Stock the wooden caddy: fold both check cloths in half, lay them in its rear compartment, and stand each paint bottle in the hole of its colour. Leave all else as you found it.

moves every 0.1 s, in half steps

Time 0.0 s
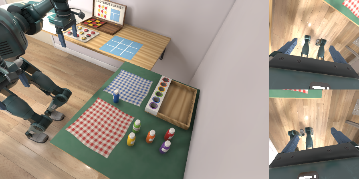C546 R396619344500600500482500402110e328559313 L422606434500600500481500402110e405564506

R500500500500500500497 L500500500500500500496
R497510497500500497500 L497504506500494500500
R493528493503500494494 L494512517500484500496
R488552484505500490500 L492518524500476500500
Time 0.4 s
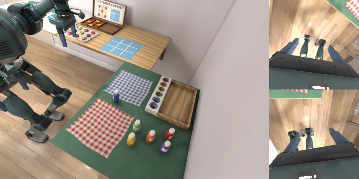C546 R396623343503600501482502402101e326561311 L421607437500600500489500401102e404565508

R481572476505500485493 L492520524500474500495
R477586472505500482500 L489518524500474500500
R476594470507500481493 L490518525500474500496
R480582475506500483500 L492516521500478500500
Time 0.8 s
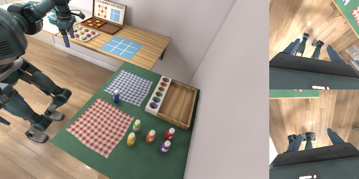C546 R391641336517598506482509402087e316580302 L419611442500600499509499400093e403566514

R485560484505500487500e459604478 L495512515500484500500
R492542491502498490500e472600487 L495508513500488500500
R493538495502498493500e485642495 L497508511500490500500e497500506
R492538491502500493500e485656508 L495508510501490501500e494496508
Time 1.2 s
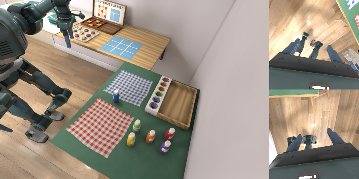C546 R389651334524597509484513402087e309607298 L418613444500600500518499402093e402566517

R486546494503508492491e473630521 L495510513501486501495
R485556511505516490500e467604530 L492514521500480500500
R491546532506524495492 L490518525500476500495
R500516554506530500500 L490520525500476500500
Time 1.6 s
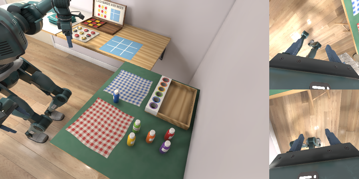C546 R387660338530595508471517406074e304629303 L416617449500600500532500405084e400567521

R504496558503530503497e542444478 L492518521500478500496
R503490548501526504500e548466484 L494512517500482500500
R504490540504520504500e551512500 L494510514500486500500
R505490538504518504500 L495510513500488500500
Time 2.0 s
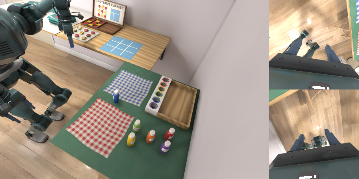C546 R388659347529596505456518412071e314624300 L415619452500600500543500410080e398568525

R505490544503520506496 L495512515500486500495
R506486557504526507500e591560526 L493514519500480500500
R508482571504532507497e610540530 L492518524500476500496
R508480577504536507500e621518536 L490520525500474500500
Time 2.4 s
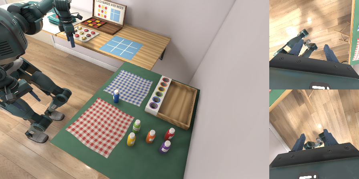C546 R389655361524597502436517425064e333635305 L413623457500600500558500418071e396569529

R508478577502536509496e621504539 L489520526500474500495
R508480574502536509500e614486542 L489518526500474500500
R509480575504536507497e606468542 L490518525500472500496
R508480577504538507500e597456539 L490520525500472500500
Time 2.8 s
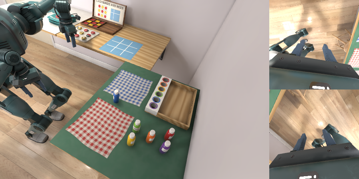C546 R391651378518598498418514445057e358633314 L411627462500600500573499432062e393571534

R506480575505536509496e588456547 L490520525501474501495
R506480578505536509500e582456555 L489520526501474501500
R508482577504538507497e574452555 L489520526500474500496
R508482577504538507500e565444554 L490518525500474500500
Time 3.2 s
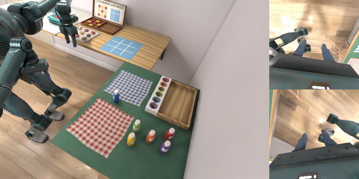C546 R392647394512599497405510470050e376622326 L409632468500600500585500448053e390574539

R508480577507536507496e555440555 L490518525500474500496
R508480577507536507500e548438559 L490520525500474500500
R508480577504538507497e542432559 L490520525500474500495
R508482577504536507500 L490520525500474500500
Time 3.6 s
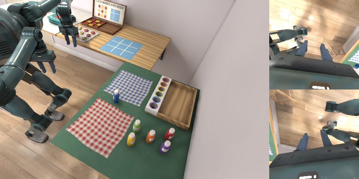C546 R394643409505600497400505494043e388608339 L407635472500600500593500463044e386578544

R506482573505534506497e526436555 L490518525500476500496
R505484563505530506500e516430545 L490518525500476500500
R506486548504524504500e510448534 L492514521500478500500
R504494526503512503500e505478520 L494508511
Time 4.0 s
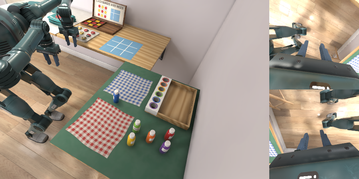C546 R395640423500600500401500516040e392596349 L405639478500600499598500480040e382582549

hold
L500500500
hold
R500500500 B501500500
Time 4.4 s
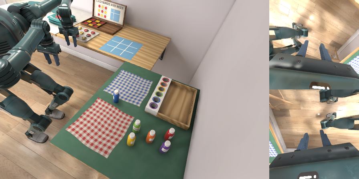C546 R395640424500600500402500518040e392596350 L405639478500600500598500481040e382582550

B506501498
B514502496
B524504493
B533506490
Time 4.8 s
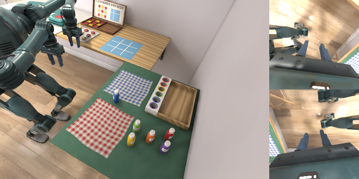C546 R402639422500600500402500519040e397596349 L413639476500600500598500480040e389582549

B541507488
B548507486
B555508484
B560509482
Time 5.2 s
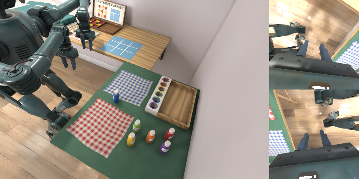C546 R420639418500600500403500523040e413596345 L433639472500600500597500476040e414582545

B564510481
B566510481
B568510480
B569511479
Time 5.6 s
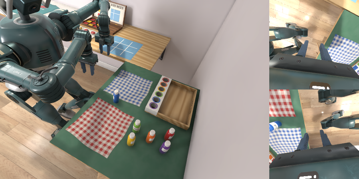C546 R452640410500600500404500529040e437596338 L468639462500600500595500470040e449582537

B569511479
B567510480
B562509482
B558509483
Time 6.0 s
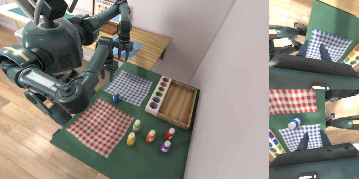C546 R479640400500600500406500535040e460596329 L498639452500600500593500464040e485582528

B552508485
B546507486
B538506488
B531505491
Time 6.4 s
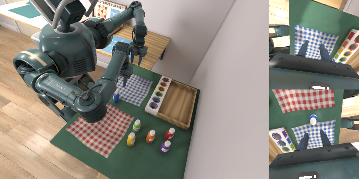C546 R497640393500600500408500539040e476596322 L518640444500600500592500460040e509582520

B522504494
B513502496
hold
hold
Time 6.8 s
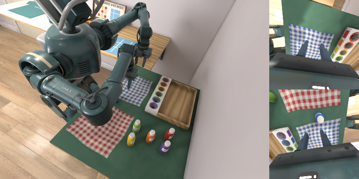C546 R501640391500600500408500539040e481596320 L523640442500600500591500460040e517582517

hold
hold
hold
R498516504494500503500 L500518503494500503500
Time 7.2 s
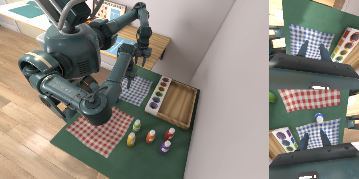C546 R501640391500600500408500539040e481596320 L522640442500600499591500460040e516582517

R495536507488500505500 L498538507490500504500
R495558513483502508500 L498558513484498506500
R494568514480502507500 L498568513480498507500
R494562514481502506500 L498562513481500509500
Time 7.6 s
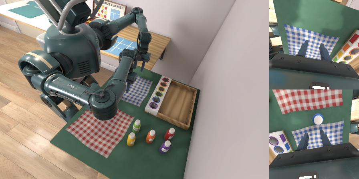C546 R500652394494599487408500540040e485599327 L522653445494599487592500461040e512592524

R494544508487502506500 L498544510487500506500
R497524503494500503500 L498524504
R499508501 L499508501497500500500
R499500501500500500500 L500500500
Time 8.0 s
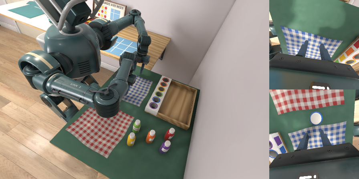C546 R499657395492598483409500541040e488601331 L522657445493598482592500460040e509597528

hold
hold
R500516500 L501516499
R500532500 L501532499
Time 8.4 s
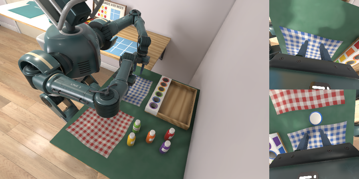C546 R499658395492598483409500541040e488602331 L522658445493598482592500460040e509598528

R501542499500498500500 L501542499
R500544500 L500542500
R500536500 L500538500
R500528500 L500530500
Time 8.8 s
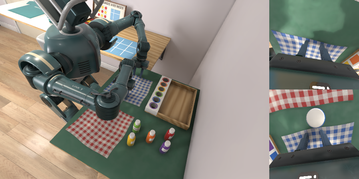C546 R499667395492598483408500540040e488606332 L522668445493598482592500460040e510599527

R500516500 L500516500
R500512500500500500490 L500510500500500500490
R500512500500500500490 L500510500501500501490
R501512499500500500490 L500510500500500500490
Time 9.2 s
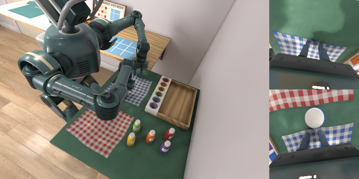C546 R499667395492598483408500540029e488607332 L522668445493598483592500460031e511599526

R503510497500500500490 L500510500499500501490
R501510499499500499490 L500510500499500501490
R501512499497500500490 L501510501500500500490
R500512497499502501490 L501510501500500500490
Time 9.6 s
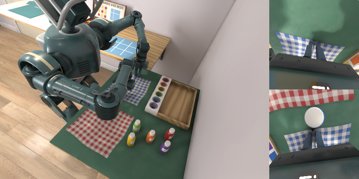C546 R499667396493598483408500540012e488607332 L522668445493598482592499460011e511599527

R502512496499502501493 L501510501501500501493
R500512497500500500494 L501510501501500501495
hold
hold
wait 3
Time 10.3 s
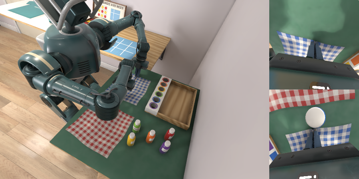C546 R499667395493598483408501540004e488607332 L522668445493598483592500460004e511599527

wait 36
R499508499 L503506500
R499494499 L503492500501500499500
R499474499503500500500 L503472500503500497500
R499448499506500497500 L503446500506500497500
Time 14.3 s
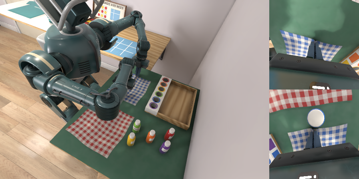C546 R499663395494599485408500540003e488606331 L522664445493599484592500460003e511599527

R500428500509500498500 L500430500509500498500
R500420500509502498500 L500420500510500496500
R500416500510502496500 L500416500512500495500
R500414500510500496500 L500414500510500496500
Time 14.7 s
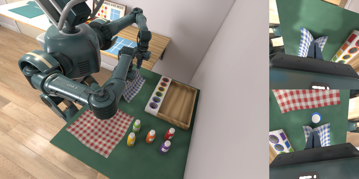C546 R499646395496600492409500540003e485598327 L522646445497600491592500460003e512593524

R501414499510500496500e482436486 L500416500510500496500
R500418500507500496500e481432488 L501420501510500496500
R500422500507500496500e483450491 L501424499510500496500
R500440500507500499500e488472492 L500438500507500496500
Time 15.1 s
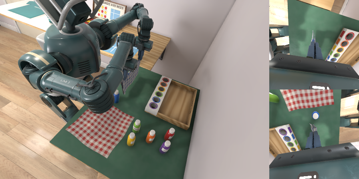C546 R499628395499600498408500540003e482586325 L522629445500600498592500460003e514585520

R501456499506500497500 L500456500506500497500
R500476500 L501476501
hold
hold
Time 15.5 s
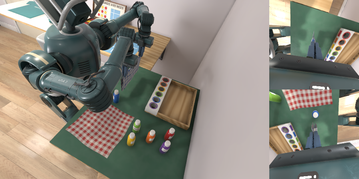C546 R499624395500600500408500540003e480583324 L522624445500600500592500460003e515582519

hold
hold
L500502500
hold
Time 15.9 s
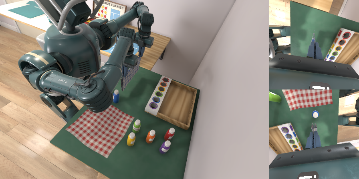C546 R499624395500600500408500540003e480583324 L522624445500600500592500460003e515582519

L500502500
hold
hold
hold
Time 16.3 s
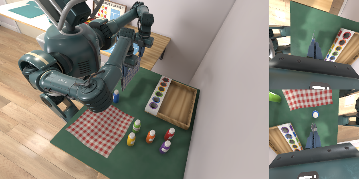C546 R499624395500600500408500540003e480583324 L522624445500600500592500460003e515582519

hold
hold
hold
R525500491499500496500 L525502491497500494500
R549500480496500490500 L550502481495500488500
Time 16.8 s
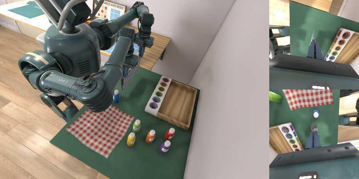C546 R500624395501600500408501540003e480583324 L523624445501600500592499460003e515582518

R575502470491500484500 L574502471494500484500
R592502462490500480500 L591500463493500480500
R604500457490500477500 L605500458490502477500e520490474
R608500456488500475500 L610500457488502475500e518490473
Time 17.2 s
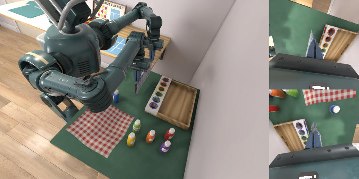C546 R520624387515599494410516540003e480583324 L543625437515599493590484460003e519581513

R611500456487500474500 L613500457489500473500e520494471
R611500456487500474500 L613502457489500473500e523498469
R610498454489500473500 L611500456489502473500e523498466
R610498454489500473500 L611498456487502474500
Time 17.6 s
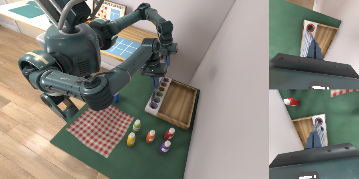C546 R543624378533593485415536538003e482583326 L567625428533593485585464462003e524580506

R610498454487500474500 L610498457488500475500
R610498457488500475500 L610498457488500475500
R610496457490500474500 L611498456489500473500
R610496457489500473500 L610498457489500473500e523506454
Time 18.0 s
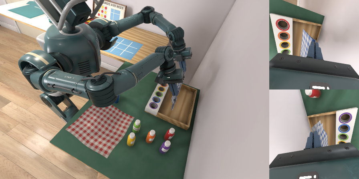C546 R567624369549584478423554535003e485585331 L590624419549584478577446466003e530582497

R608500456487500474500 L610498457489500473500e524510452
R601506460488500475500 L602504461488500475500e522514453
R572530472492500483500 L572532472492500483500
R539556486496500490500 L539556486496500490500
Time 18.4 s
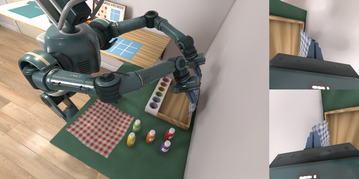C546 R587626360561574472433567531003e489590338 L611627411562574472567432470003e534584488

R511570498 L511570498499500499500
R491572505503500503500 L491570505501500504500
R470564514506500513500 L470562514505500512500
R454558520509500519500 L454558523509500519500
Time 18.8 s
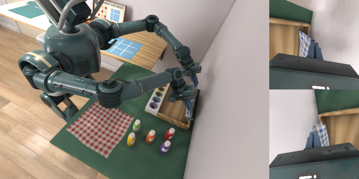C546 R587639361561575472432567531003e489597337 L611640411561575473568433469003e536590488

R448554523509500522500 L448554526509500522500
R446554524510500523500 L446554524510500523500
R446556524512500525500 L445554526510500523500
R448552523510500523500 L446552524512500522500e497502508
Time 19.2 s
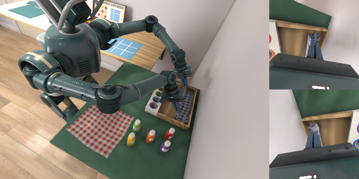C546 R575653366546586479421550536003e489600334 L598653417546586479579449464003e535592491

R448548523509500522500 L449548524510500520500
R452540522509502519500 L452540522509500519500
R458532519508502515500 L458532519506500516500
R467524514505500512511 L468524515505500512511
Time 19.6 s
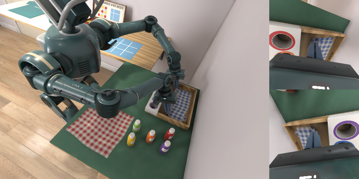C546 R564662371534593485416537539003e488604332 L588662421534593484584463462003e534593494

R480514507 L481514509
R494506503 L494506503
L500502500
hold
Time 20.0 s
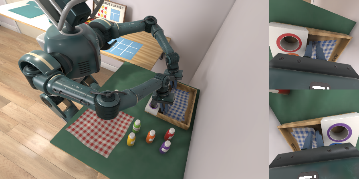C546 R562663372531594486415534539014e488605332 L585664422531594486585465461014e534594494

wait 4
L499498499
L499496499
hold
hold
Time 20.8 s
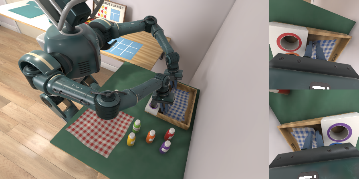C546 R562663372531594486415534539014e488605332 L585664422531594486585465461014e534594494

hold
R496486501 L497486503
R490466504500500500504 L493466504500500500504
R484440506 L487440506501500501500
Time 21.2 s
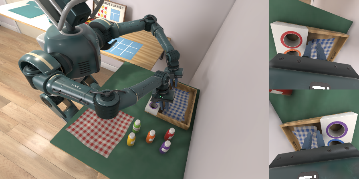C546 R560659373531594486415534539018e488603331 L584659423531594486585466461018e533592495

R480424507501500501506 L480422507501500501506
R470412506503500503500 L469412504501500501500e484460515
R456412496504502504503 L456414496504500504503
R435436478505502506500 L436434477505500506500
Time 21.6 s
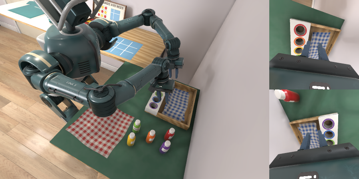C546 R553640373529595488414532540027e485594327 L576640423529595487586468460027e530585498

R417466462507502507500 L420464459508500506500
R408486452510502508500 L410486449511502506500
R405496449510502508504 L409496445511502506504
R404502447510502508500 L409500445510500508500
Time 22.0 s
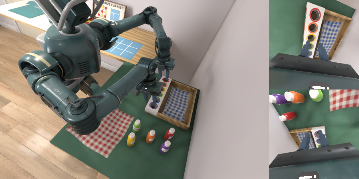C546 R535637364526596492413527542031e474593311 L559637413526596493587474458031e531579490

R405504446511502509500 L409500445510500508500e507470437
R405502446511500509500 L409500445508502506500e505470431
R405502446510500508503 L409500445508502506503e504474427
R405502449510502508500 L408500446510502508500e501480421
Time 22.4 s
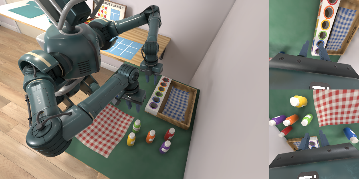C546 R512637351521598500413519545034e456595296 L537637400521598500588482455034e533573475

R405502449511502509500 L411500446510502508500e494480416
R405502446511502509500 L411500446510502508500
R405500446510502508503 L411498446508502506503
R405500446510502508500 L409498445508502506500
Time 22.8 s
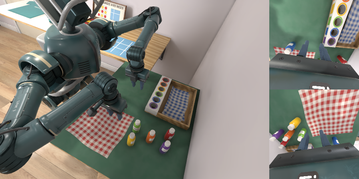C546 R492637339516598507412511547037e433598286 L517637388516598507588489453037e531569456

R406500447510500508500 L409500445510500508500
R406500447510500508500 L409500445510502508500
R405504449510502508503 L411502446508502506503
R413522452510502508500 L417522451508502506500
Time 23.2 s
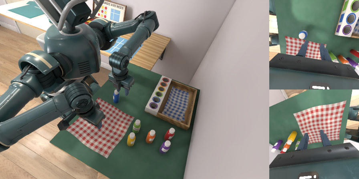C546 R472638328512598513413504548040e406602284 L498637376512598514587497452040e525569437

R428546460508502506500 L431546457507502505500e468518423
R456570475 L457570474
R481580491501500501500 L483580491501500501500
R496568498 L500568500
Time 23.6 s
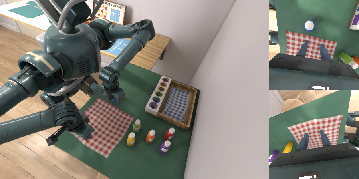C546 R464650324510598516413500549040e389604289 L490650371510598517587500451040e521575424

R500548500 L500548500499500501500
R500522500 L500522500
hold
hold
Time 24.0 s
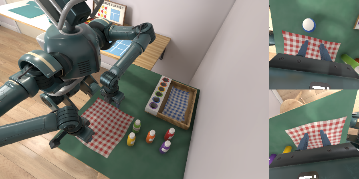C546 R464657324509598516413500549040e388604289 L490657371509598517587500451040e521578423

hold
hold
R501516499 L501516499500498500500
R503534497 L503532500500496500500
R503542497 L503542500
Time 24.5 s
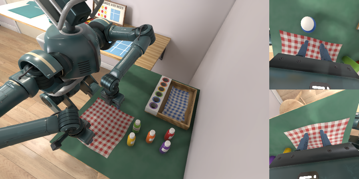C546 R464660323509598516413500549040e388605289 L491660371509598517588500452040e522580422

R501542499 L503544500500498500500
R500538500 L501538499
R500530500 L500528500
R500516500 L500516500
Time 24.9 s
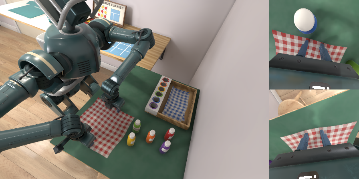C546 R464667323510598516413501549040e389605288 L491668371509598517588500453040e522584420

L500510500
R499510499501500501490 L500510500500500500490
R500510500501500501490 L500510500500500500490
R499510501501500501490 L500510500500500500490
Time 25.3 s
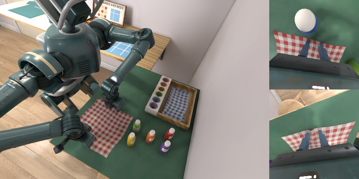C546 R464667323510598516413500549031e389605288 L491668371509598516588500453032e522584420

R499510501501500501490 L503510500500500500490
R497510500501500501490 L503510500500500500490
R497510500501500501490 L501510501503500500490
R497510500501500501490 L501510501503500500490
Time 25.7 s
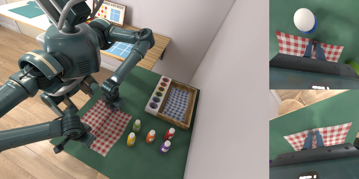C546 R464667323510598516413500549013e389606288 L491668371509598516588500453014e522584420

R497510500501500501493 L501510501501500499493
R499510501501500501494 L501510501500500500493
hold
L501510501
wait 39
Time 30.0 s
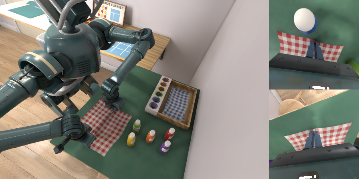C546 R465667323510598516413501549006e389606288 L491668371509598516588499453006e522584420

R496500501500500503500 L501500501
R496482501498500504500 L501482501499500501500
R499456501497500503495 L501454501497500503495
R501430501494500503500 L500430500494500503500
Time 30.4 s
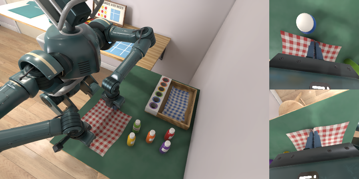C546 R464663323508599515413500549003e390605288 L491663371508599515588500453003e523581423

R501418499493500504500 L500418500493500504500
R501412499493500504500 L500412500493500504500e500454533
R500408500493500504500 L500410500493500504500
R500408500491500505500 L500410500493500504500
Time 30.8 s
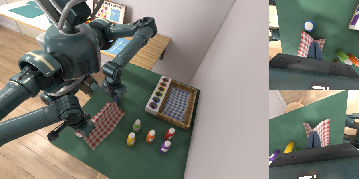C546 R464647323506599510413500549002e394604287 L491647371506599510588499453002e523572430

R503410500493500507500e546478491 L500410500494500505500
R503410500493500507500e544472489 L501410499494500505500
R500412500493500504500 L501412499493500504500
R500416500493500504500 L500416500493500504500
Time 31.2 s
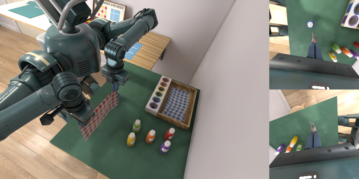C546 R464624323502600504413500549002e404598285 L491625371502600504588500453002e522565436

R500426500493500504500 L500426500494500503500
R501442499496500504500e522458504 L500442500496500501500
R500464500497502503500e503460506 L500464500497500503500
R499484499
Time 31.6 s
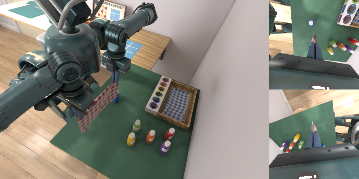C546 R464611323500600500413500549002e409591285 L491612371500600500588500453002e521561440

L500498500
hold
hold
hold
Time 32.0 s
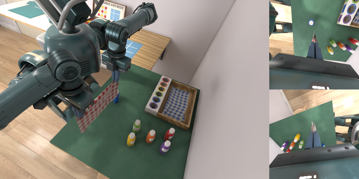C546 R464611323500600500413500549002e409590285 L491611371500600500588500453002e521561440

hold
R500500500 L500502500
hold
L500502500
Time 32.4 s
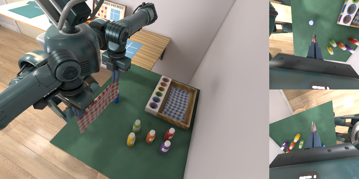C546 R464611323500600500413500549002e409590285 L491611371500600500588500453002e521561440

hold
hold
hold
hold
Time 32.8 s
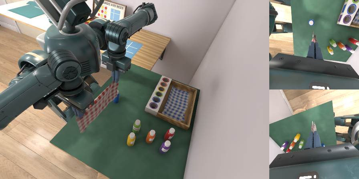C546 R464611323500600500413500549002e409590285 L491612371500600500588500453002e521561440

hold
hold
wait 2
R504500502 L504500502
R524502508497498497500 L524500508499498496500
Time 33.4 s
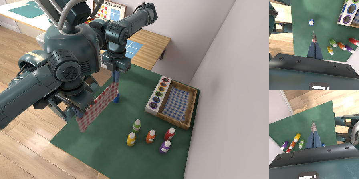C546 R464611323500600500413500549002e409590285 L491612371500600500588500453002e521561440

R549502515495498491500 L547502517496498490500
R575502524494498487500 L572502526494500487500
R591502529491498484500 L588502531492500485500
R602502532491498481500 L597502533492498483500e518504565
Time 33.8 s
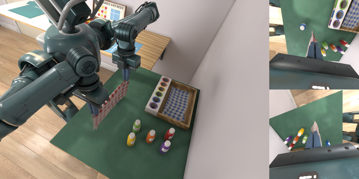C546 R479611328508600495413509548002e422586286 L505612376509600496588490454002e525562449

R605502532491498481500 L602502535491498481500e515504564
R605502532491498481500 L602500535491498481500e515510564
R607502535490498480500e576476528 L606500536491498481500e515514562
R609500534490498480500e575478532 L604500535491500481500e513516559
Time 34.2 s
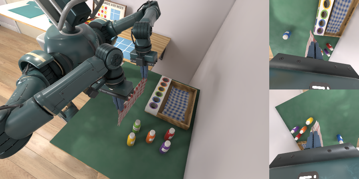C546 R502612335521597489414524545002e439582291 L528612384522597489587476456002e529564463

R607498532490498480500e573482536 L604500535491500481500
R605502532490498480500 L603502536491498481500
R607500532490498480500 L603500536491498481500
R607500532490498480500 L602500535491498481500
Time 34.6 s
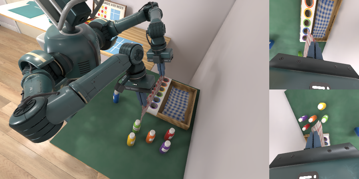C546 R525612342534592483418538542002e455579299 L550612392535592483583461459002e531569475

R607500532490498480500 L604498535491498481500
R606498534490498480500 L602498535491498481500
R606498534490498480500 L600500536491498481500
R607498532490498480500 L602500535491498481500e500520535
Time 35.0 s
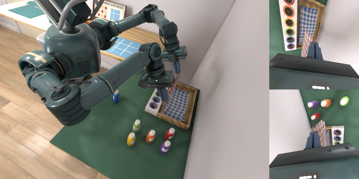C546 R545612349545586478423551538002e469578311 L570612398546586479578449463002e532575484

R607498532490498480500 L604498535490498480500e498518531
R607498532490498480500 L603498536491498478500
R607498532490496480500 L603500536491498481500
R605506529491496481500 L599508532491500481500
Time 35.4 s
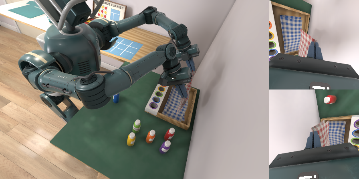C546 R571612357558576472431564533002e481580326 L595612407559576473569435468002e532579490

R601518525491498481500 L596520526491500481500
R580548511492500483500 L577550514492498485500
R554572497494498487500 L551574500496498490500
R529582490 L525582491497500494500
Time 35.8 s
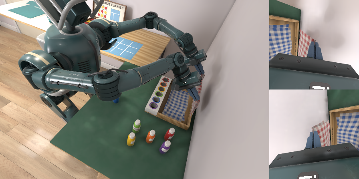C546 R588621361566568469438573528002e488587337 L611622411567568470562427472002e534587490

R510578493 L509578495
R494572500501500501500 L494572503500500503500e503520503
R483570505504500507500 L481568509504500507500
R467564514508500517500 L465562515508500517500
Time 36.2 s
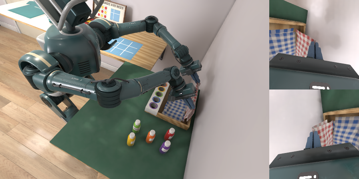C546 R588636360566568470438573528002e489595336 L612636411567568470562427472002e535592490

R454556520512502525500 L454556520512500525500
R448552523513502526500 L446552524513500526500
R448552523513500526500 L446552524511500527500
R448552523511500527500 L448552526511500527500
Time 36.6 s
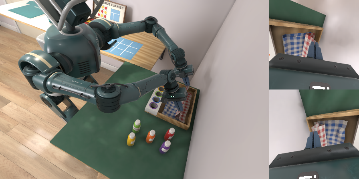C546 R577649365552582477425557535002e488599334 L600650416552582477575443466002e535594492

R448552523511500527500 L448552523513500526500
R449546522512500525500 L451546523512500525500
R452542522509500522500 L452540522510500520500
R459532518506502516500 L461530519506500516500
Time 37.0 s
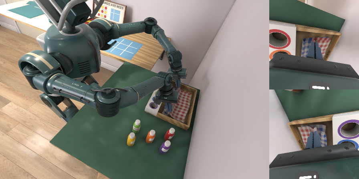C546 R566659370536592484416539538002e488603333 L589660420536592484583460462002e534596494

R468524515505502512512 L468522515505500512512e497500508
R483512508 L483512508e499492501
R494504503 L494506503e500498500
hold
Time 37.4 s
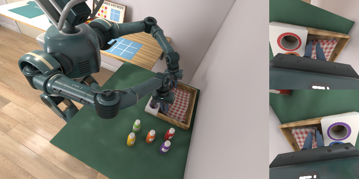C546 R562662372531594485415534540014e488604332 L585663422532594486585465461014e534596495

L500500500
hold
hold
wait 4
R496484501 L496482501
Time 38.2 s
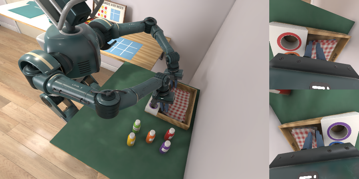C546 R562663372531594485415534540014e488604332 L585663422532594486585465461014e534596495

R490466504500498500500 L490464504501502501500
R485446508496488501500 L485442508503512503500
R483438508490478504504 L482432510507522505500
R483432505487472504500 L480428510508530506500
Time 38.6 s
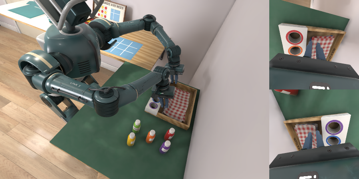C546 R559652374532594485412535531018e487598331 L582652424529595486582468453014e532592498

R481436503487468504503 L477432513508534506500
R478448496486466505500 L473444521511536506500
R472458487486466505503 L466456531511538506500
R467470473486466505500 L460470539510536508500
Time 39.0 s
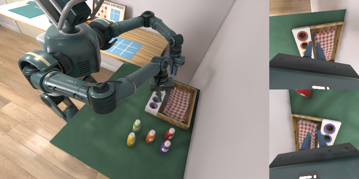C546 R554640373533593483406534504024e484591327 L576639428521597486568475431014e529588502

R463480466486466505500 L454482547510536508500e475494538
R457490458486466505500 L449488551511536506500
R454496452486466505505 L448492553511536506500
R452500449486466505500 L448494555510536508500
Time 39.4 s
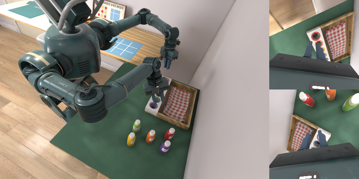C546 R545637364536592482408531476029e477588317 L565636439513599489547484413014e524589511

R453502451486466505500 L448494558510536508500
R453500451486468505500 L448494558511536506500
R453500448486468505505 L446494557511536506500
R453500448486466505500e444492453 L448492555510536508500
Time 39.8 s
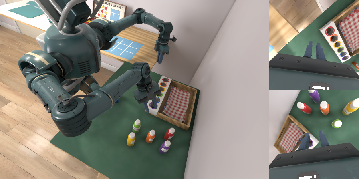C546 R535637353538591481417524450034e467587305 L554635452506600493522492403014e516592521

R452500449486466505503 L449494557510534508500
R452500449486466505500 L456494550510530508500
R454500450486466505500 L464496538508524506500
R454500450486466505500 L481498520506514503500
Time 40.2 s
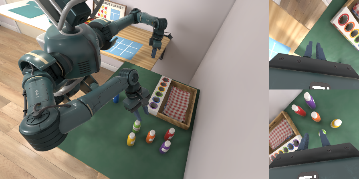C546 R525637342540590481432516428037e453587296 L544634462500600499500499400014e510596527

R452500449486466505505
R453500451486466505500
R454500452486466505500
R458500457487470504500
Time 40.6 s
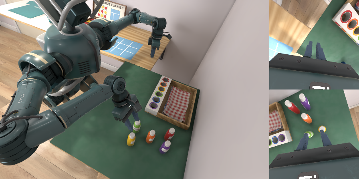C546 R514637331543589482453505412042e438589288 L543634463500600500498500400014e509596527

R465502464489476502500 L500500500
R481502479494486503500
hold
R500500500500500500500
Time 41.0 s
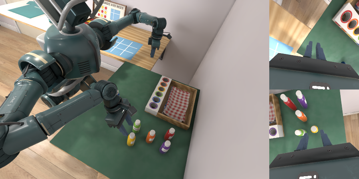C546 R510638326544588483463500407042e429591286 L543633463500600500498500400014e509596527

R500500500
hold
hold
hold
R509510498
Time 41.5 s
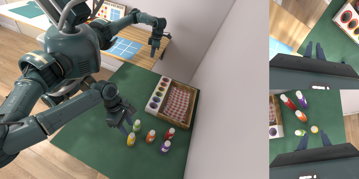C546 R510638326544588483463500407042e429591286 L543633463500600500498500400014e509596527

R516522494
R520536493
R522542491500500500497e515508502
R520540493
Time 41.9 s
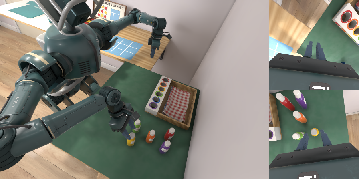C546 R514644325543588483463500407041e432593286 L543633463500600500498500400014e509596527

R516528494
R507516496
hold
R500500500
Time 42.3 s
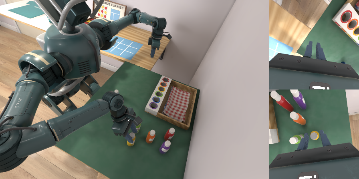C546 R516648324544588483463500407039e433595286 L543634463500600500498500400014e509596527

R500500500500500500480
hold
hold
hold
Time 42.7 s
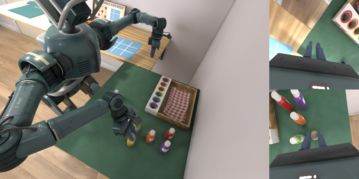C546 R516648324544588483463500407023e433594286 L543633463500600500498500400014e509596527

hold
hold
R500498500500500500490
R500484500500500500490
R501466501500500500490
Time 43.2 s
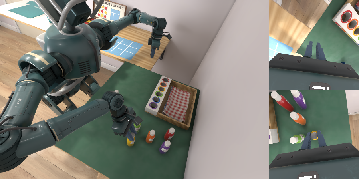C546 R516648324544588483463500407022e433594286 L543634463500600500498500400014e509596527

R504440504500498500500
R507420510
R513410523500494500500
R522410539500492500500
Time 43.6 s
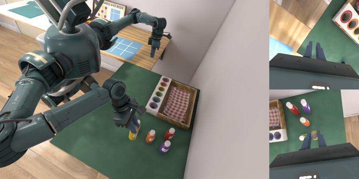C546 R517632326544588484465500406022e435588288 L543633463500600500498500400014e509596527

R532422560499488499500e550452528
R540438574499484499500e559454535
R545460586500482500500e567464542
R548478592500482500500
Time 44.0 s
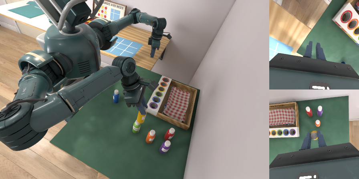C546 R525618341545588488476500403022e448579295 L543634463500600500498500400014e509596527

R551492595500482500500
R551502595500480500500
R550510597501480499500
R549514596500482497500
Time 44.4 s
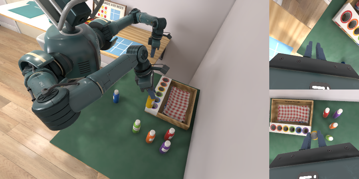C546 R536618362546589495490500401022e464577307 L543633463500600500498500400014e509596527

R549518593499482499500
R549518593500482500500e558500567
R548520592501484499500
R548522594501484499500
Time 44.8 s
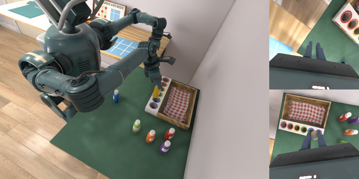C546 R546622383547588501503500400022e477577321 L543633463500600500498500400014e509596527

R548528592499486499500
R547530587499488499500
R543532580501490499500
R538530571501494499500
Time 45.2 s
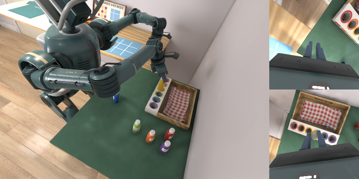C546 R556628402546588505512500401022e487582338 L543634463500600500498500400014e509596527

R529526552499496499500
R519520536
R509510516
R503502503
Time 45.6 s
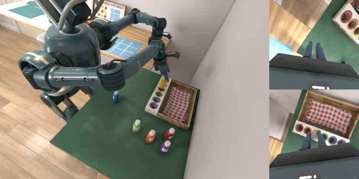C546 R561633410546588506514499401022e490585348 L543634463500600500498500400014e509596527

hold
hold
R500500500
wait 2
R501514501500500500505
R503530506
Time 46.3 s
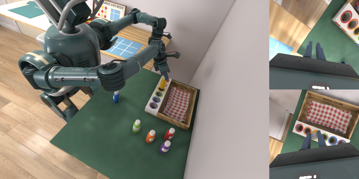C546 R561634411547588506514499401022e490585348 L543633463500600500498500400014e509596527

R501544504
R500546503
R500544500
R500536500501498501511
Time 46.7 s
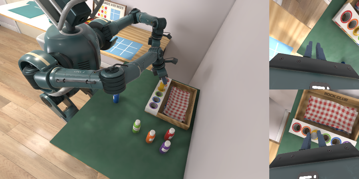C546 R561643411547588506513499401022e491590348 L543633463500600500498500400014e509596527

R499522499
R499508499500500500500
hold
hold
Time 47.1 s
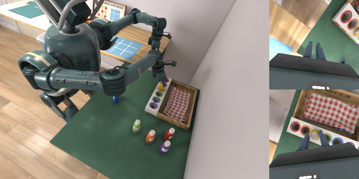C546 R561646411546588506514500401033e491591348 L543634463500600500498500400014e509596527

R500500500
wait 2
R499484499500502500500
R496464493
R486448475501506501500
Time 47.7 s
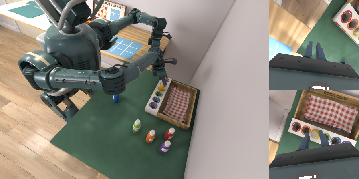C546 R560641410546588506513500401033e491589347 L543634463500600500498500400014e509596527

R471444453500512503503
R455452430501514504500
R445466415501516504500
R441480408500518506500
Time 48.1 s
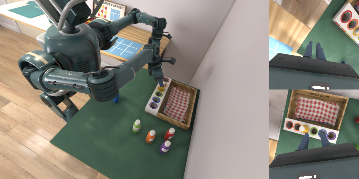C546 R550632394545589501502501400036e485582334 L543634463500600500498500400014e509596527

R439490406500518506503
R439496406500516506500
R438502405500516506500
R438504405501518507500
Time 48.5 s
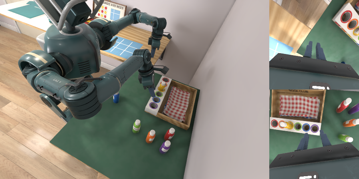C546 R537631374541591496489500401039e474580316 L543634463500600500498500400014e509596527

R438506405501516507503
R440510404500514506500e427502431
R439514406498514504500
R443516414500512503500
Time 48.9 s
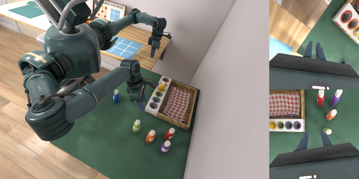C546 R524633353538592492479500402042e459581301 L543634463500600500498500400014e509596527

R450520424501508504500
R462520443500506503500
R476516462
R488510481
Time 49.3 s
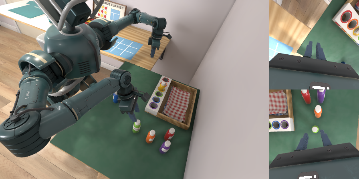C546 R517637342537592491475500403042e446585293 L543633463500600500498500400014e509596527

hold
hold
hold
hold
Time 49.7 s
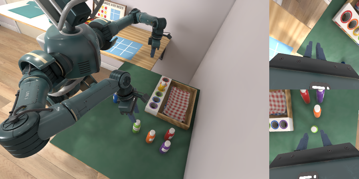C546 R517637342537592490475500403042e446586292 L543633463500600500498500400014e509596527

R507510499
R513524499
R517538498
R520544495500500500497
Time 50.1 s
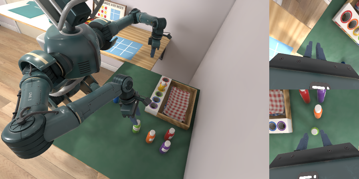C546 R520643342537593490475500403042e448588293 L543633463500600500498500400014e509596527

R517540495
R513532496
R507516499
R501506499
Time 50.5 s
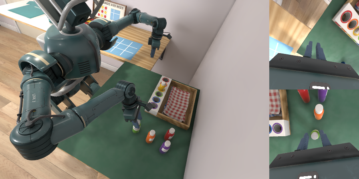C546 R522648341537593491475500403039e450591293 L543633463500600500498500400014e509596527

hold
R499500499500500500479
hold
hold
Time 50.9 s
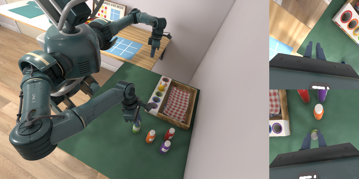C546 R522648341537593491475500403023e450591293 L543633463500600500498500400014e509596527

hold
R500498503500500500490
R505488512500500500490
R513478523500498500490e523482517
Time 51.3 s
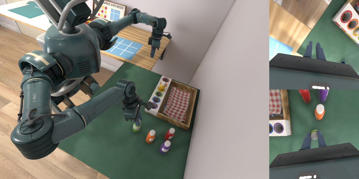C546 R523647343537593491475500403022e450591293 L543633463500600500498500400014e509596527

R525466539e533470524
R533458554500494500500e548474535
R541454569500490500500e556476544
R547458579500486500500e562476554
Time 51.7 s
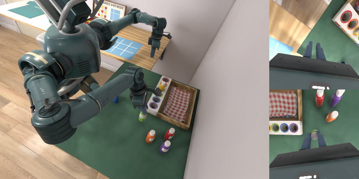C546 R530638355536593493481500402022e460585301 L543633463500600500498500400014e509596527

R550466585500482500500e562480560
R549470587500480500500
R552476590500480497500
R554482592500480497500
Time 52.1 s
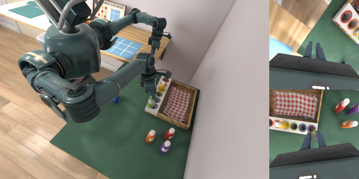C546 R540633372537593497493500400022e473582314 L543634463500600500498500400014e509596527

R554488592501480499500
R551494589500482500500
R547502582500486500500
R540510571500490497500
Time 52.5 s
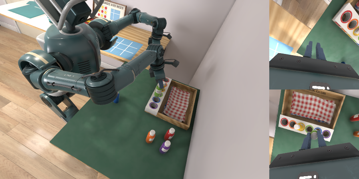C546 R552632393537593503507500400022e484583331 L543634463500600500498500400014e509596527

R531512555500494497500
R521512535
R512506516
hold
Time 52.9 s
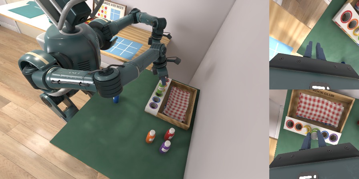C546 R556634400537593503509500400022e488585340 L543634463500600500498500400014e509596527

hold
R497500500500498500500
hold
R500500500
hold
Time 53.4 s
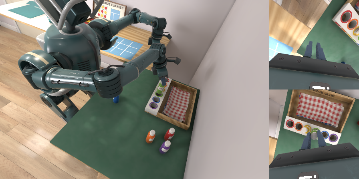C546 R556634400538593503510500400022e488585339 L543633463500600500498500400014e509596527

hold
hold
R500512500500500500505
R501526499
R501538499
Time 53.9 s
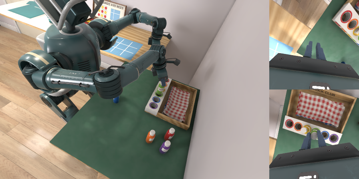C546 R556636400537593503510500400022e488586339 L543633463500600500498500400014e509596527

R500542500
R500540500
R500534500500500500511
R500520500
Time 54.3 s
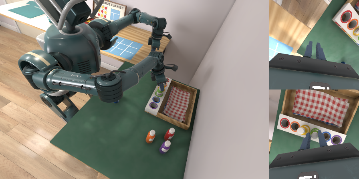C546 R556645400538593503510500400031e489590339 L543633463500600500498500400014e509596527

hold
hold
hold
hold
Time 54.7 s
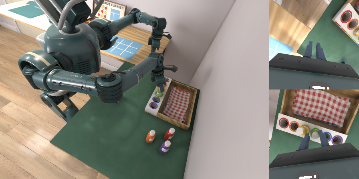C546 R556646400537593503510500400033e489591339 L543634463500600500498500400014e509596527

hold
R496486498
R489468497500500503500
R473448494500500506500
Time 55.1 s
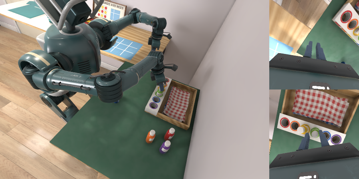C546 R555643399537593503510500400033e489589338 L543634463500600500498500400014e509596527

R457438491498500510503
R431444487498500515500
R410456481499498520503
R398474479499498523500
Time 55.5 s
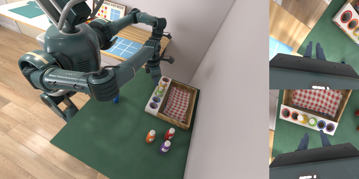C546 R541631397527596503511500401038e484582333 L543634463500600500498500400014e509596527

R393488478497498527500e475480463
R391498478497498527500
R388506477496498525504
R388512477497498524500
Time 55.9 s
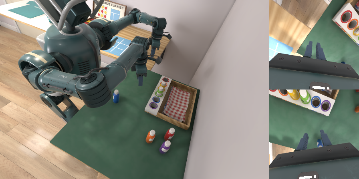C546 R521629392512599501512500401042e479579324 L543634463500600500498500400014e509596527

R392516479499500523500
R400520480499500520500
R414522483498498515500
R435522488
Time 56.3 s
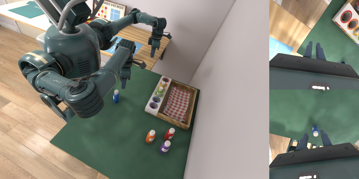C546 R499633388498600500513500401042e475581317 L543633463500600500498500400014e509596527

R458518492500500506500e489500485
R479510495
R493504498
hold
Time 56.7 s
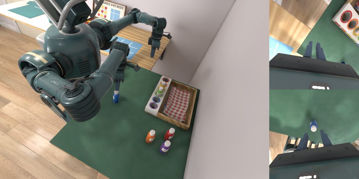C546 R491636386495600499513500401042e473581314 L543633463500600500498500400014e509596527

hold
hold
R501512501
R501528501
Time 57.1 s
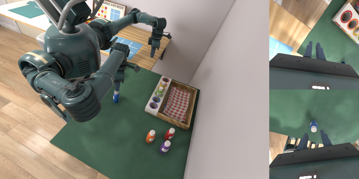C546 R491637386495600499513500401042e473581315 L543633463500600500498500400014e509596527

R499542501
R497548500500500500497
R497544500
R499534499
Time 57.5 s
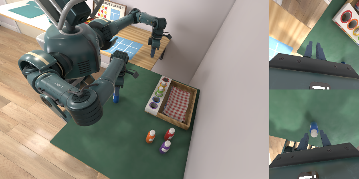C546 R491647386494600499513500401039e475586314 L543633463500600500498500400014e509596527

R500518500
R500504500
hold
R500500500500500500479
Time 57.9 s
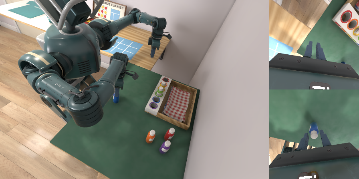C546 R490649386495600499513500401039e475587314 L543633463500600500498500400014e509596527

hold
R500500500
hold
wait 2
R503498500500500500490
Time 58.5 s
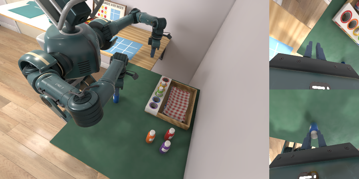C546 R490649386495600499513500401022e475588314 L543634463500600500498500400014e509596527

R511488501500500500490
R525474501500500500490
R548460502
R568452501499502499500
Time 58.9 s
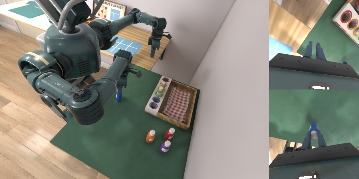C546 R496644386494600499513500401022e476586316 L543633463500600500498500400014e509596527

R585452501499504499500
R596456502500506500500e518480538
R603464504500506500500
R606472504500506497500
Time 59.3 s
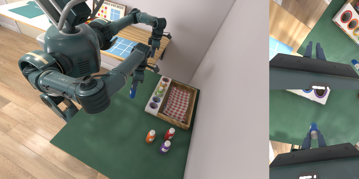C546 R513635387494600499510500401022e480582324 L543634463500600500498500400014e509596527

R607480502500506497500
R609486501500506497500
R600500504499506499500
R590508504
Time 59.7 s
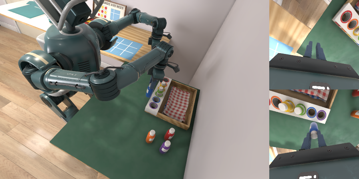C546 R536631388494600500506500400022e487584338 L543633463500600500498500400014e509596527

R568514501
R545514499
R524510500
hold
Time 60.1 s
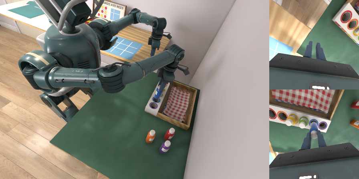C546 R549634388494600500505500400022e490587347 L543634463500600500498500400014e509596527

hold
hold
hold
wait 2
R499514501500500500506
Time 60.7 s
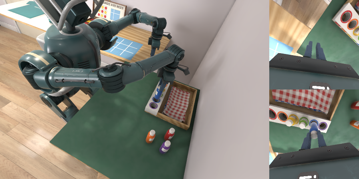C546 R549634388495600500505500400022e490587347 L543634463500600500498500400014e509596527

R497528500
R497538500
R499542499
R500542500
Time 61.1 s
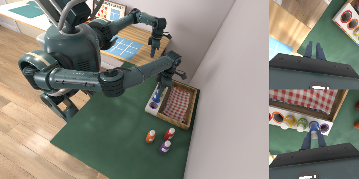C546 R549643388495600500505500400022e491590345 L543634463500600500498500400014e509596527

R500534500500500500511
R500520500
hold
hold
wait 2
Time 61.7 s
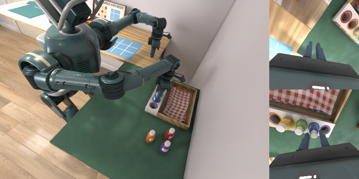C546 R549646388495600500504500400033e491593345 L543634463500600500498500400014e509596527

R499484499499502499500
R499464493499504496500
R500446473499506493500
R501442448499510487503
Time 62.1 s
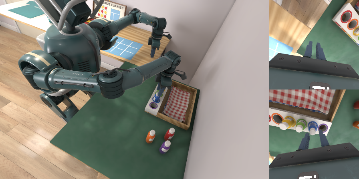C546 R549641387497600499503499400033e490589342 L543634463500600500498500400014e509596527

R503452419498516483500
R501466400497518479503
R500482390497520479500e452480411
R501492388497520479500
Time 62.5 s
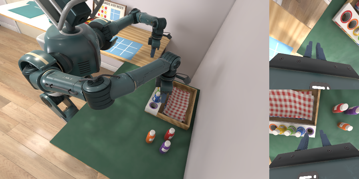C546 R549631365512599496488498401038e481583325 L543633463500600500498500400014e509596527

R501498388497518479500
R500502387497516479504
R498506388497516481500
R500512390497516484500
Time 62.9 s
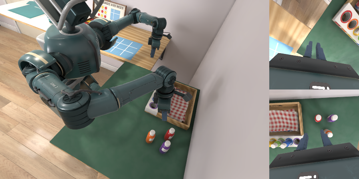C546 R549632341527596492475499403042e469584309 L543634463500600500498500400014e509596527

R501516397498514486500
R502520409498510489500
R501520429498506491500
R501518453499504496500
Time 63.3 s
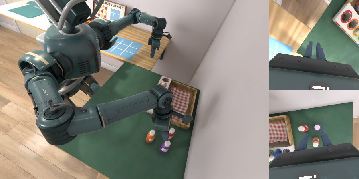C546 R550635321535593488467500405042e461588300 L543633463500600500498500400014e509596527

R500510479
R500504494
hold
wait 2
R506510500
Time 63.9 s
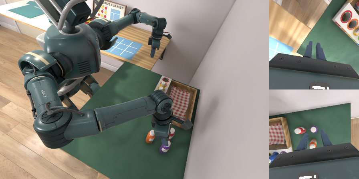C546 R550637319535593487466500406042e460589299 L543633463500600500498500400014e509596527

R510524499
R516538497
R519544497500500500497
R516542497
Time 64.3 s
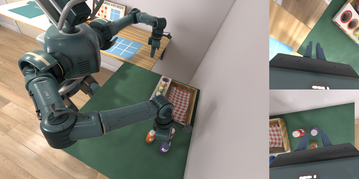C546 R553644318535593487466500406042e463592301 L543633463500600500498500400014e509596527

R510532496
R506516497
hold
hold
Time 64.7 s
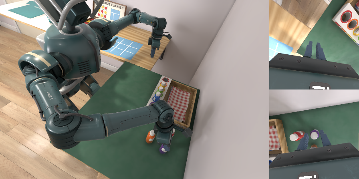C546 R554648318535593487466500406039e464595301 L543633463500600500498500400014e509596527

R500500500500500500479
hold
hold
hold
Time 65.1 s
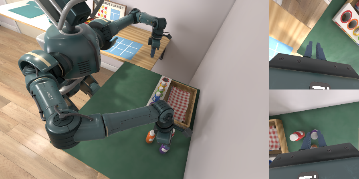C546 R554648317535593487466500406022e464595301 L543633463500600500498500400014e509596527

hold
hold
R500498500500500500490
R500484500500500500490
R501466501500498500490
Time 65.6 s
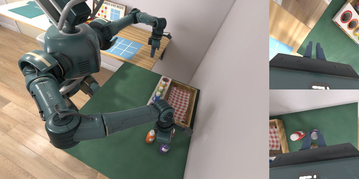C546 R554646318535593487466500406022e464594301 L543634463500600500498500400014e509596527

R500442503e497466506
R500424508e497460508
R498412521500496500500
R495410537500492500500
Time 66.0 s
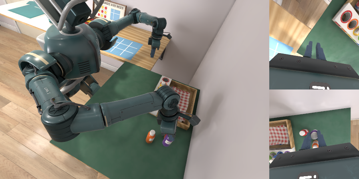C546 R554630321535593489469500405022e464587303 L543634463500600500498500400014e509596527

R491426559500488500500
R487450582500486500500
R487480596500484500500
R485504600500482500500
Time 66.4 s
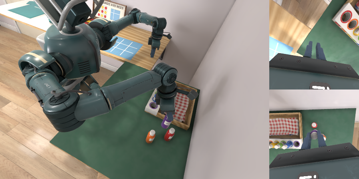C546 R551621339537593492480499402022e466581307 L543633463500600500498500400014e509596527

R484522601500482500500
R484530601500482500500
R484532598500484500500
R485532597503486500500e527498530
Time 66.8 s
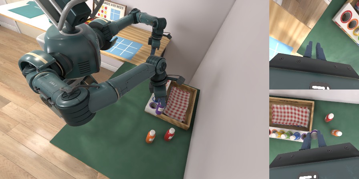C546 R548627358537593496491499400022e471582311 L543633463500600500498500400014e509596527

R487530590503488500500
R488528579500490500500
R490524558
R494516538500498500500
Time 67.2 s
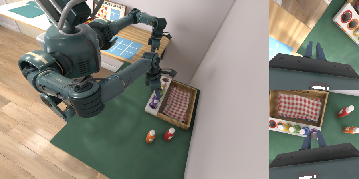C546 R545633375537593499498499400022e476582318 L543634463500600500498500400014e509596527

R498508518
hold
hold
hold
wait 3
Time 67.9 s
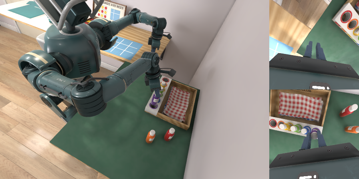C546 R545634377537593499498500400022e477582319 L543634463500600500498500400014e509596527

R499512499500500500505
R500526497
R500538497
R499540499
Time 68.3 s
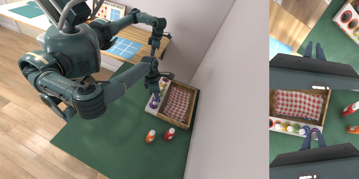C546 R545640376537593499498500400022e478584319 L543634463500600500498500400014e509596527

R499540501
R500532500500500500511
R500520500
hold
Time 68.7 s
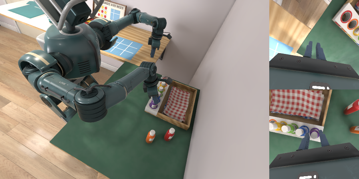C546 R545646376537593499498500400033e478588318 L543633463500600500498500400014e509596527

hold
hold
hold
hold
R500482500
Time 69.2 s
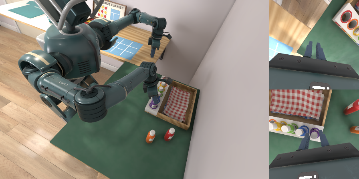C546 R545645376537593499498500400033e478588318 L543634463500600500498500400014e509596527

R500462500 L500498497
R496438496 L499490487499502499500
R486426488501504501500 L499482472497506497503
R464438463503512506500 L497478446497512494500e527468470
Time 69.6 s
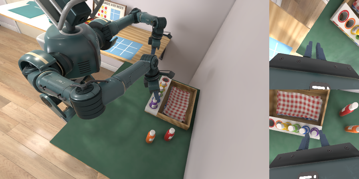C546 R544634375537593499497500400033e476582318 L543632460501600499496499400016e511594526

R439462436504520510500 L495478423497516494504
R426486424505524512500 L493482406496520493500
R423500421505524512500 L492488396495522491503
R422508420505524512500e428504438 L493494393493524490500
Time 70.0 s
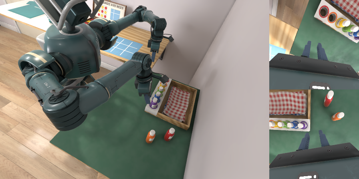C546 R529629360530595497481502402033e464580305 L542628441506600496482498402023e520586514

R419508420505526512500e421502442 L493496391493524490503
R419508420505526512500 L493496391493524490500
R419508420506526513500 L493498391495524491503e534470415
R420508421506524513500 L493502393495524491500e528474415
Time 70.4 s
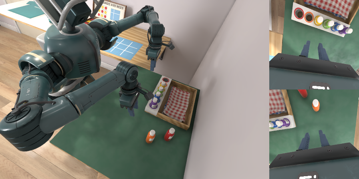C546 R512630343521598496462504407033e446582293 L541627417512599491464496407029e529580496

R420506421504524513500 L494502392493526490504e524480413
R420506421504526513500 L493502391493526490500
R420506421505526512500 L493504391493524490503
R421506418505524512500 L493504391493524490500
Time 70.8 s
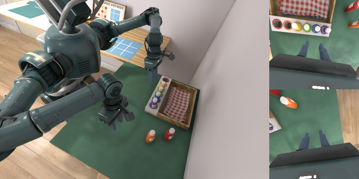C546 R495632325512599497445504416033e426588286 L539628394517597485447496415036e534576477

R423506421504524513500 L493506393493522490503
R426506427504524513500 L494508395495522491500e500498411
R428504430505522512500 L494508395495522491500
R441504440504518510500 L493510393495520491500
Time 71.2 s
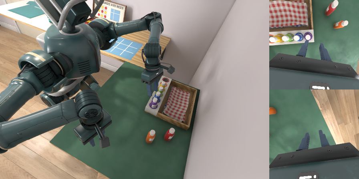C546 R480633311504600498433502426033e408594285 L538629373520596479435497424039e534576457

R455504457501514507500 L493514393495518491504
R479502476500508503500 L494516395496516493500
R493500493 L494518395496516493500
L495522405496512493500
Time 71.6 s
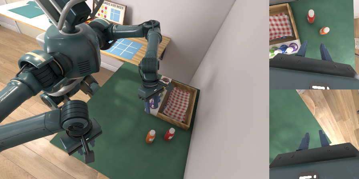C546 R472633303500600500427500432033e402597285 L536632350522594474425499434043e530580436

L496522418496510496500
L498518435
L499514455499502499500
L501508480
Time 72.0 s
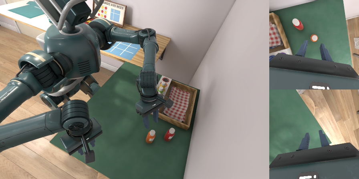C546 R472633303500600500427500432033e402597285 L535636333522593471421500438043e525585424

L502502496
hold
L500500500
hold
L500500500
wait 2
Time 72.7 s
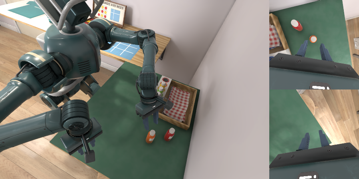C546 R472633303500600500427500432033e402597285 L535637332523593470421500438043e524585423

L504512496
L510524491
L515538487
L515544484500502500496
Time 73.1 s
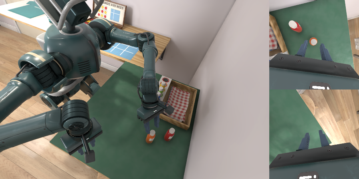C546 R472633303500600500427500432033e402597285 L537643330523593471421500439043e524588421

L512542486
L508532490
L503516494
L501504499
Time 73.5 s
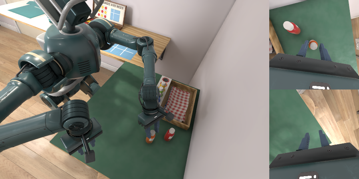C546 R472633303500600500427500432033e402597285 L538648328523593470421500439039e523593419

hold
L500500500500500500480
hold
hold
hold
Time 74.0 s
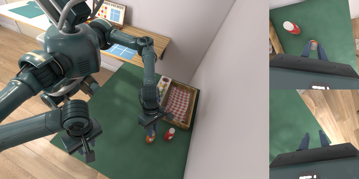C546 R472633303500600500427500432033e402597285 L539648328523593470421500439023e523593419

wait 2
L501498501500500500490
L504486510500498500490
L507472523500498500490
L512454540500498500500
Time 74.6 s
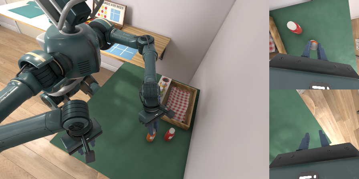C546 R472633303500600500427500432033e402597285 L539646330523593471421500438022e525591421

L517442557500496500500
L522436572500494500500
L524436580500492500500e524454578
L525440588500490500500e520456582
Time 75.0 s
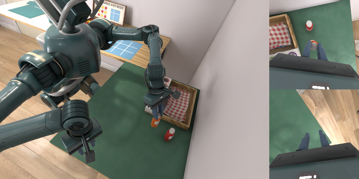C546 R472633303500600500427500432033e402597285 L544633345524593471424500435022e530582436

L527444592501488501500
L529448595501486501500
L529452595500484500500
L529456598500484500500
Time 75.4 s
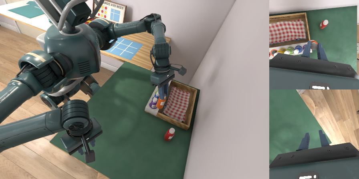C546 R472633303500600500427500432033e402597285 L549621365527592473431499428022e533575454

L530458599501484501500
L530462599503484500500
L530466599501482499500e492488583
L532472601500482500500e487492584
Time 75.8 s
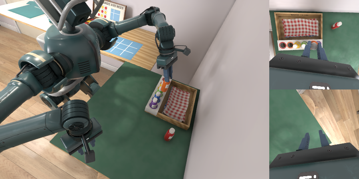C546 R472633303500600500427500432033e402597285 L556613387530592477440500420022e533573473

L533480605501480501500e486500583
L530492605501480501500e485510581
L530508602500482500500e485520579
L528536593500484500500e485532576
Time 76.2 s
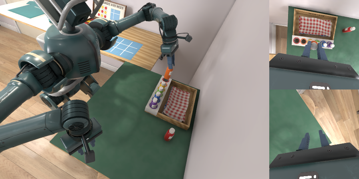C546 R472633303500600500427500432033e402597285 L563611409533593481452499412022e529575491

L522564575500486500500e488538562
L515580549501490499500e494538544
L509582527501494499500
L502566511501496501500
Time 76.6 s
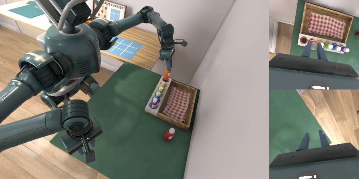C546 R472633303500600500427500432033e402597285 L566627421535593485459500409022e528583501

L500546503
L500524500
hold
hold
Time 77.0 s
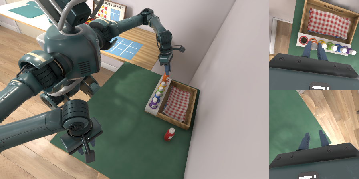C546 R472633303500600500427500432033e402597285 L566633421534593485460500408022e528586502

hold
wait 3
L501514499500500500506
L502530496
L502542496
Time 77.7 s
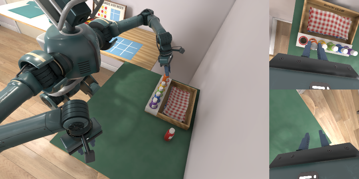C546 R472633303500600500427500432033e402597285 L566636421534593485460500408022e529587502

L500544500
L499542501
L500536500499500499511
L500522500
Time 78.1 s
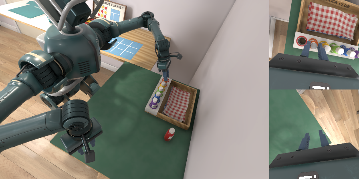C546 R472633303500600500427500432033e402597285 L566644421534593485460500408026e530590502

hold
L500502500
hold
hold
hold
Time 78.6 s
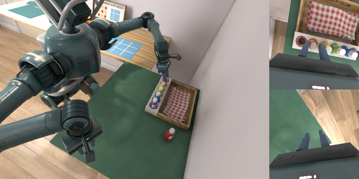C546 R472633303500600500427500432033e402597285 L567646421535593485460500408033e530591502

L499484499
L500468494500502500500e499480493
L497452476500506500500
L495446453500510500503
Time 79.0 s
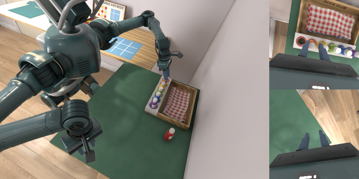C546 R472633303500600500427500432033e402597285 L566640419534593484458500409033e530587500

L494452430499512499500
L492464410499514499500
L489478399499516499500
L490488396499516499503
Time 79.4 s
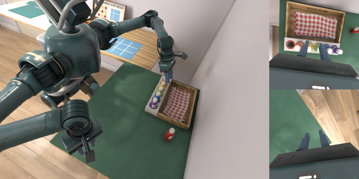C546 R472633303500600500427500432033e402597285 L565632401533592480449500414036e534583486

L490494396497516497500e513486413
L488496397497514497500
L489498399499514499500
L489502399499514499500
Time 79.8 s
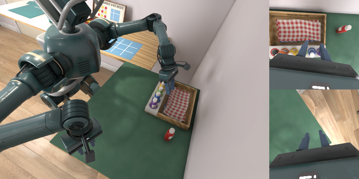C546 R472633303500600499427500432033e402597285 L562631381532592476441500419039e536581466

L491504398497514497500
L490506396497514497503
L488510397499514499500
L489514399499512499500
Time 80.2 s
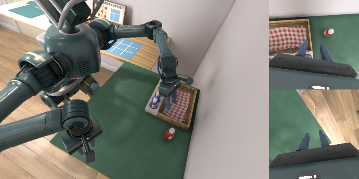C546 R472633303500600499427500432033e402597285 L560633356530591472432500427042e534584446

L490516409499510499500
L493518420499506499500
L494516440499504499500
L495512459
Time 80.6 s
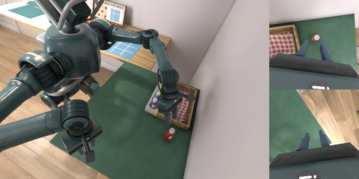C546 R472633303500600500427500432033e402597285 L558636339529591470428500431042e529588429

L498506480
L500502494499500499500
hold
L501500501
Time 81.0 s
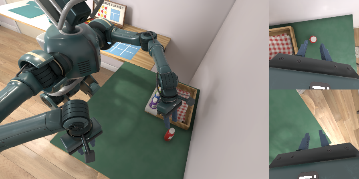C546 R472633303500600500427500432033e402597285 L558637336529591469428500431042e528589426

hold
hold
L506512497
L512524492
L516538485
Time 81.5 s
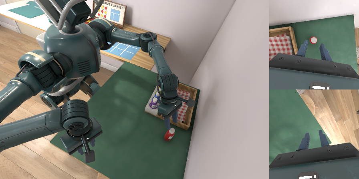C546 R472633303500600500427500432033e402597285 L559640335529591469428500431042e527591425

L518544484500500500497
L515540487
L510530491
L506516495
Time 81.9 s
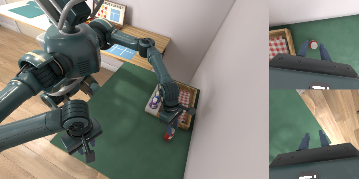C546 R472633303500600500427500432033e402597285 L562648333529591470428500431039e525596421

hold
L500500500
L500500500500500500479
hold
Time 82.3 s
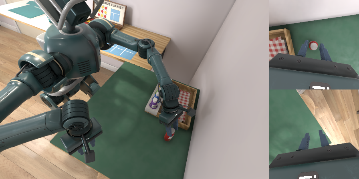C546 R472633303500600500427500432033e402597285 L563649332529591470428500431036e525597421

hold
hold
hold
hold
L500498503500500500490
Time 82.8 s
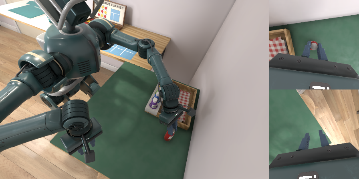C546 R472633303500600500427500432033e402597285 L563649332529591469428500431022e525597421

L501486513500500500490
L503472524500500500490
L505454544500498500500
L507442561500496500500
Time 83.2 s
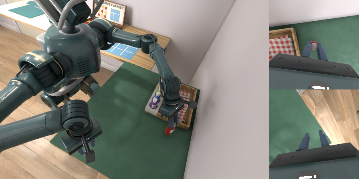C546 R472633303500600500427500432033e402597285 L563643338529591470428500430022e529593427

L508434577500494500500
L507434588500492500500
L510440594501490501500
L511444598501488501500e511458590
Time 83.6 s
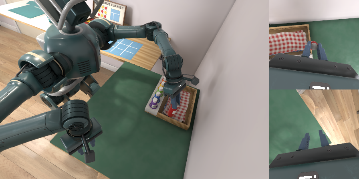C546 R472633303500600500427500432033e402597285 L565629356531590471432500426022e534583445

L509450600500486500500
L509452602500486500500
L510456604501486501500
L512460605501484501500
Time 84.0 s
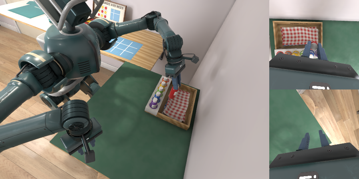C546 R472633303500600500427500432033e402597285 L567619378534590474440500420022e535577465

L510464607500482500500
L512466608500482500500
L511472611501482501500
L511480611501484501500e477500585
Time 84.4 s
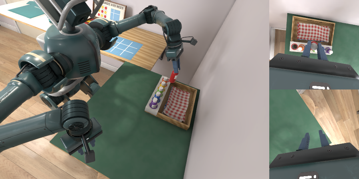C546 R472633303500600500427500432033e402597285 L569612404537591479452500412022e532576485

L511494611501482501500
L510508610500482500500
L511536598500484500500
L509560584500486500500
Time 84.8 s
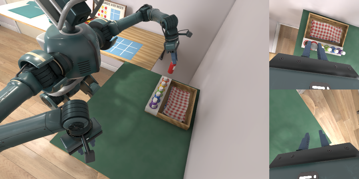C546 R472633303500600500427500432033e402597285 L571616426539590484463499407022e526580503

L504580555501490501500
L501584531503494500500
L502568511
L500550503500498500500e498512507
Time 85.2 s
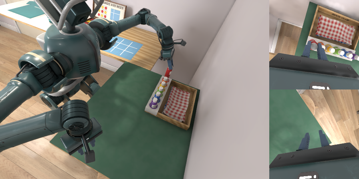C546 R472633303500600500427500432033e402597285 L572631432540591486467500406022e524588510

L500524500
hold
hold
L500500500
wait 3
L500514500500500500505
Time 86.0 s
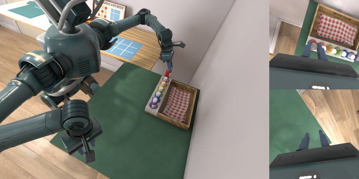C546 R472633303500600500427500432033e402597285 L572634432540591486468500405022e524589510

L500528500
L500538500
L500542500
L500540500
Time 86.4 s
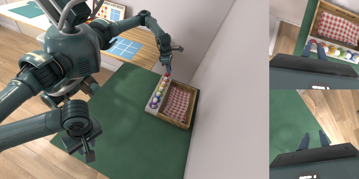C546 R472633303500600500427500432033e402597285 L572640432540591486468500405022e525591510

L499534501500500500511
L500520500
L500508500
hold
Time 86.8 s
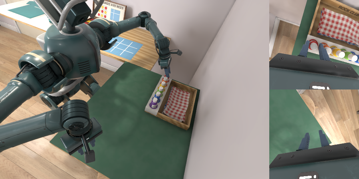C546 R472633303500600500427500432033e402597285 L572646432540591486468500405033e525593510

hold
hold
L499482501
L496460501
L487436506
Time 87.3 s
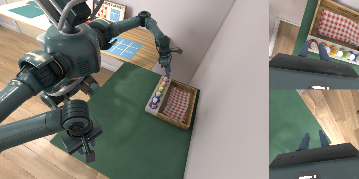C546 R472633303500600500427500432033e402597285 L571642433540591486468500405033e525592511

L474424513500500500505e484476515
L445432526e472482531
L419450536500500500507e461492543
L410466541
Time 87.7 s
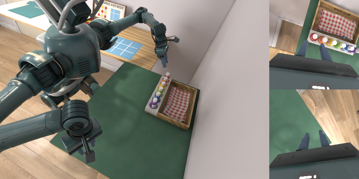C546 R472633303500600500427500432033e402597285 L560628438540590486468500405042e519589517

L414474540
L432482532
L452488522
L477494510
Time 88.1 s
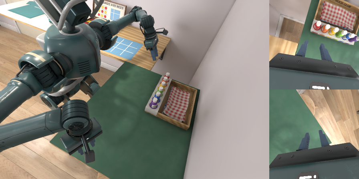C546 R472633303500600500427500432033e402597285 L546624444541590486468500405042e512591524

L493500504
hold
hold
hold
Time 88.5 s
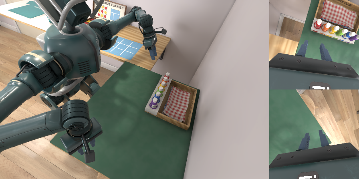C546 R472633303500600500427500432033e402597285 L545624445540591486468500405042e512591525

hold
hold
hold
hold
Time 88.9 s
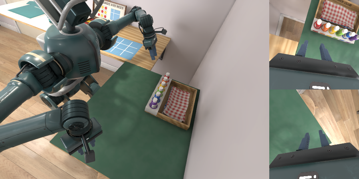C546 R472633303500600500427500432033e402597285 L545624445540591486468500405042e512591525

done
